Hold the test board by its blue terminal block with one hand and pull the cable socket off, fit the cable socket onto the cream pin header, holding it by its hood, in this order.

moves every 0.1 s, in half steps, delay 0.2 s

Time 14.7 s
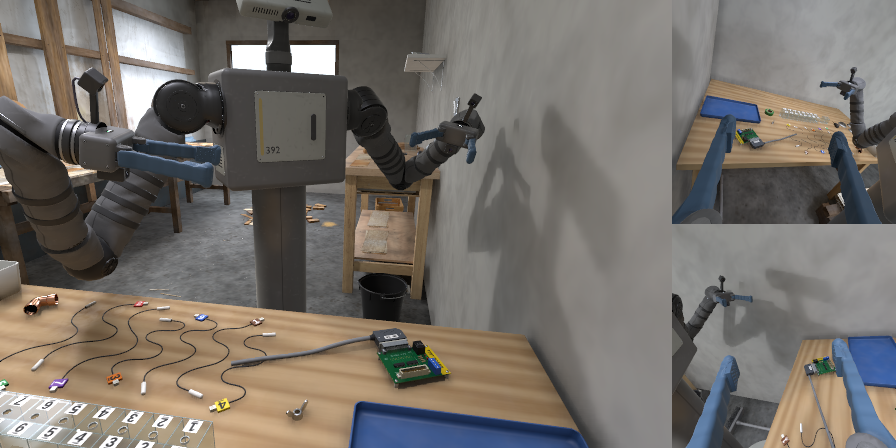C518 R451527395596518522520508402124e371581430 L558525468450516415414479547124e558562584

hold
R502500498504502504500 L502512496496500496500
R506500495509502513460 L503532492491502489460
R517502491516506521460 L502556476484504479460
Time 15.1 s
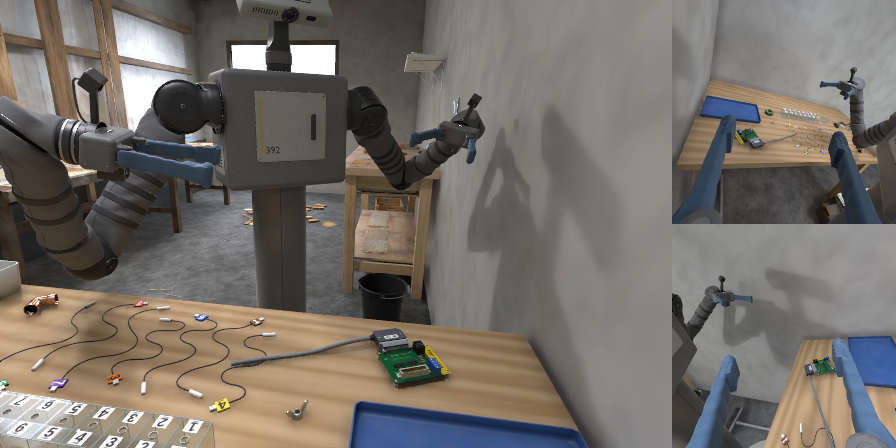C518 R451527395596518521520508402124e371581429 L558526468450516415414480547124e558562584

R525506488522508530460 L497574458480504470460
R537510489523510534468 L487584435479504464460
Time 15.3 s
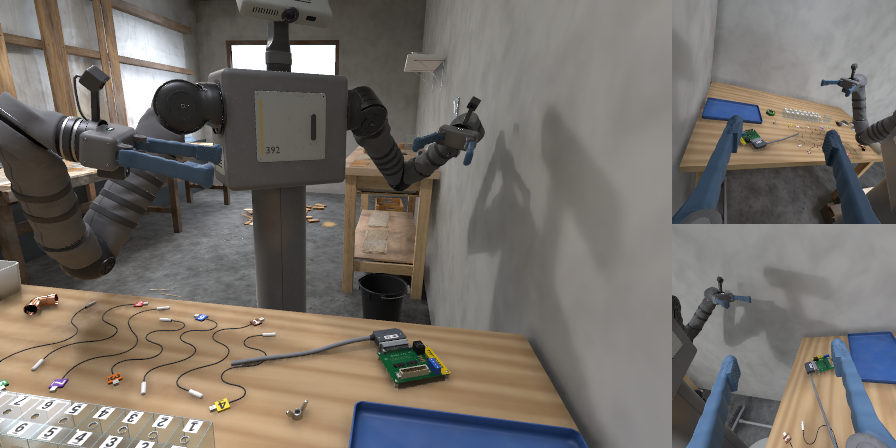C518 R452527394595522521519513403100e370579427 L559530466450515415414486549084e556564584

R545514490525512538500 L476586420479504462462
R553516492525514538500e506454432 L465582411481504462500
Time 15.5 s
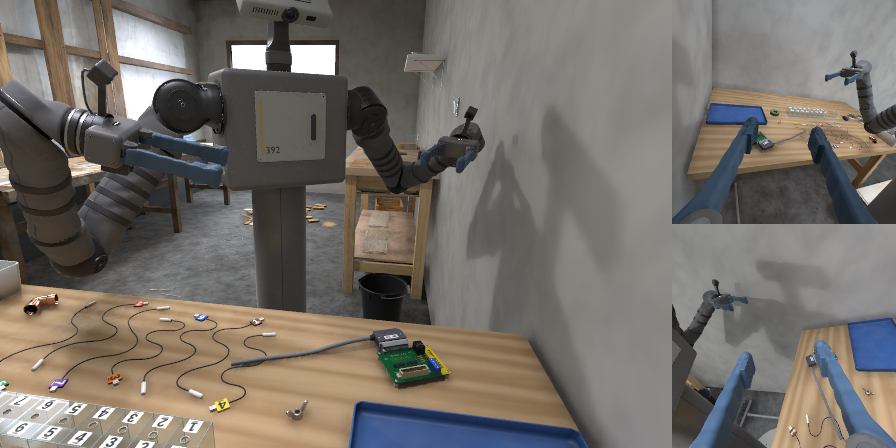C518 R455527393593530521514522403069e368575422 L558537461450514415414498550050e555566582

R560520497523516538500e516454431 L460574406485502463500
R566522503523518538500e528456430 L454568404487502463500
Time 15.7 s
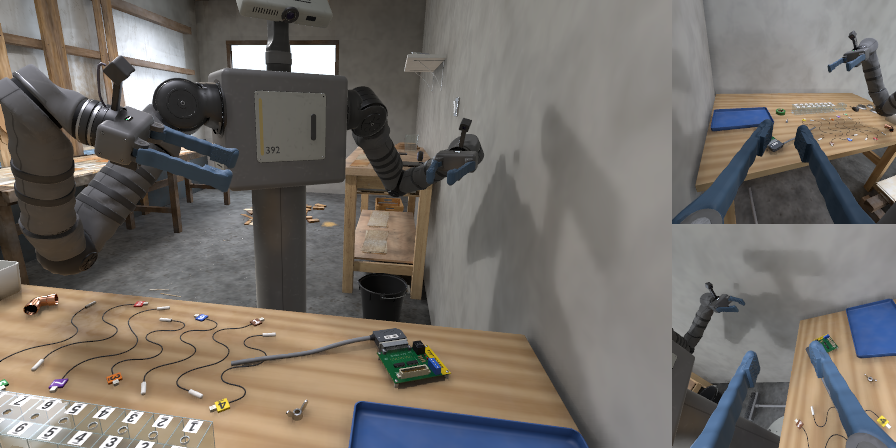C518 R459529393590540520508530405068e368571416 L555544454450514415415511552030e555569579

R573526512521518538500e536454429 L452564402491500463500
R577526520519520538500e548456428 L452564400493500461500
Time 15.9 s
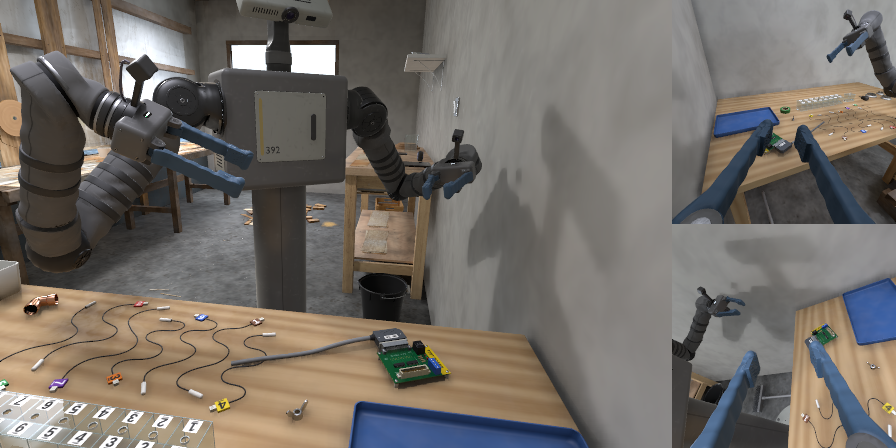C518 R465531393585548519499537407068e370567410 L551550445451516414417522552030e557571574

R578528526519520538500e560456429 L454562398497500462500
R575528534517522538500e570456431 L459560394499500462500e548520410
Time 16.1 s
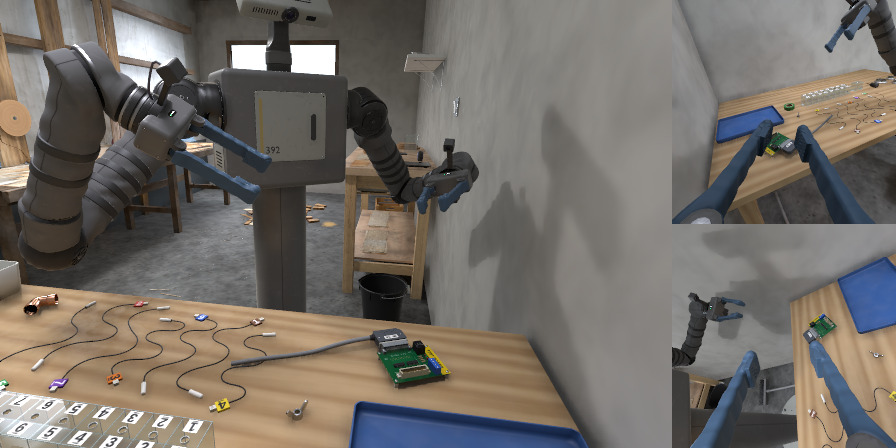C518 R472533394580557518490543410068e374563403 L547556437452518414420532551030e561573569

R575530540517522538500e580456434 L465560393503500462500e545524395
R570530548515522537500e589454439 L471560391509500463500e542522383
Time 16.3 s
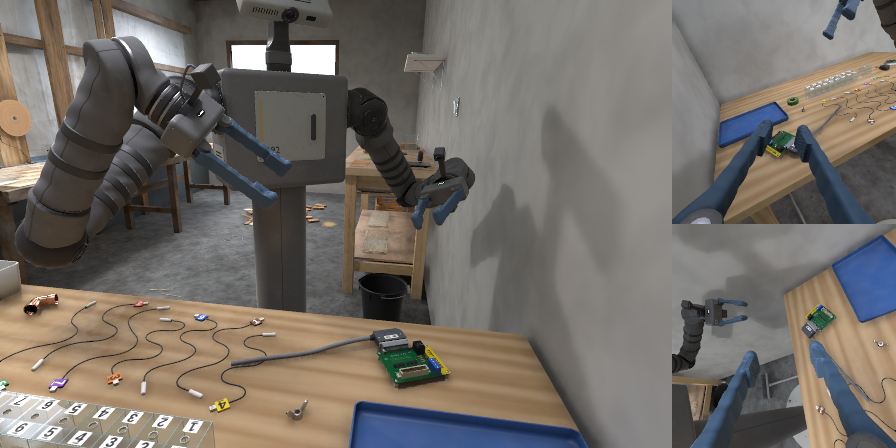C518 R478536397574565516479546414068e380559397 L543561428454523414425542551030e565574562

R566532550513524537500e595454444 L479562392513500461500e541518371
R562534551511524537500e600454450 L487562391519500463500e540510361
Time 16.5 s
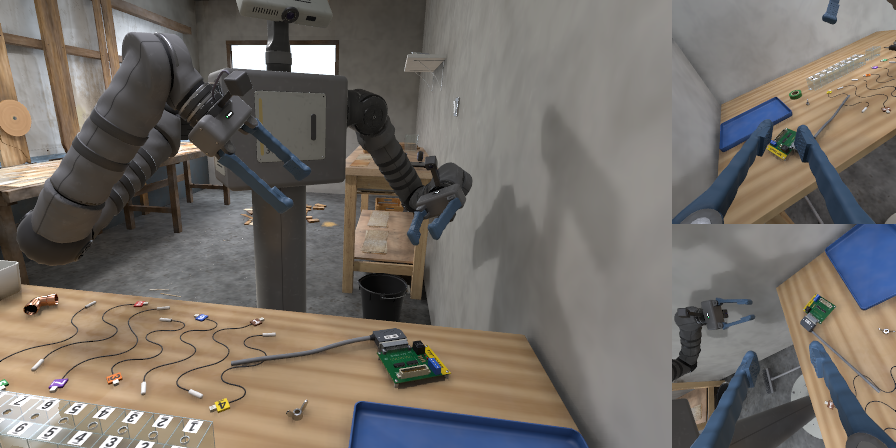C518 R484538400567573515468547418068e387555392 L540567418457529415430549552030e568577552

R556536553509526537500e598450456 L493564391525502464500e538500353
R552540550507528537500e590440459 L501564396531504466500
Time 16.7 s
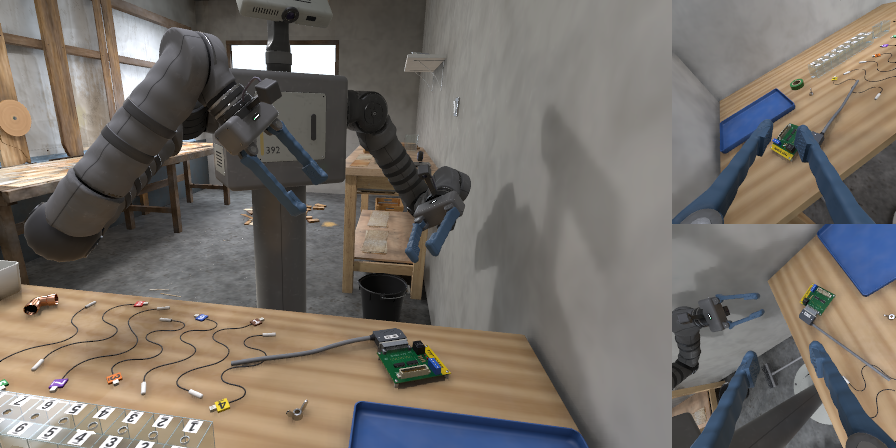C518 R490541405559579513457545422068e395551387 L538572409460538416436554555030e571578541

R546546546505530537500e579432462 L504564402535504469500
R543554536501530534500e573428468 L507562414536506473500
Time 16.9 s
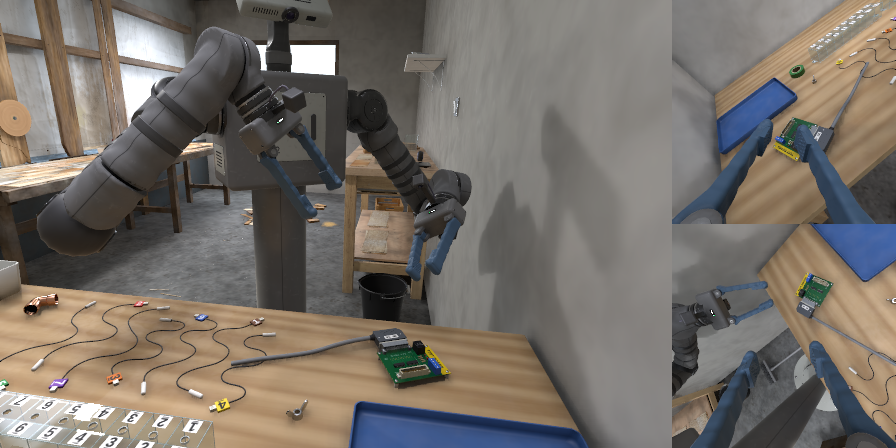C518 R494545409551585511446541427068e403546383 L538578400463548420442556560030e574578528

R542564528497532534500e570432476 L508560424540506477500
R543574518494532530500e570434482 L509554439542508479500
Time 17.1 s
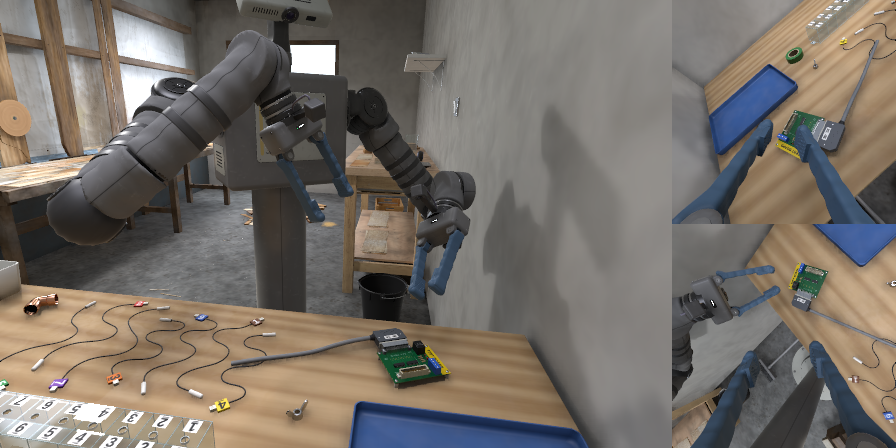C518 R498549413542591507435535433068e410540380 L538583392467559426448554567030e577575515

R546586506488534527500e571436486 L510548449543510484500
R549596492482534523500e569440492 L509542461543512486500
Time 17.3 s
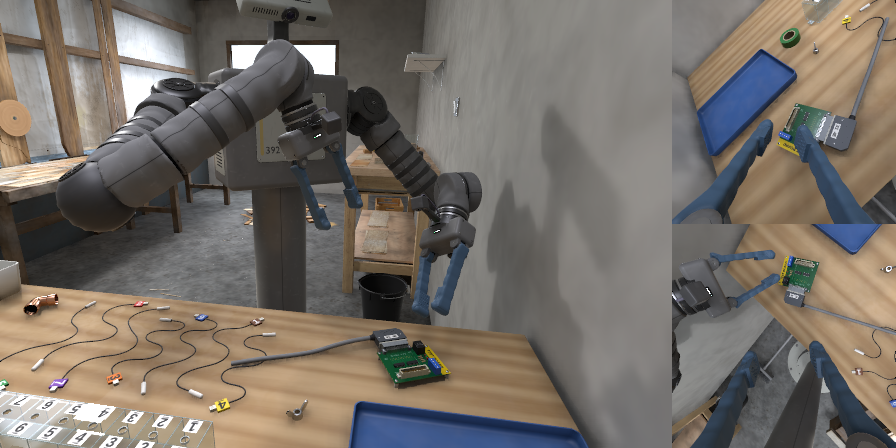C518 R502555414533594502425527439068e416534378 L539588386469569435453548574031e579571504

R552606480476534518500e574444498 L509538469543512487500
R555610470473534514500e576450504 L506532478543512489500
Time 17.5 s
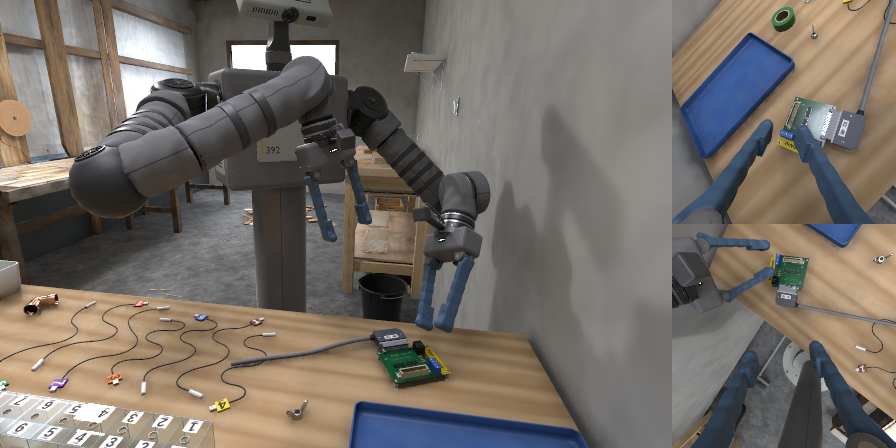C518 R506563414525597494418518446068e422528378 L540592382470578446458540581030e580566494

R557612463471532508500e581454511 L505524484543512491500
R558610455468530503500e585460517 L505518492543514493500
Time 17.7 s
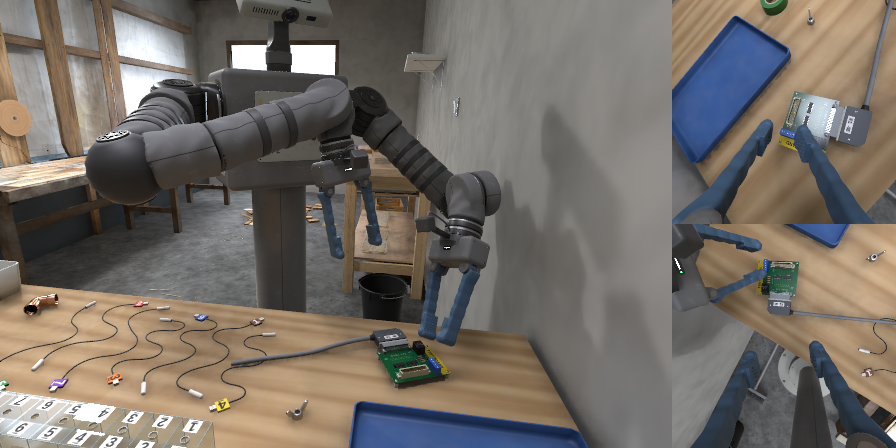C518 R511573412519597484412510454068e429524378 L540596380471586457462531587030e580561485

R558608451466526499500e588464523 L504512498543516493500
R552596452468522495500e584472527 L504506504539514495500
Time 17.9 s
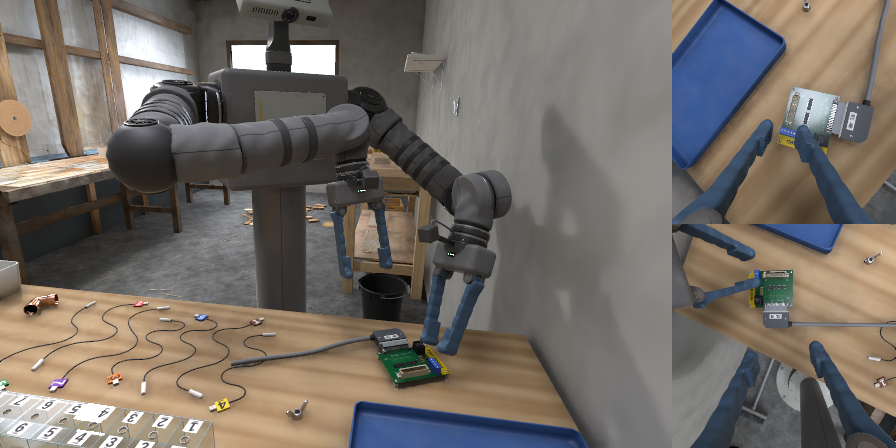C518 R516582408515595474407504462068e437520379 L540597379471591470466520592030e580556478

R545576460472518494500e572480526 L503500506532512497500
R530550472480510494500e549488520 L502498506522508498500
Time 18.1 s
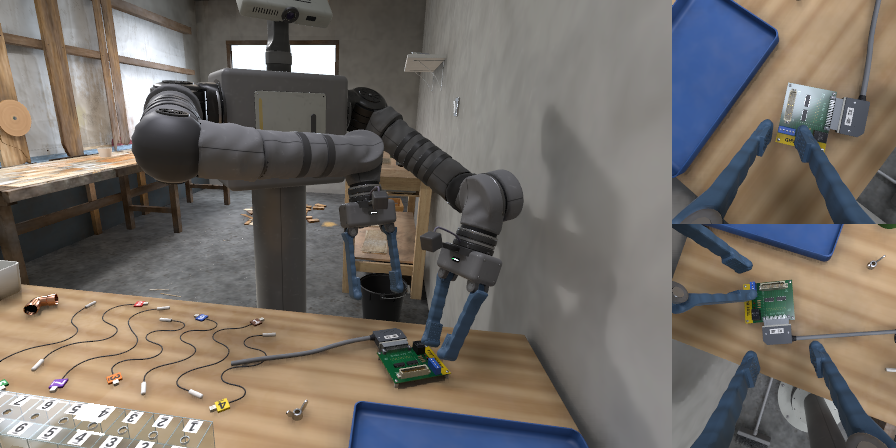C518 R520591403512592463405500469068e444517381 L541598379472594482471509595030e578550471

hold
hold
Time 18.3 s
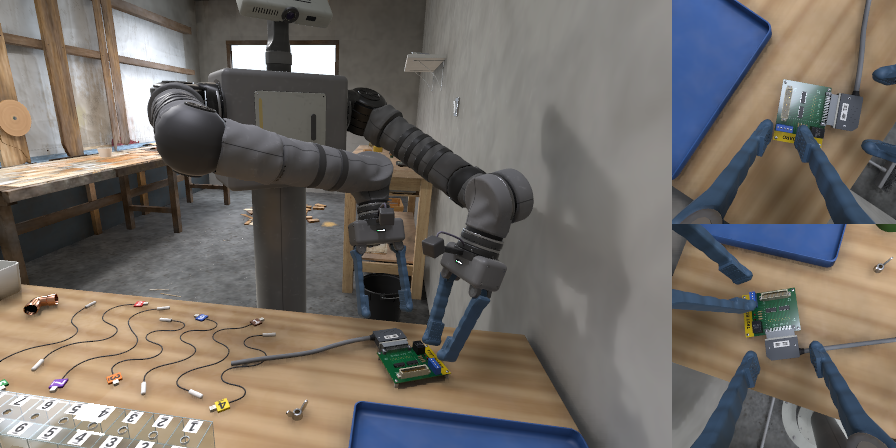C518 R523597400512589456404500474068e450516383 L541598379472595491474501596030e577546466

L500498500
hold
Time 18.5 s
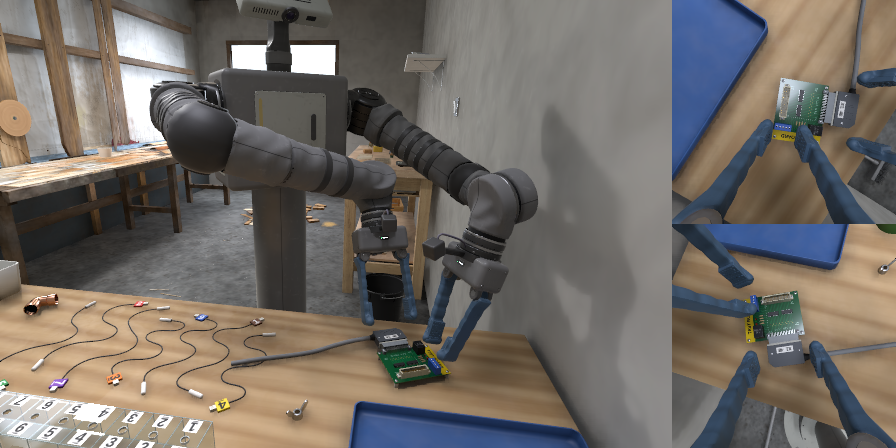C518 R524598400512588454404500474068e451515384 L541598380472596493474500597030e577545465

hold
R500508496502502500500e502500500 L498506500
R503520488e504496500 L496514498498498502500
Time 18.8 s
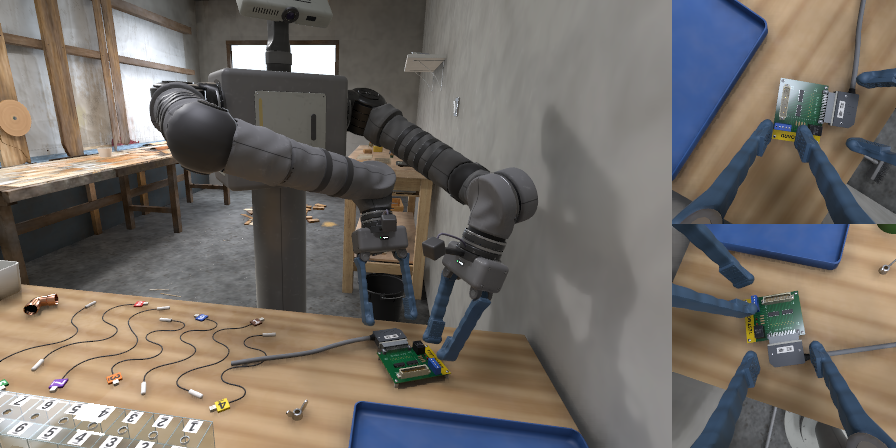C518 R524598400513588454404500473068e451516384 L541598380472596493474500597030e577545465

R504534480e506494502 L492524497
R506542476e510494503 L490530495
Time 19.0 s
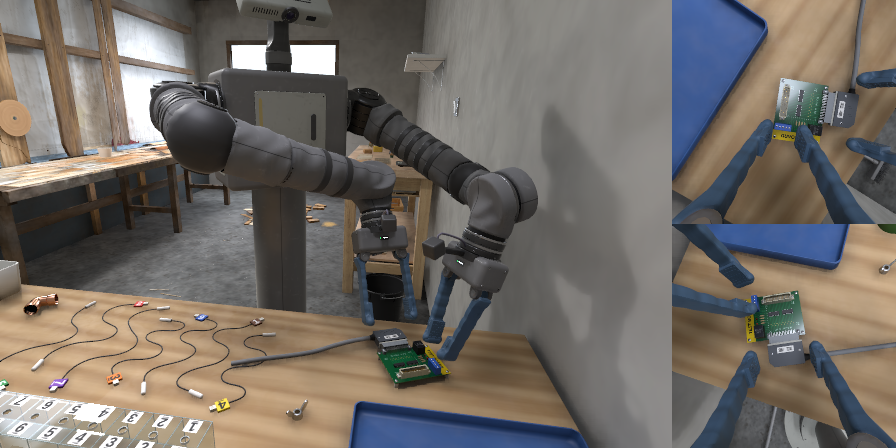C518 R524598400512588455403500474068e451515384 L541598380472596493474500597030e577546466

R504540478e510494505 L490530497500500500500
R503532482e508496505 L492528497
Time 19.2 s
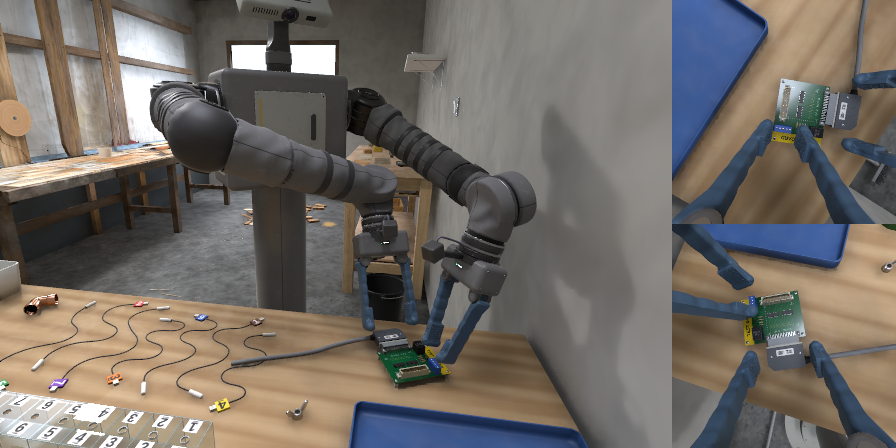C518 R524601398512588455403500474068e452515384 L540600379471595492474500596030e576547466

R503520490e506496502 L494518500
Re502498502
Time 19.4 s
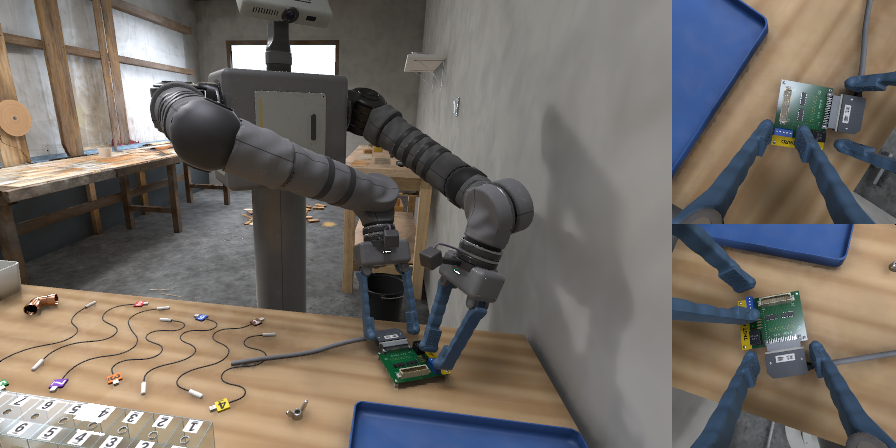C518 R525605396512588455403500475068e452514385 L539603379471595492474500596030e575549466

hold
R500500500500500500460 L502500500500500500469
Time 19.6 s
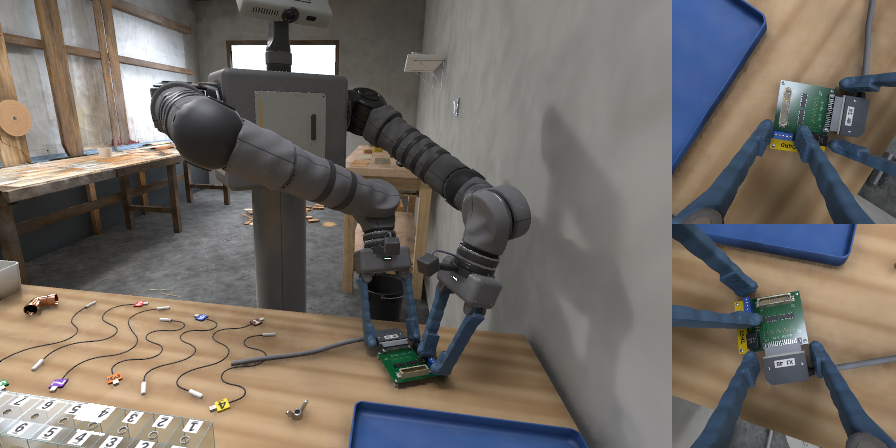C518 R525607395512588455403500475068e453514385 L539605379471595492474500596030e574549466

R500500500500500500460
R500500500500500500460
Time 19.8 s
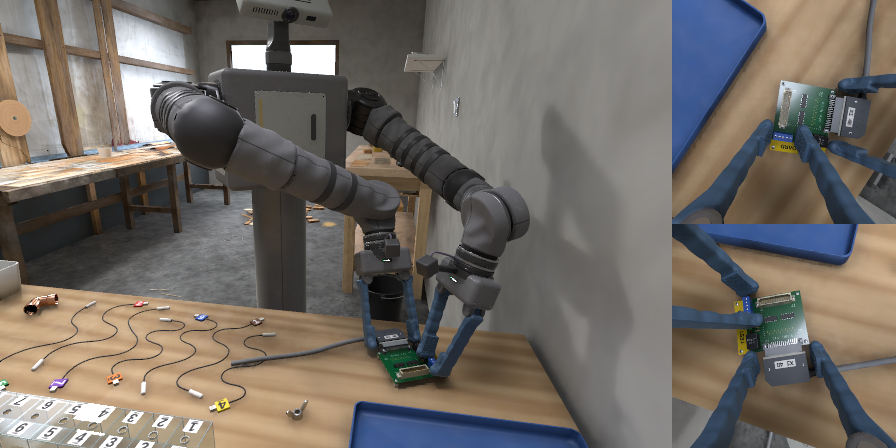C518 R525607395512588455403500474068e453514385 L539605379471595492474500596030e574549466

R500500500500500500460 L500500500
R500500500500500500490
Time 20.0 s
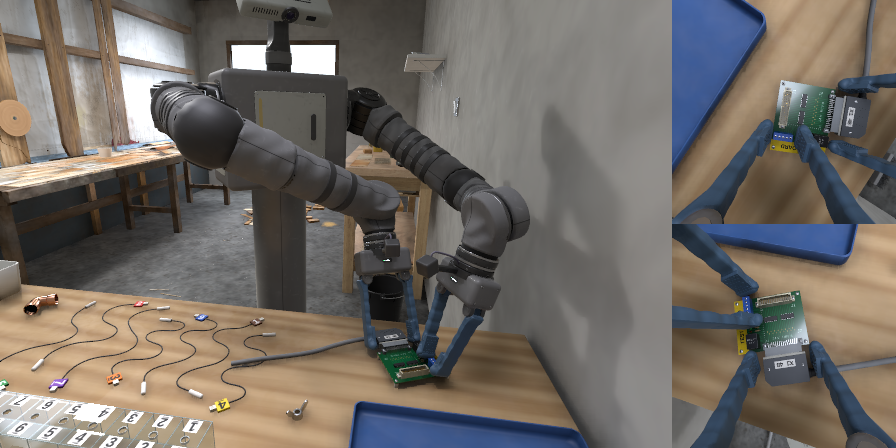C518 R525607395512588455403500474054e453514385 L539605379471595492474500596030e575549466

R500500500500500500490
R500500500500500500490
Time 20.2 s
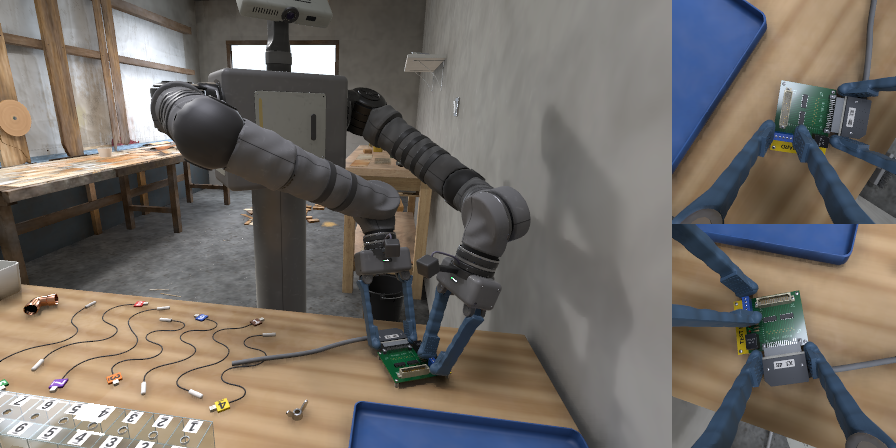C518 R525607395512588455403500474054e453514385 L539605379471595492474500596025e575549466

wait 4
R497500508504502502500
R493498517506502502500
R490498525510504503500
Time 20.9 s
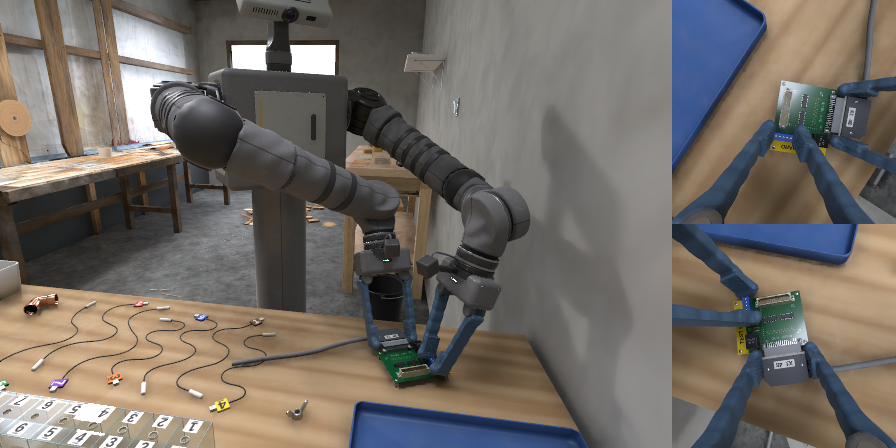C518 R525607395512589455403500474054e453514385 L539605379471596492474500596024e575549466

R487500531510504503500 L502500496
R487500535512504503500
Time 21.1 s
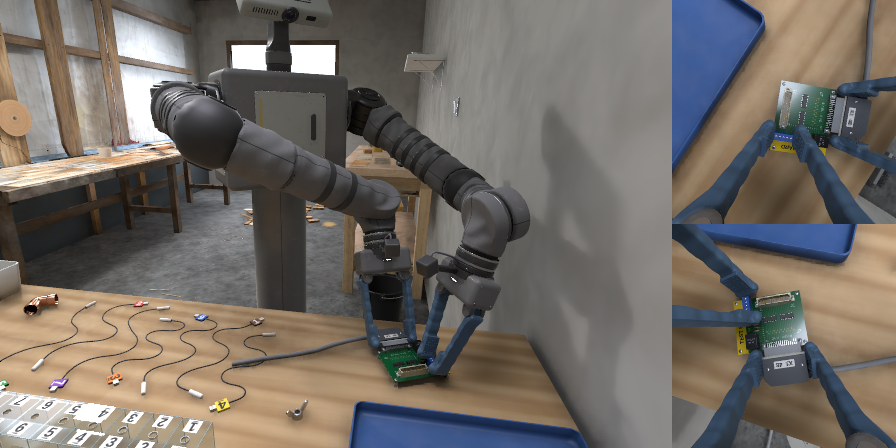C518 R525607396511589456403500475054e452514385 L538605380471595493475499597024e574549465

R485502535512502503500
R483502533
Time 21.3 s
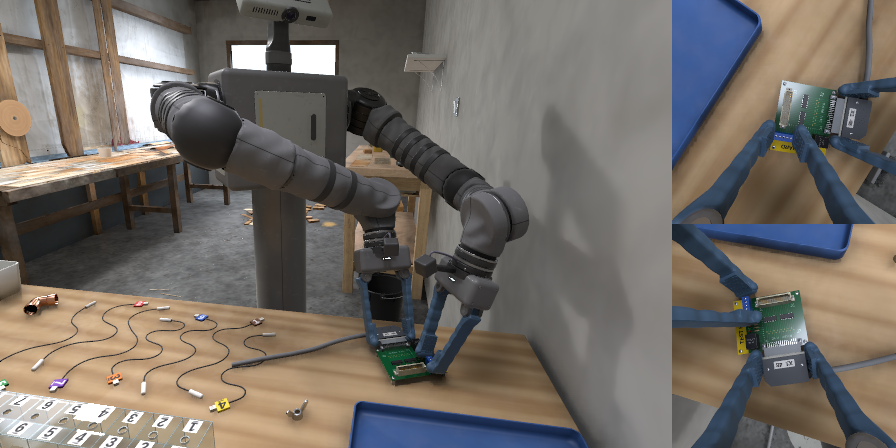C518 R524606397510590458403500477054e452514385 L538605380470595494475498597025e574549465

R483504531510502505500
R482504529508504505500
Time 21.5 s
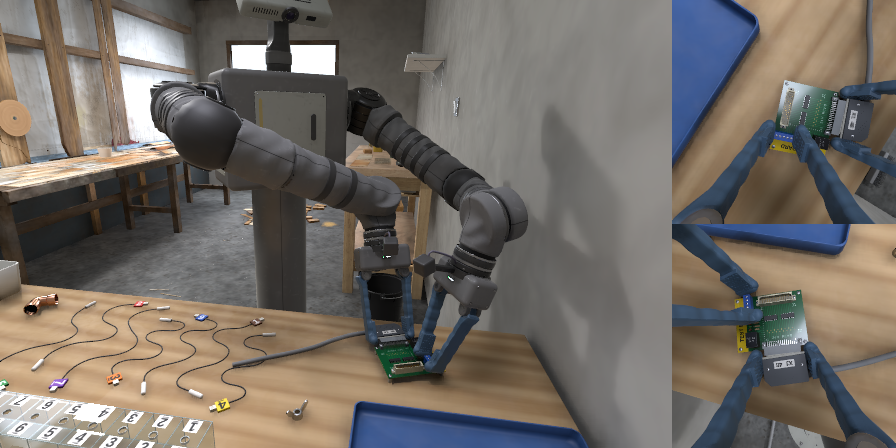C518 R524606398510591460403501478054e452515384 L537605380470595494475498597025e574549465

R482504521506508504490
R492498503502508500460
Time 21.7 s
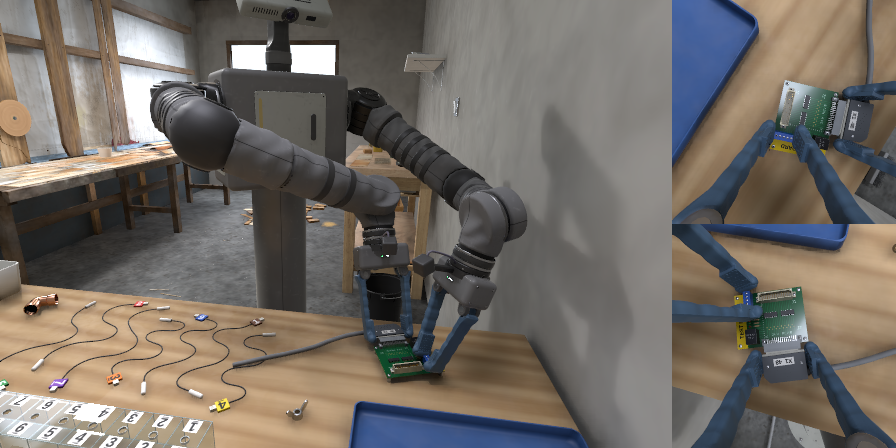C518 R523607401509592462402500478056e452515384 L538605379471595493474500597025e574549466

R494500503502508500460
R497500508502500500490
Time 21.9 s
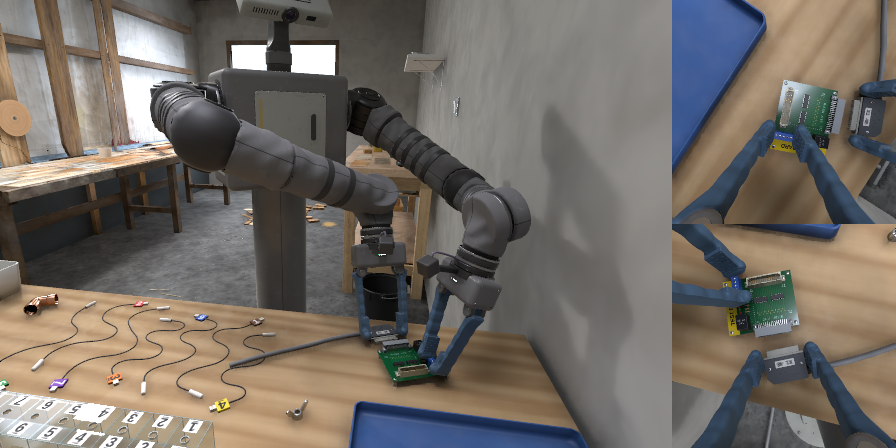C518 R521607402507593463402500480055e452515384 L539605379471595492474500596024e574549465

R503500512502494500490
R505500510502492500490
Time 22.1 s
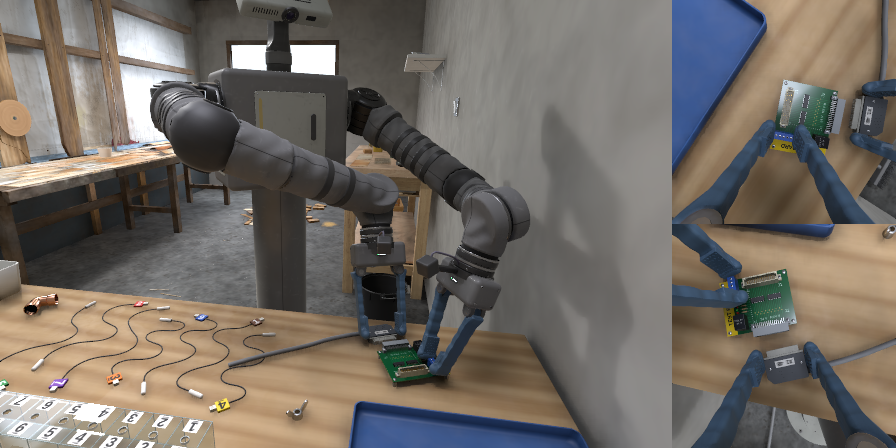C518 R521607402507593463402500482054e452515384 L539605379471595492474500596024e574549466

hold
hold
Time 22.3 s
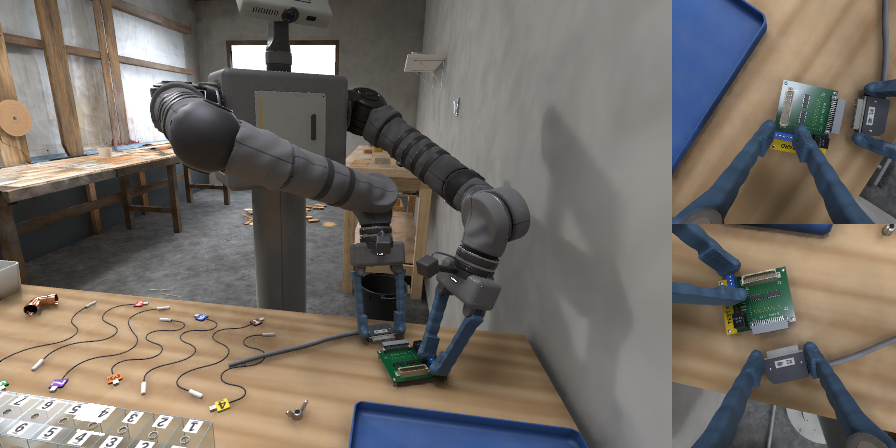C518 R521607403507593464402500480054e452515384 L539605379471595492474500596024e574549466

hold
hold
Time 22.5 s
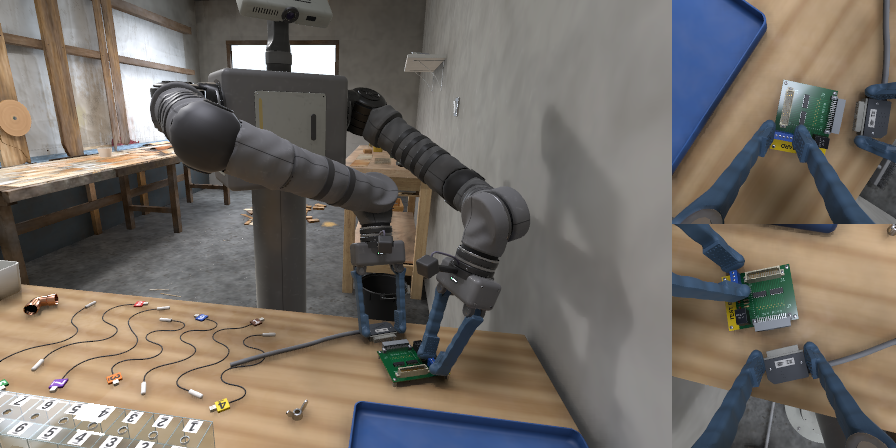C518 R522607404508593464402500479054e452515384 L539605379471595492474500596024e574549466

hold
R500500500500500500510
R500500500500500500509
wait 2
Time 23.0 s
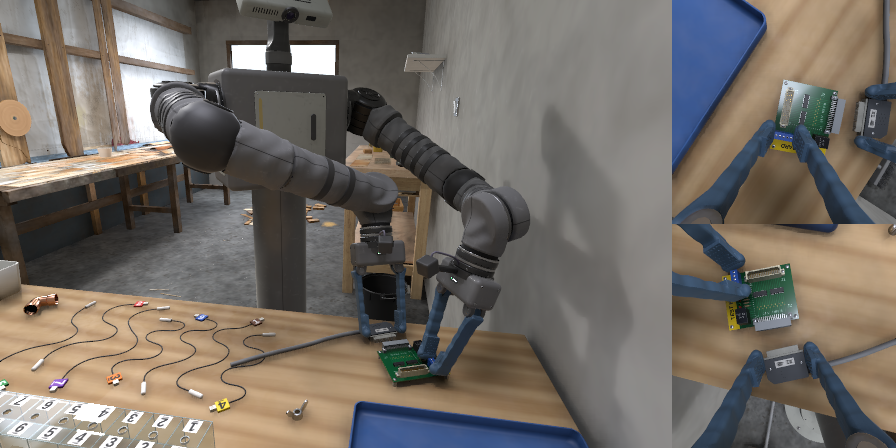C518 R522607404508593464402500479054e452515384 L539605379471595492474500596024e574549466

hold
hold
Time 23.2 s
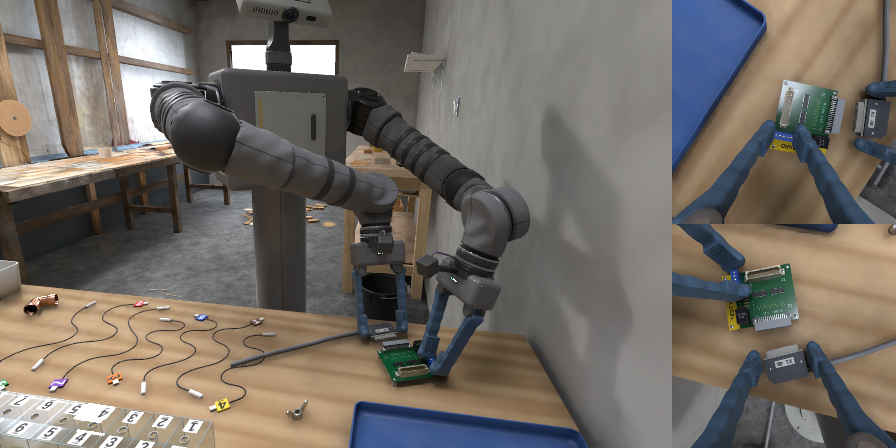C518 R522607404508593464402500479064e452515384 L539605379471595492474500596024e574549466

R500504500500496500500
R500510500498488500500
R500512500498486500460
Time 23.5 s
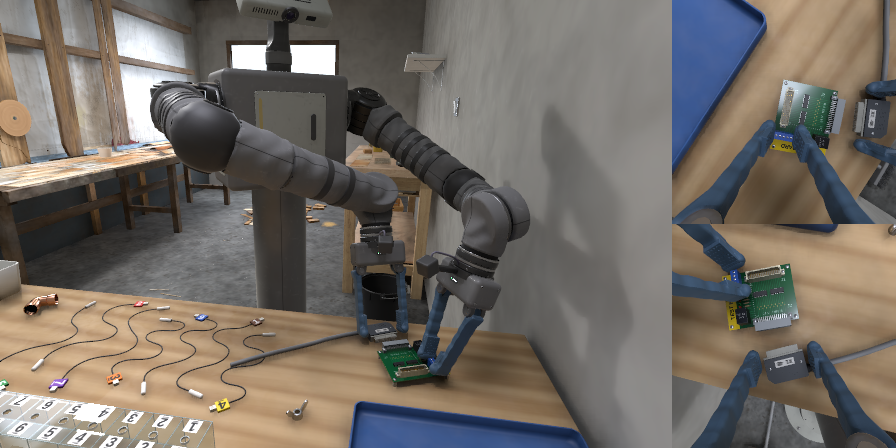C518 R522607404508593464402500479063e452515384 L539605379471595492474500596024e574549466

R500508500498488500460
R500504500500494500490
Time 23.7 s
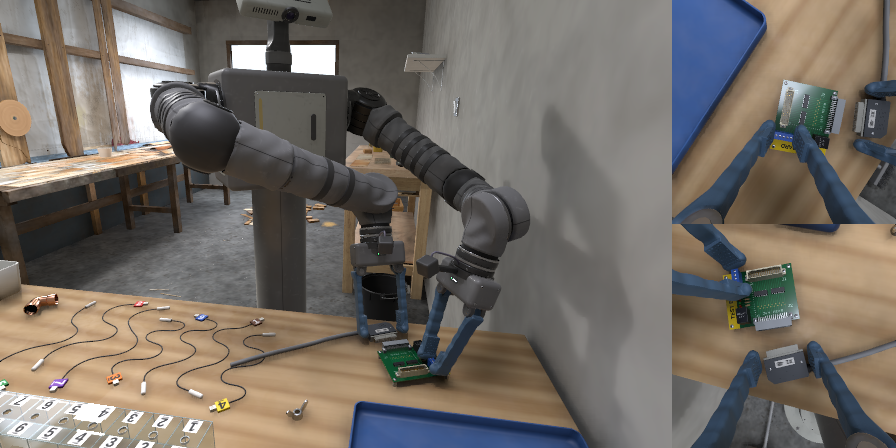C518 R522607404509593464403500475058e451515384 L539605379471595492474500596024e574549466

R500504500500498500490
R500504500500500500490
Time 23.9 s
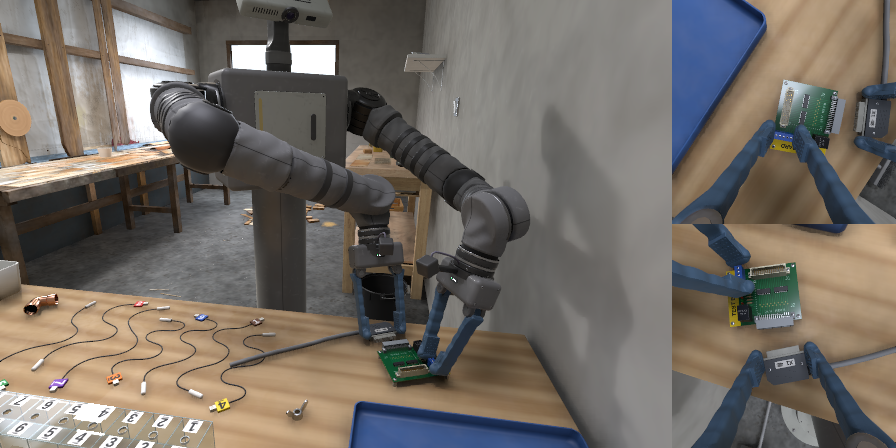C518 R522608404510593464404500472054e451515384 L539605379471595492474500596024e574549466

hold
hold
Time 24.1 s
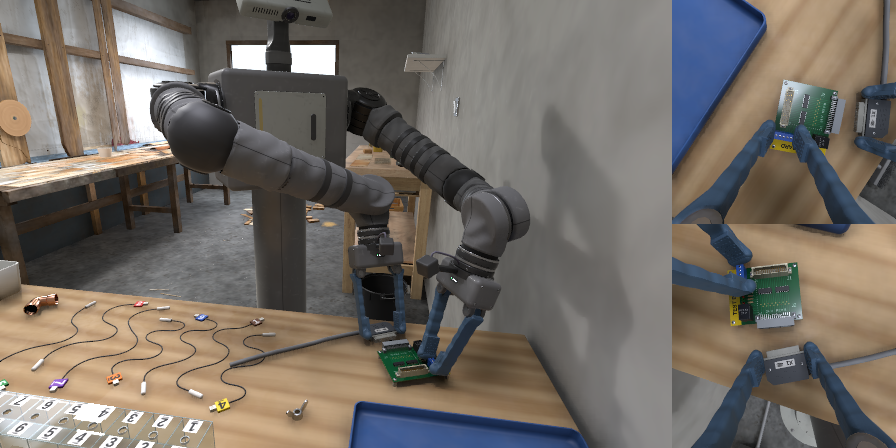C518 R522608404510593464404500471054e451515384 L539605379471595492474500596024e574549466

hold
hold
L500500500500500500510
L500500500500500500505
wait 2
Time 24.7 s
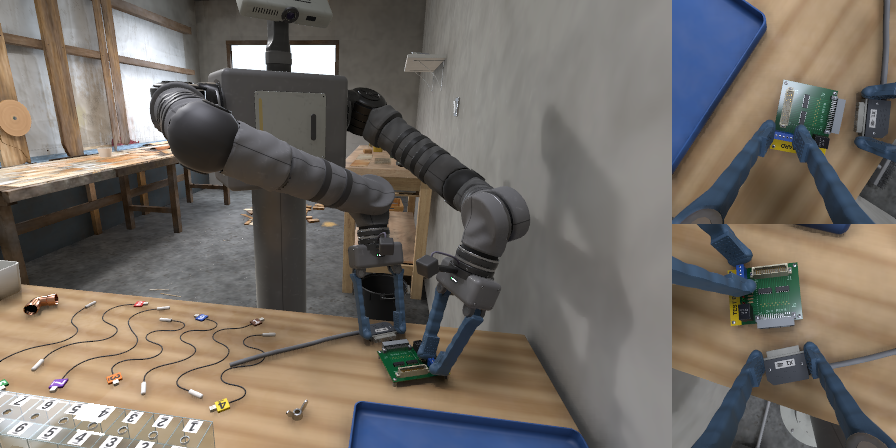C518 R522608404510593464404500471054e451515384 L539605379471595492474500596025e574549466

hold
hold
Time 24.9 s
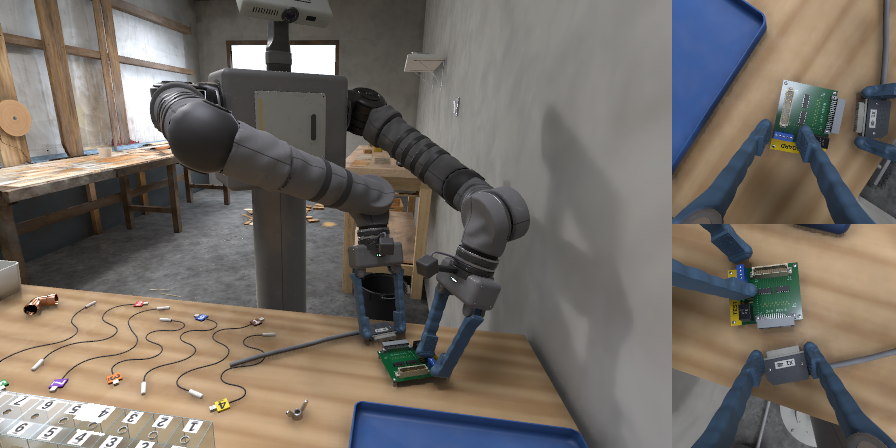C518 R522608404510593464404500471054e451515384 L539605379471595492474500596030e574549466

L504496500496498502500
L510488501489496507500
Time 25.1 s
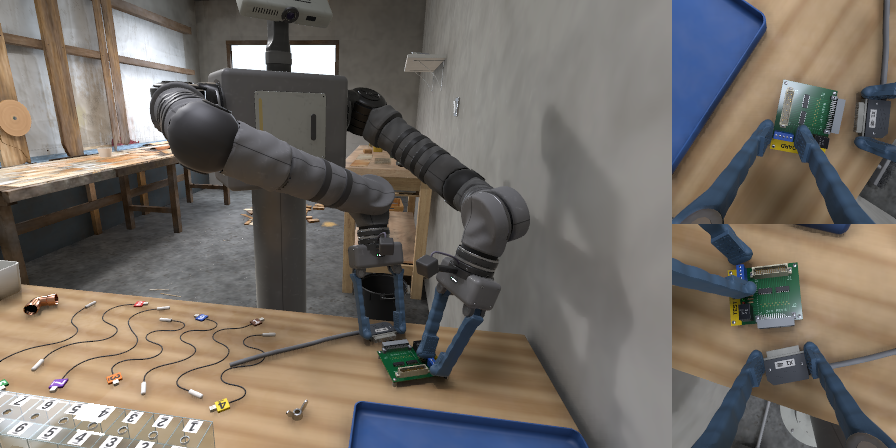C518 R522608404511593464404500471054e451515384 L539605379471595492474500596030e574549466

R500500500508502503500 L518478505481492512500
R498492500521506510500 L523472512474490520500
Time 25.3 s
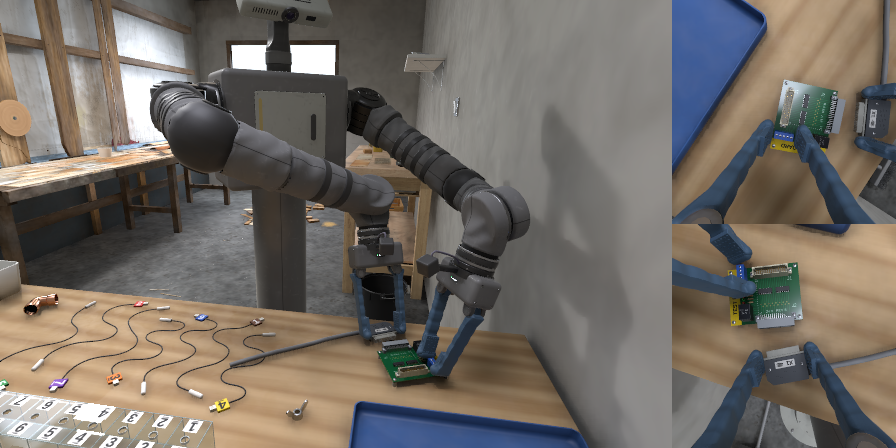C518 R522608404511593464404500471054e451515384 L540604379470595490473502596030e575550467

R498484500533508515500 L526468520470486524506
R500478498539510515500 L528470530466486523500
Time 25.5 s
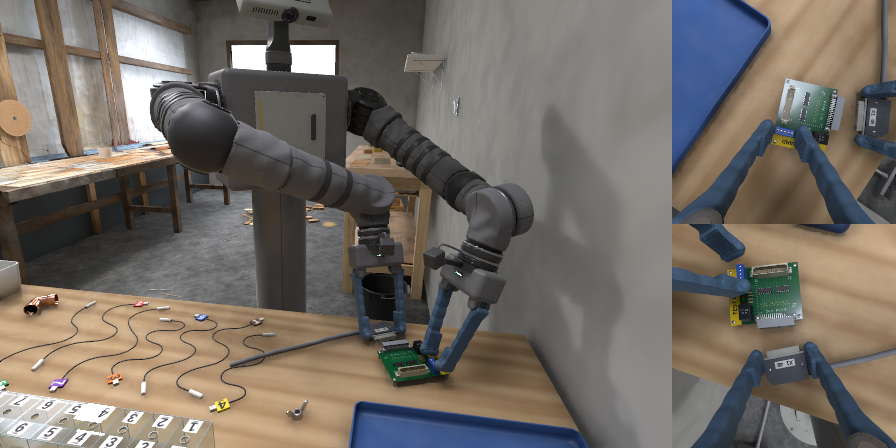C518 R522607404508594468404499472054e450516384 L541602380466592482470507595030e578552473

R500476498541508515500 L525470542464486523500
R500478496541510515500 L520474554464486523500
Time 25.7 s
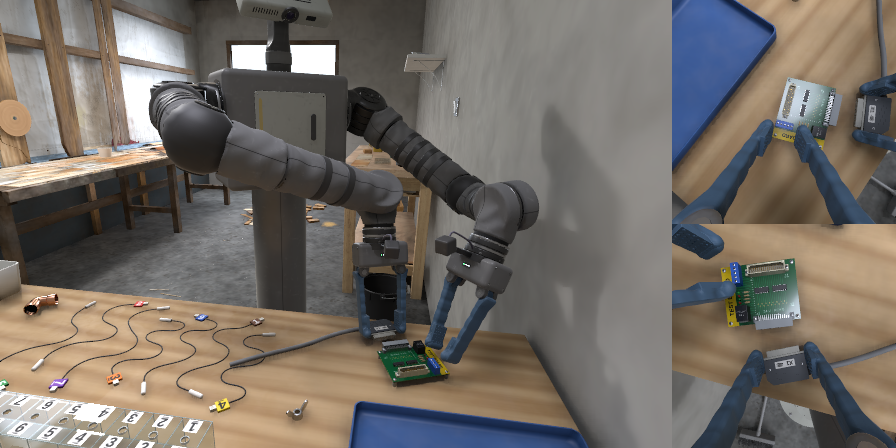C518 R522606404503598479403497475054e449516383 L544599382461588472465514593035e581557481

R502478494541508517500 L513474567462488523500e502566643
R503480492541510517500 L504476579462488521500e490564652
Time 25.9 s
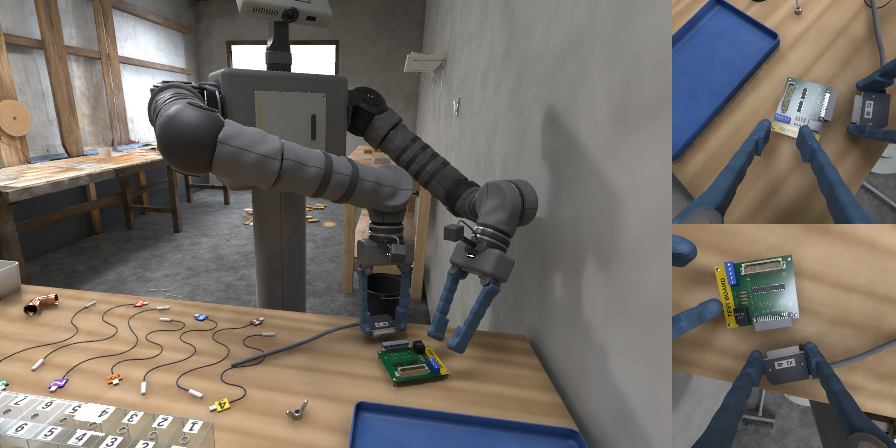C518 R521604404498600491403496477054e447516382 L546596386457581461460522589036e583562492

R505480488541508515500 L491474590460490517500e479560659
R503482486541510515500 L472470596461492511500e471548660
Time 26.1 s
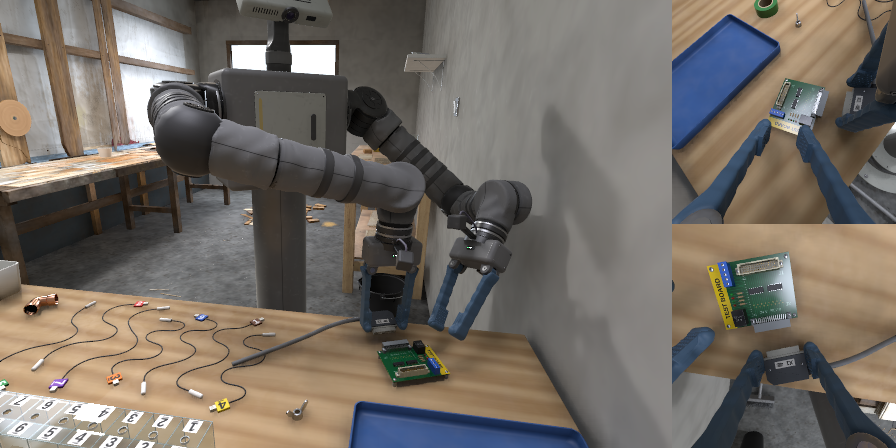C518 R522602403493600503402494479054e448517383 L546594392454574451455529585036e583568505

R505482482541508515500 L449466588464498501500e467538638
R506484480541510517500 L424464566469502489500
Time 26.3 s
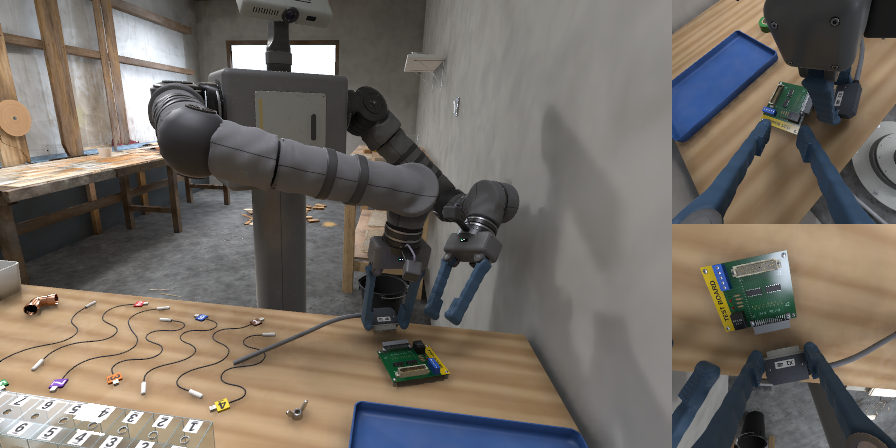C518 R522601402490599513402492480054e448517383 L546593398453568443452535581036e582570512

R508484479539508517500 L413472533478508478500
R508486477539510517500 L416484499489512467500
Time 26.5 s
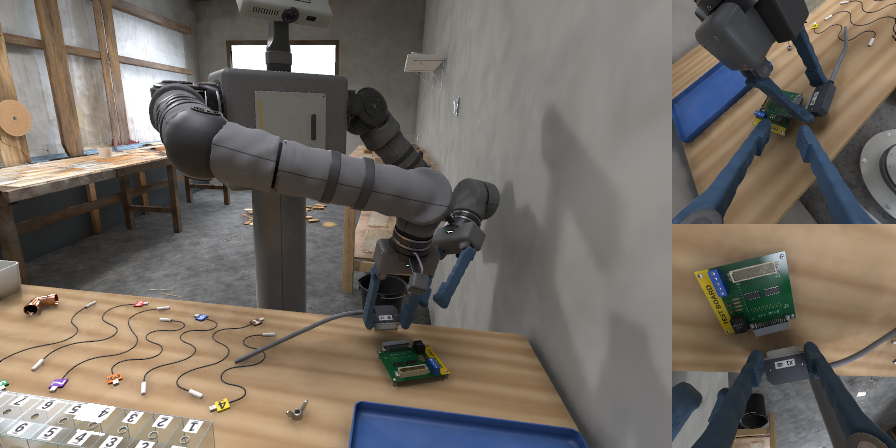C518 R523599400485595528402489482054e451518385 L539589407454560435453545575036e578575529

R508488479533508515500 L430502472499514462500
R507492483525506510500 L447520458505514460500
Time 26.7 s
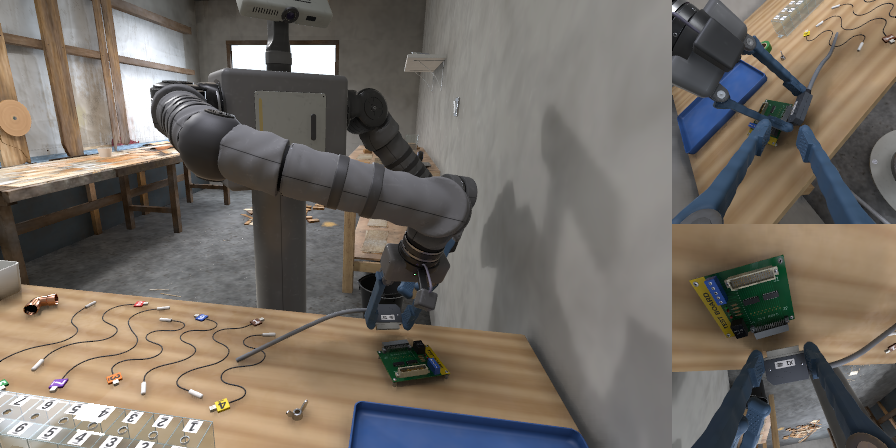C518 R523597398481590540402486483054e456519387 L532587408458561433459553574036e577575529

R505494488514502505500 L464530455509510467500
R502498494 L479532462506508478500
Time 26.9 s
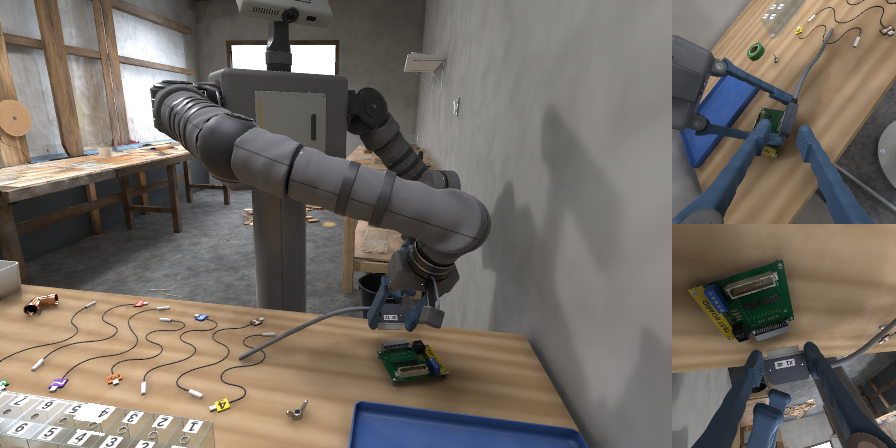C518 R524597397478585548403484484054e461520391 L527588405463566435469557576036e578575520

L490526475503504488500
L495516488
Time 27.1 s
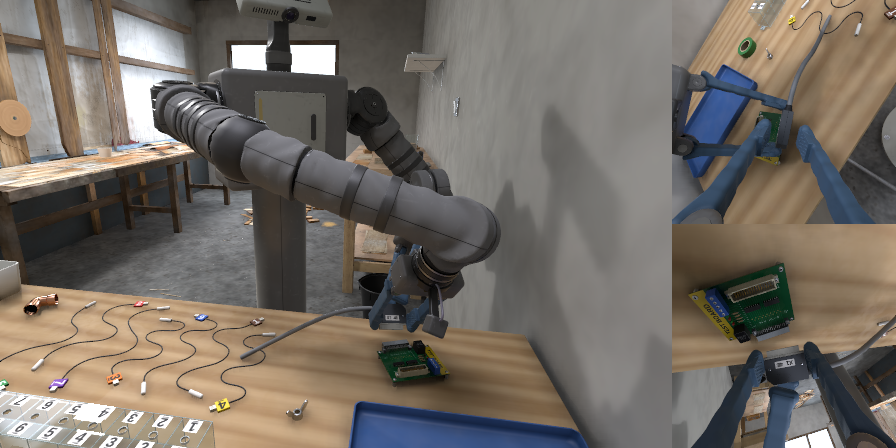C518 R524596396478584550403484484054e463520392 L524591401467571438475557578036e578574513

L498506496
R500500500502502500500
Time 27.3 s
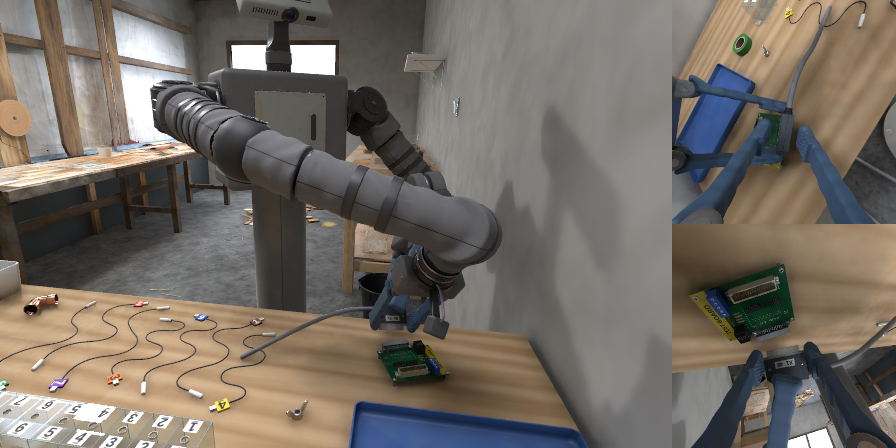C518 R524596396478584550403484484054e463520392 L524593400468572438477557579036e578574511

hold
hold
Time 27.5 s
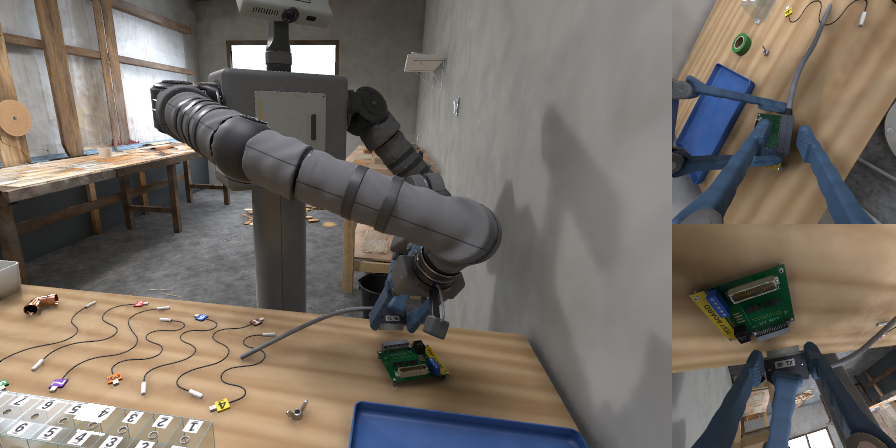C518 R524596396478584550403484484054e463520392 L524593399468572438477557579036e578574511

hold
L500500500500500500464
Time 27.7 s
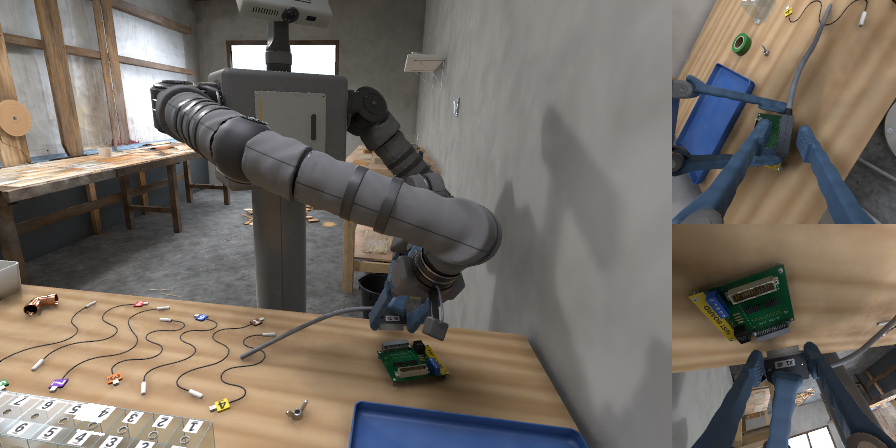C518 R524596396478583551402484485054e463520392 L524593399468572438477557579036e578574511

hold
hold
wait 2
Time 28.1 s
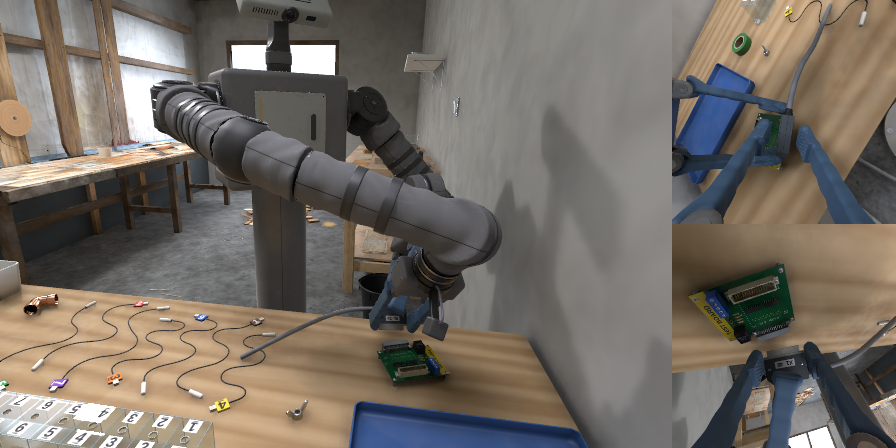C518 R524596396478583551403484485054e463520392 L524593399468572438477557579036e578574511

hold
hold
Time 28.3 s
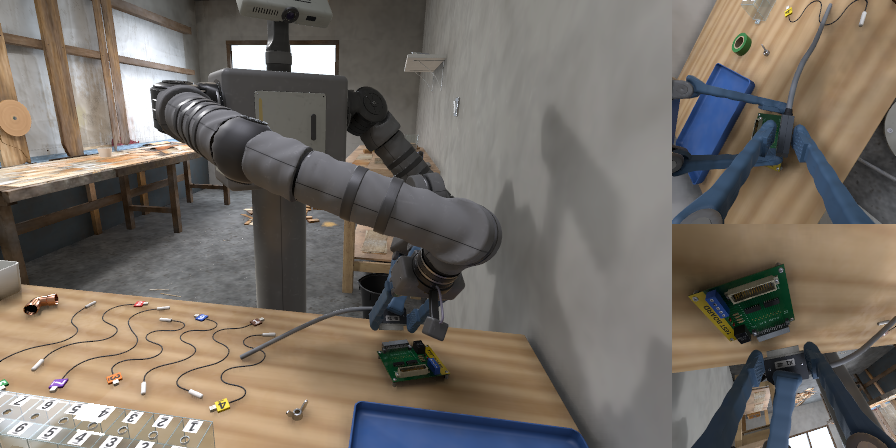C518 R524596396478583551402484485054e463520392 L524593399468572438477557579014e578574511

hold
R500500500500498500518
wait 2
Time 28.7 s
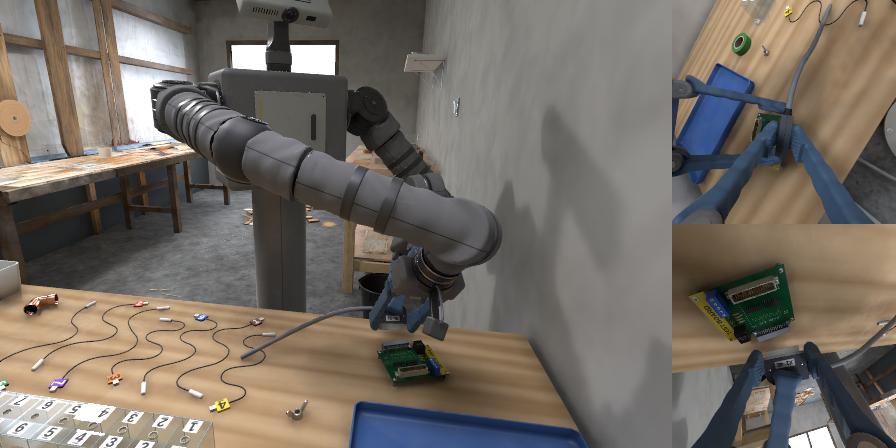C518 R524596396478583551403484484054e463520392 L524593399468572438477557579013e578574511

hold
hold
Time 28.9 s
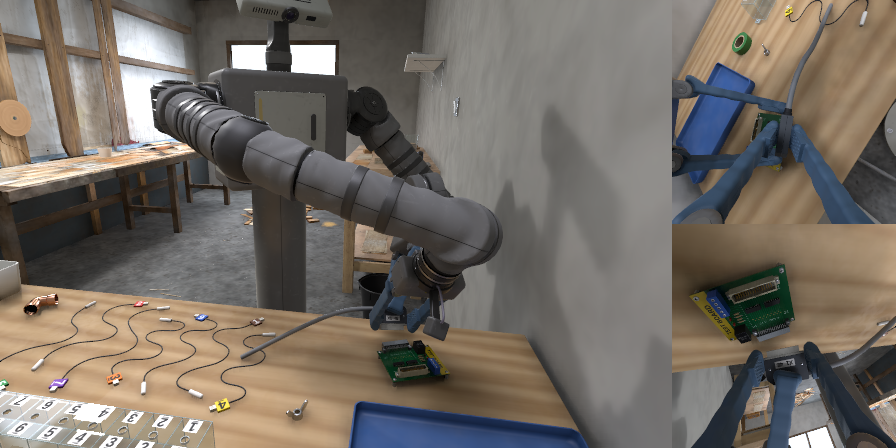C518 R524596396478583551403484484054e464520392 L524593399468572438477557579013e577574511

hold
hold
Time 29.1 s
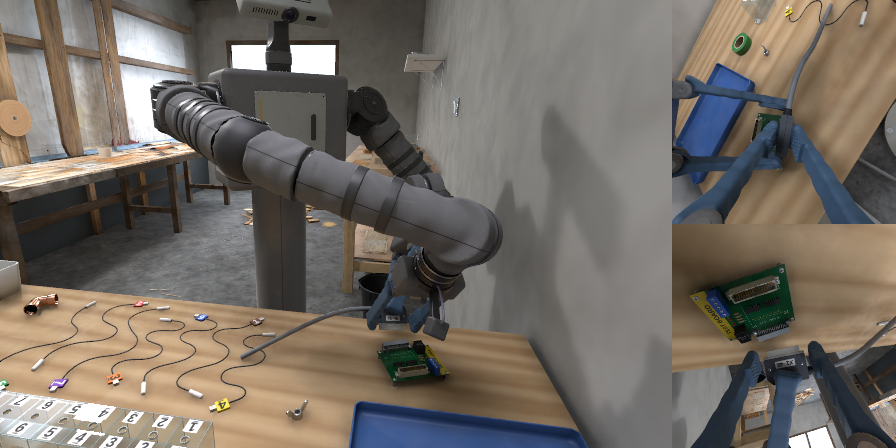C518 R524596396478583551403484484072e464520392 L524593399468572438477557579013e578574511

hold
R501488492 L500500500502500500500
R506466478
R503446458498502498500 L500500498508500501500
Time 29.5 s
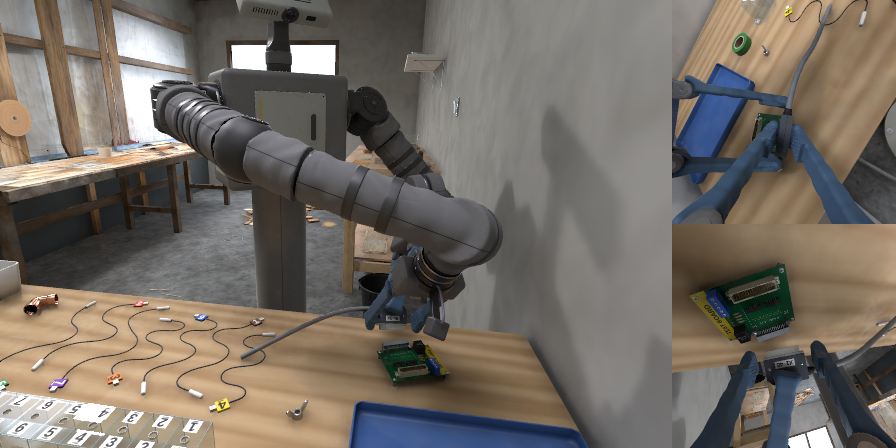C518 R524596396478583551403484484072e464520392 L524593399468572438477557579013e578574511

R493434439497500492500 L503500492512500501500
R472440427493500487500 L506498480522500500500
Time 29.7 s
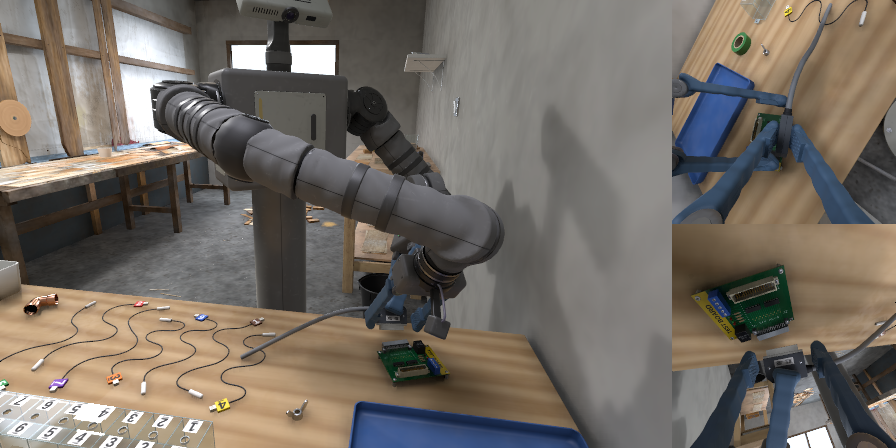C518 R525593394478583551403484484072e465518393 L524593399468572439477557579013e578574510

R448456421493500485500 L509498465532500501500
R428476426493500485500 L512496451538500501500e518438383
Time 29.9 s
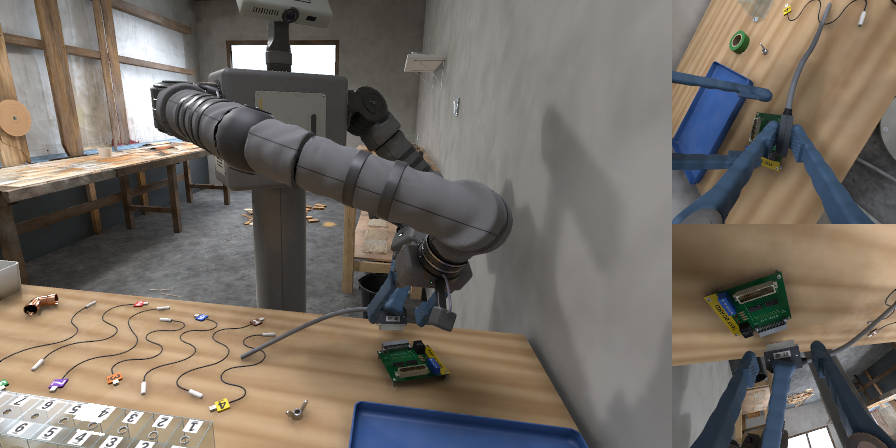C518 R524587389480584550402486484072e462514390 L524593399468575442477554581013e579572506

R416494429493500485500 L517494437542500501500e512426373
R415506439495500486500 L520494431542500499500
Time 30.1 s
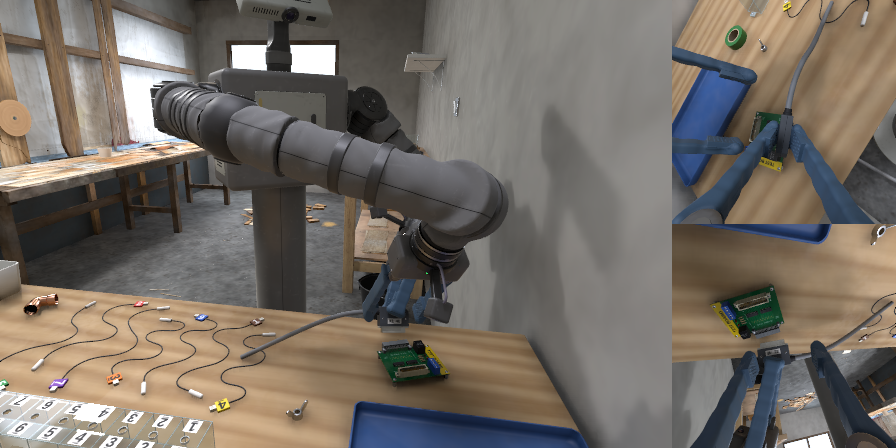C518 R519584382484586548402490485072e454511385 L525593396468580449477545586013e580568497

R426510450497500490500 L520496429542500499500
R447508466499500492500 L519502435542500499500
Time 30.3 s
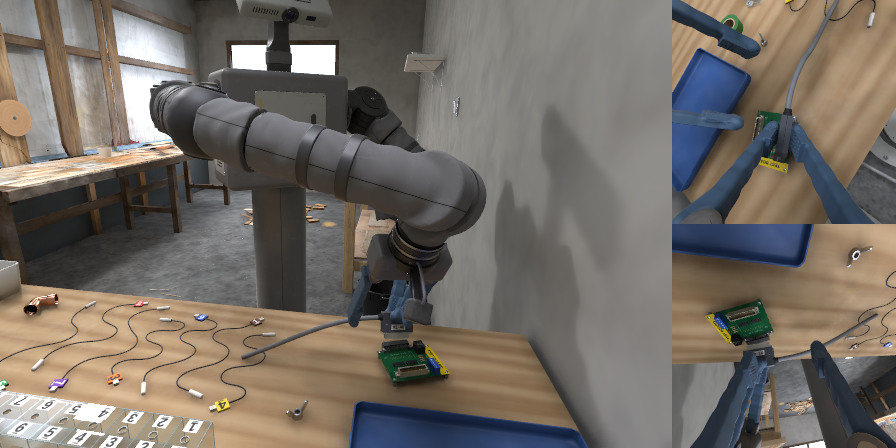C518 R514583377487588546401493485072e449510382 L526593392467584457477537590013e581565491

R469504481 L517508443542500501500
L514514457536500501500
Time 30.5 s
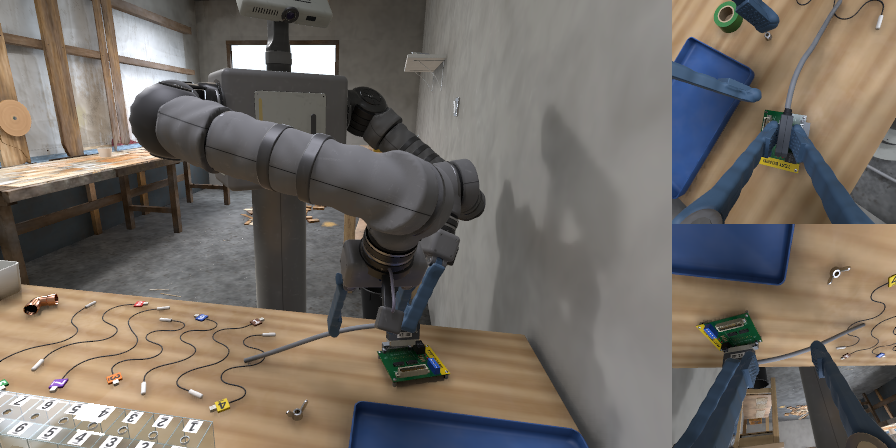C518 R506584372491589545401498485072e437510378 L528593384467590471477522595013e578555475

L508520471528500500500
L505518484518500499500
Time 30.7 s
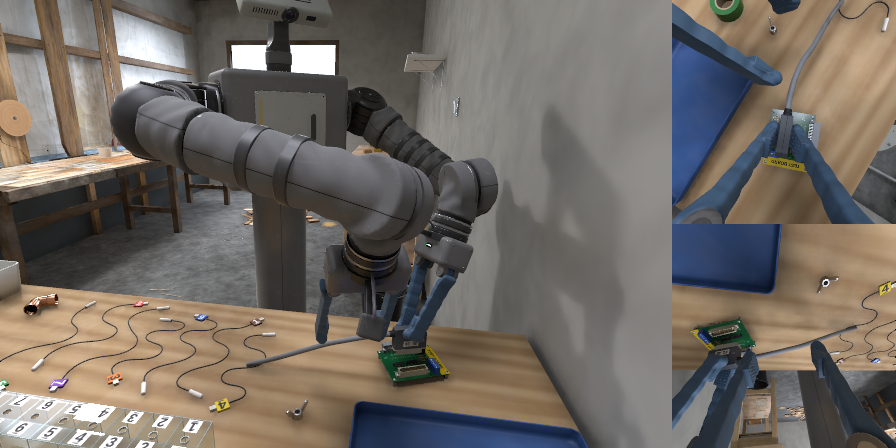C518 R503585370492589545401499485072e435510378 L529593379466593483477509597013e575549466

hold
L502504498
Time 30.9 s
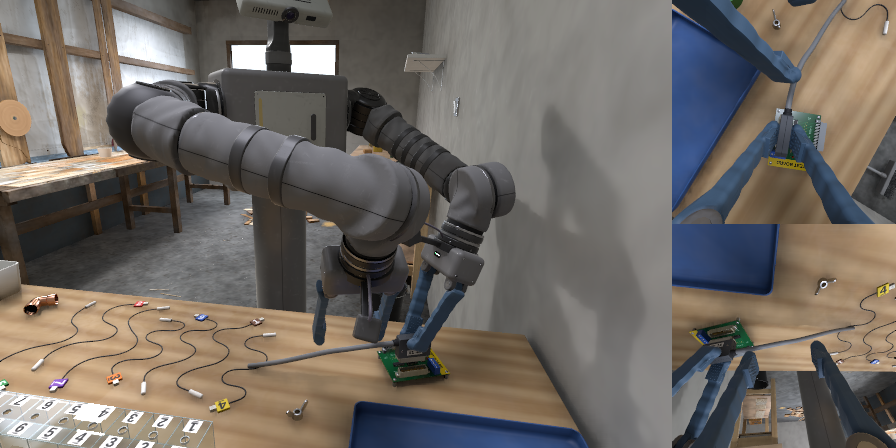C518 R503585370492589545401499485072e435510378 L530595377466594491477501597013e573546462

hold
hold
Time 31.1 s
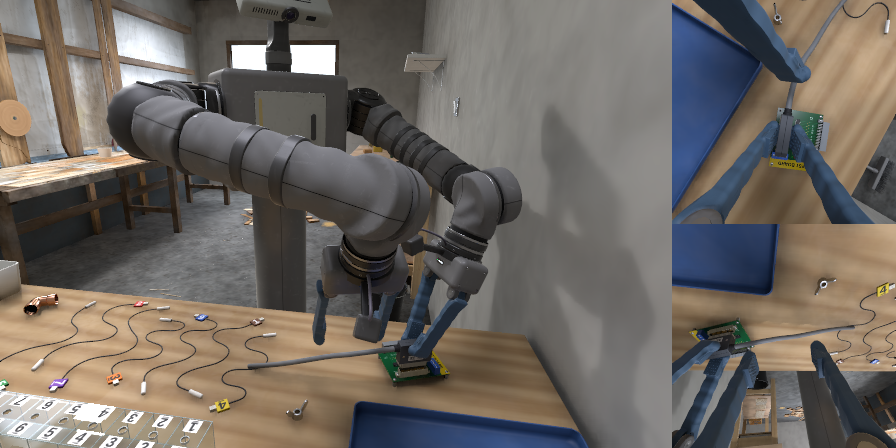C518 R503585370492589545401499485072e435510378 L530596376466594493478499597013e572546461

L500502500496498498500
L500504500494496498500
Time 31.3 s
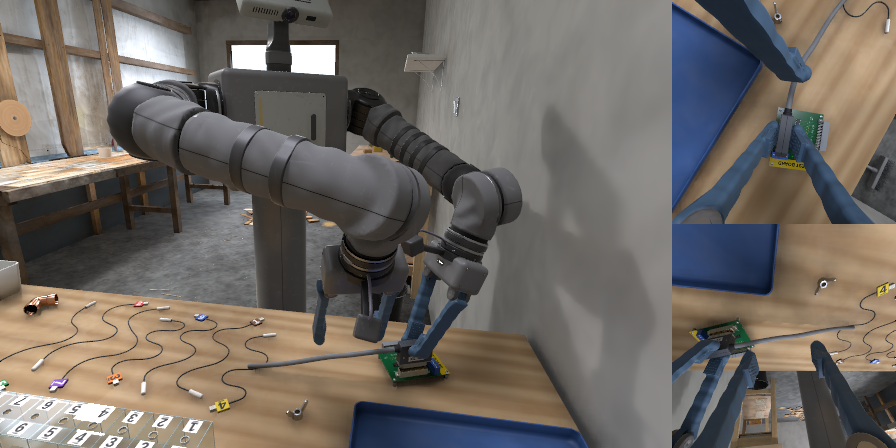C518 R503585370492589545401499485072e435510378 L530596376466594493478499597013e572546461

L500506500
L500506500496498500500
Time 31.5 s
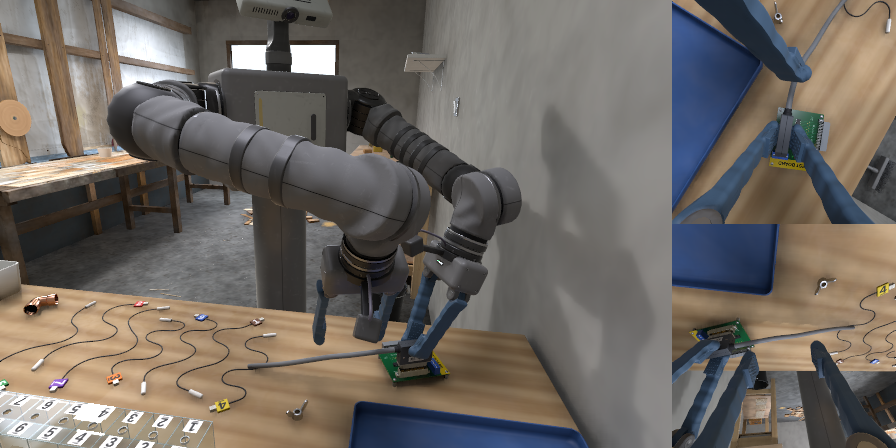C518 R503585370492589545401499485072e435510378 L530596376467594492477500597013e572546462

hold
L500504500
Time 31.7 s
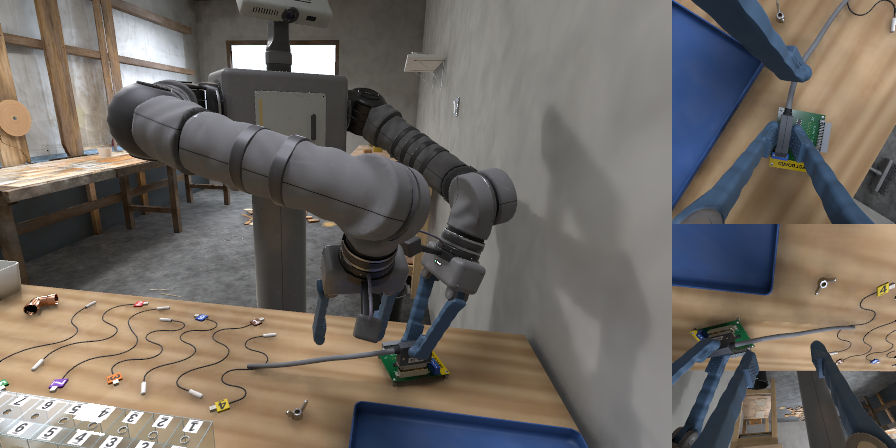C518 R503585370492589545401499485072e435510378 L530597376468594490476502597013e573547462

L500506500
L500508500
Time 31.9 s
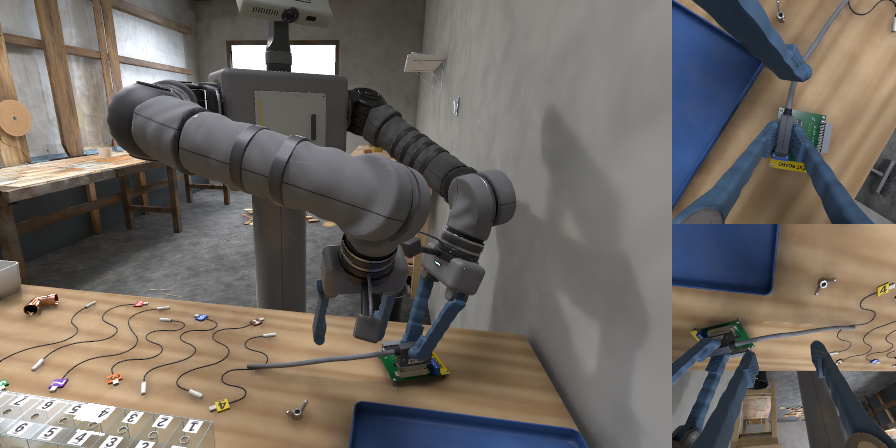C518 R503585370492589545401499485072e435510378 L530597376468594490476502597013e573548463

hold
hold
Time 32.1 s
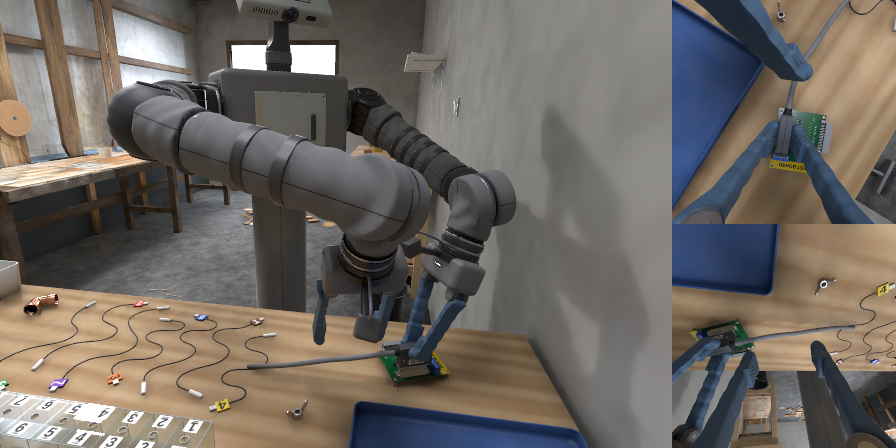C518 R503585370492589545401499485072e435510378 L530598376468594490476502597013e573548463

L500512502
L500520502
L500526504
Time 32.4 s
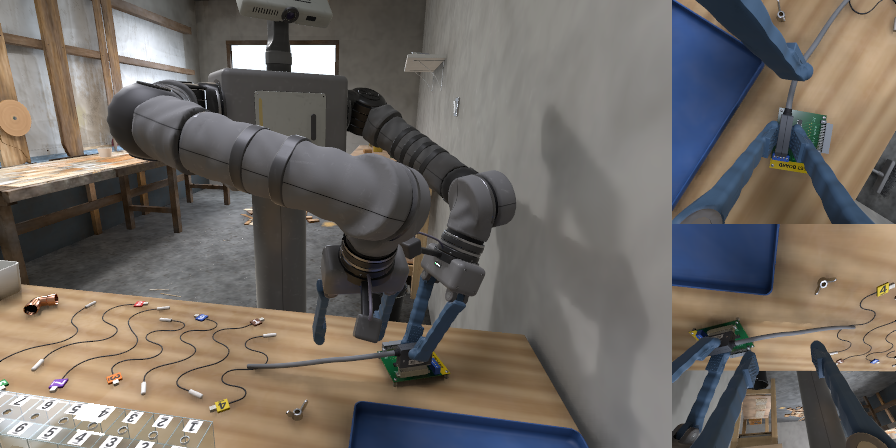C518 R503585370492589545401499485072e435510378 L530598376468594490476502597013e573548463

L498532504
L498536506
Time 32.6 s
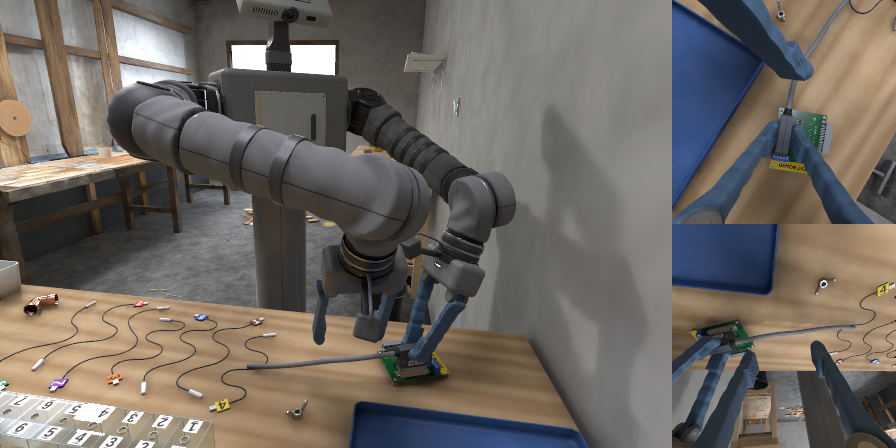C518 R503585370492589545401499485072e435510378 L530598376467594489476503597013e573548463

L498540506e489524507
L498544506
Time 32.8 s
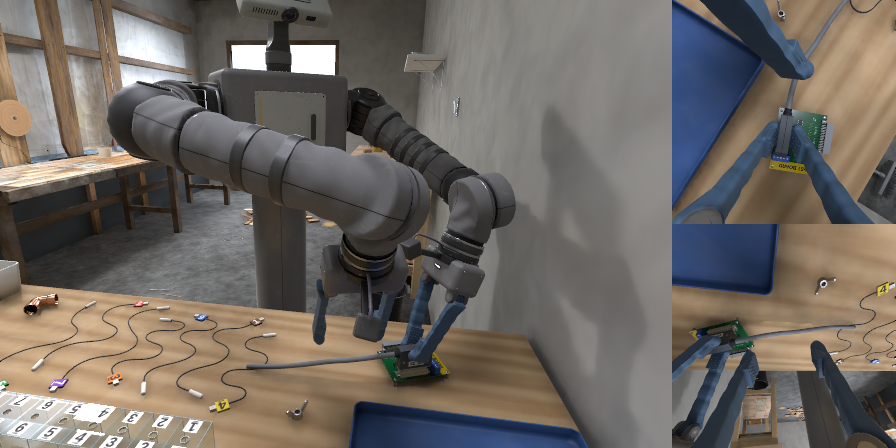C518 R503584370492589545401499485072e435510378 L530598376467594489476503597013e573548463

L498544506
L499542508
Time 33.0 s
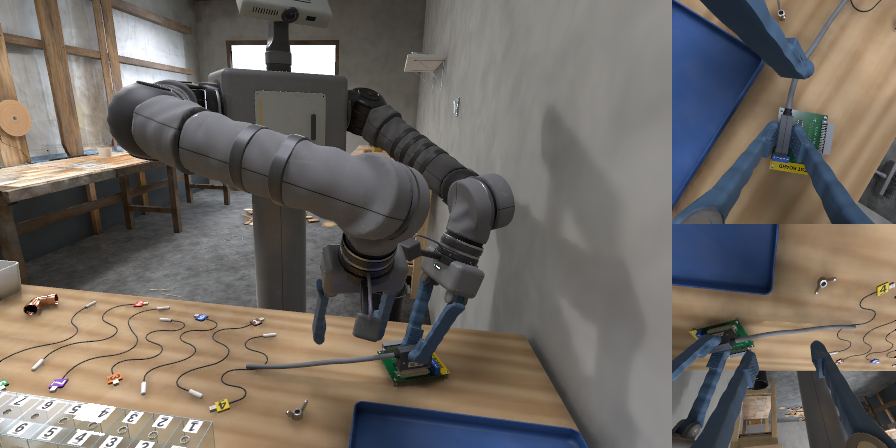C518 R503584370492589545401499485072e435510378 L530599376467594488476504597013e572549464

hold
hold
L500524504
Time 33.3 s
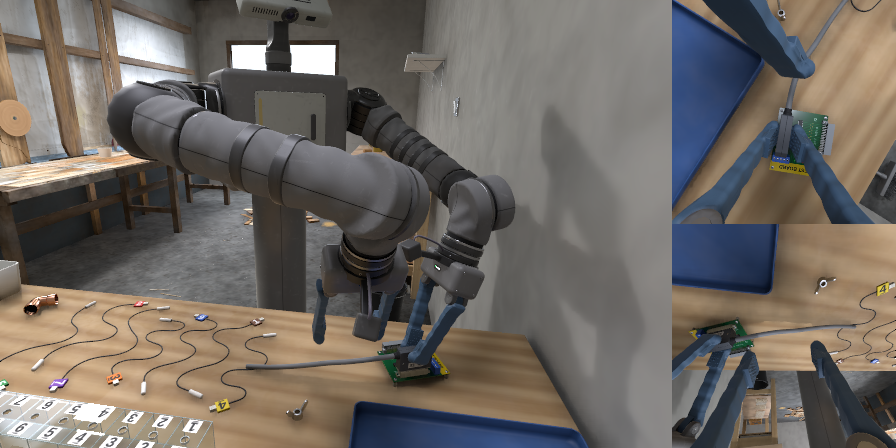C518 R503584370492589545401499485072e435510378 L530599376467594488476504597013e572550464

L500508502504500498531
L500504500
hold
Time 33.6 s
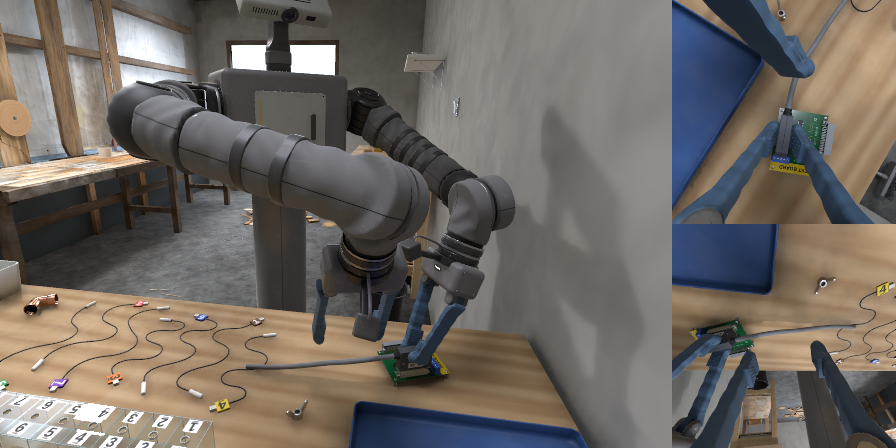C518 R503584370492589545401499485072e435510378 L530599376467594488476503597013e572549464

hold
hold
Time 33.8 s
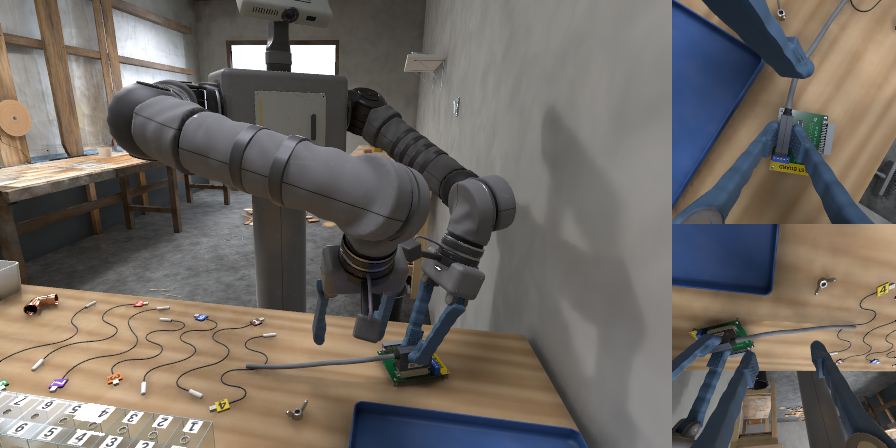C518 R503585370492589545401499485072e435510378 L530600376467594490476502597025e572549463

hold
L500494500500500500526
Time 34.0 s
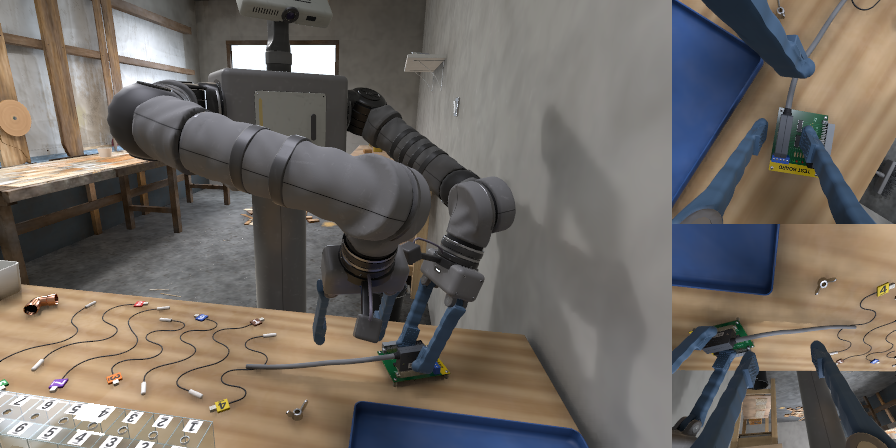C518 R503585370492589545401499485072e435510378 L530600376467594490476502597044e572549463

L500474500
L500448502
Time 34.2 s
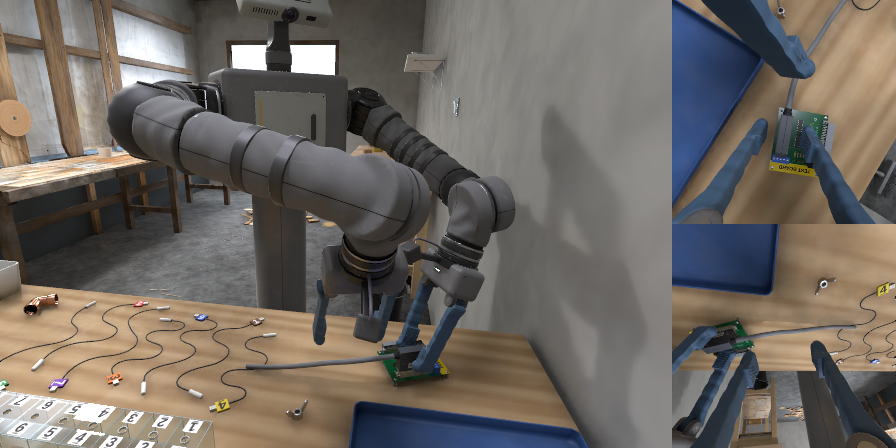C518 R503585370492589545401499485072e435510378 L530600376468594490476502597050e572549463

L495420510
L490404519e522462496
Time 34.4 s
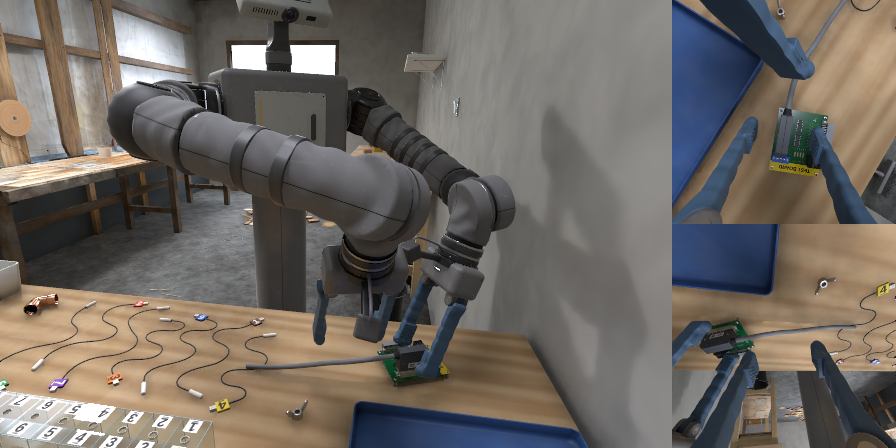C518 R503585370492589545401499485072e435510378 L530597376468594490476502597070e573547463

L483412533e522472504
L479434538
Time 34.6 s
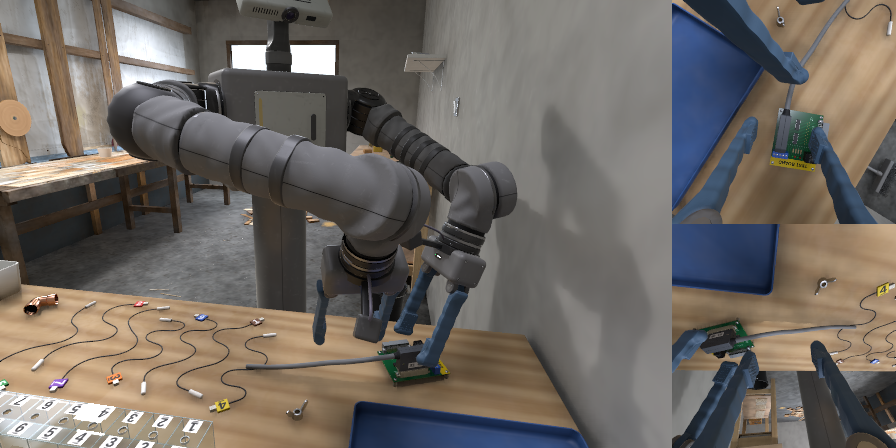C518 R503585370492589545401499485072e435510378 L530590377468594489476503597070e575544462

L483466533
L491486517
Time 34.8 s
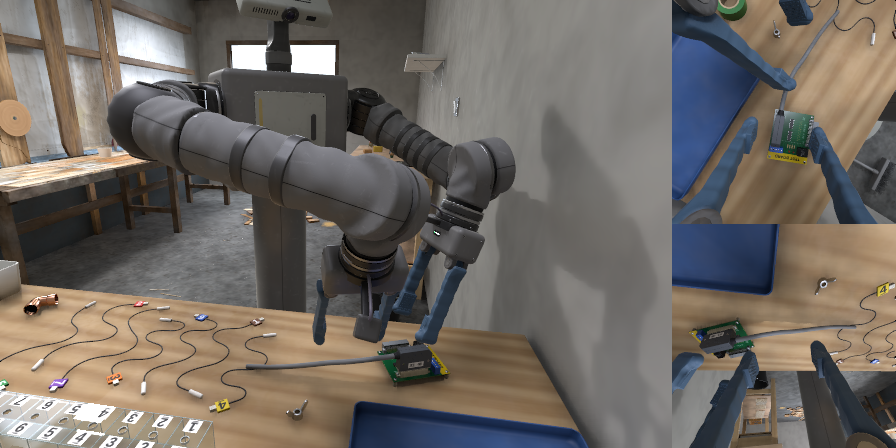C518 R503585370492589545401499485072e435510378 L528582380468594489476503597070e577542463

hold
hold
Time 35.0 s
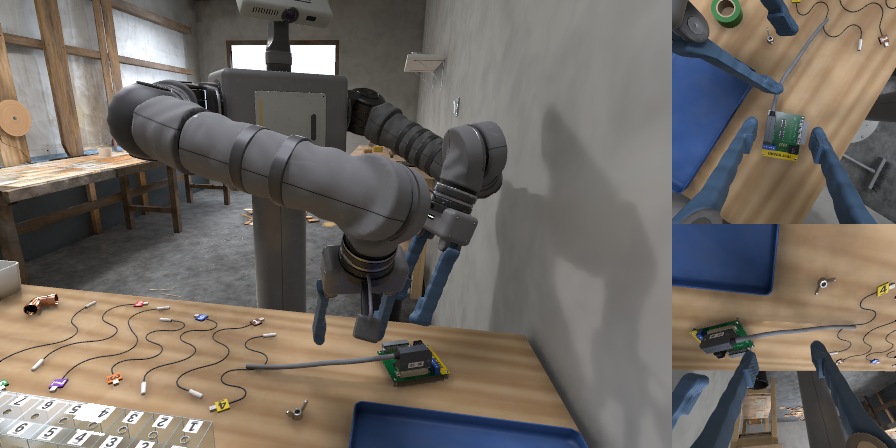C518 R503585370492589545401499485072e435510378 L527580383468594489476503597070e578542464

hold
hold
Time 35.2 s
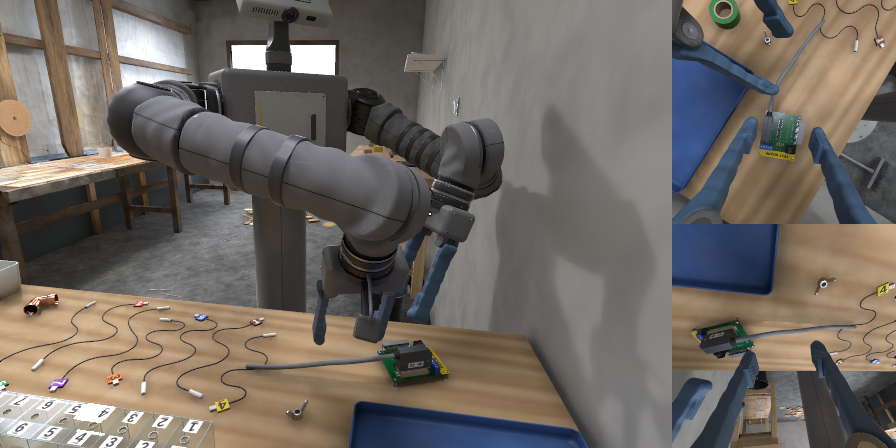C518 R503585370492589545401499485072e435510378 L527579383468594489476502597070e578542464

hold
hold
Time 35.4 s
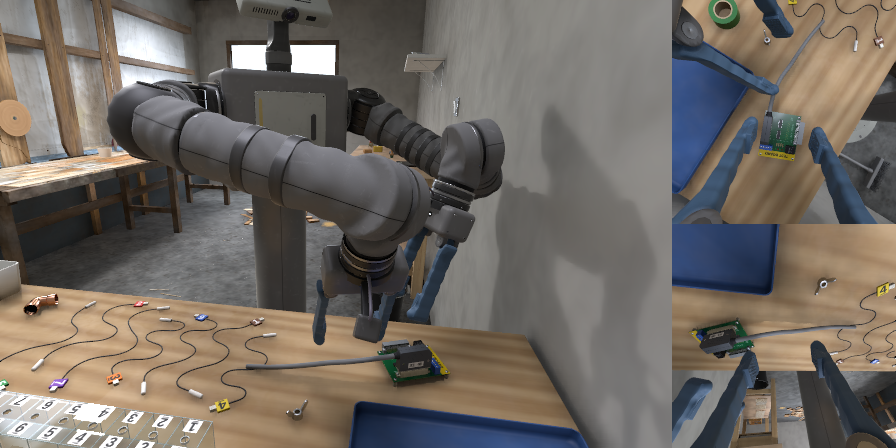C518 R503585370492589545401499485072e435510378 L527579383467594490476502597070e578542464

hold
hold
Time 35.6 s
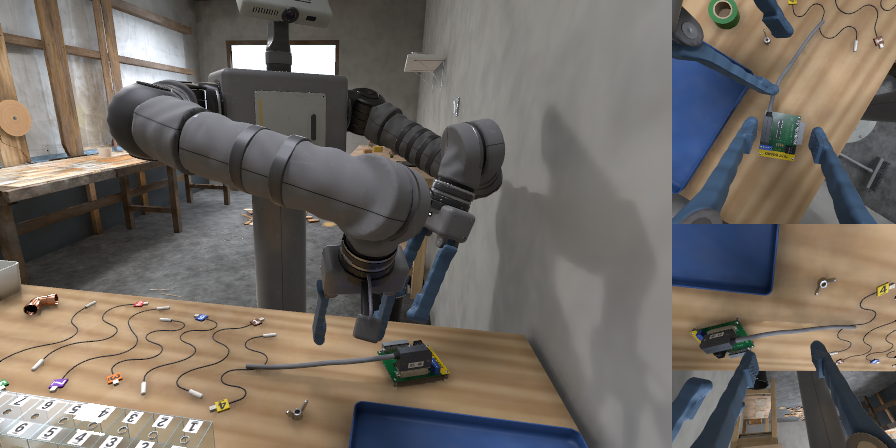C518 R503585370492589545401499485072e435510378 L527580383467594490476502597070e578542464

hold
hold
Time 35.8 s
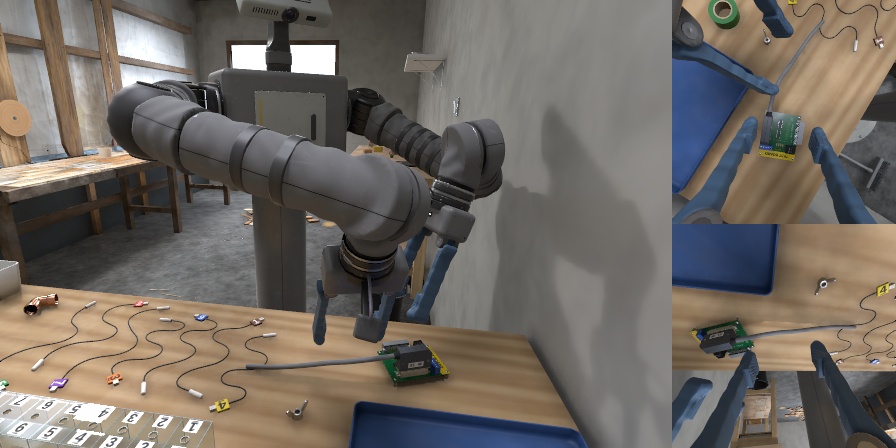C518 R503585370492589545401499485072e435510378 L527580383467594490476502597070e578542464

done
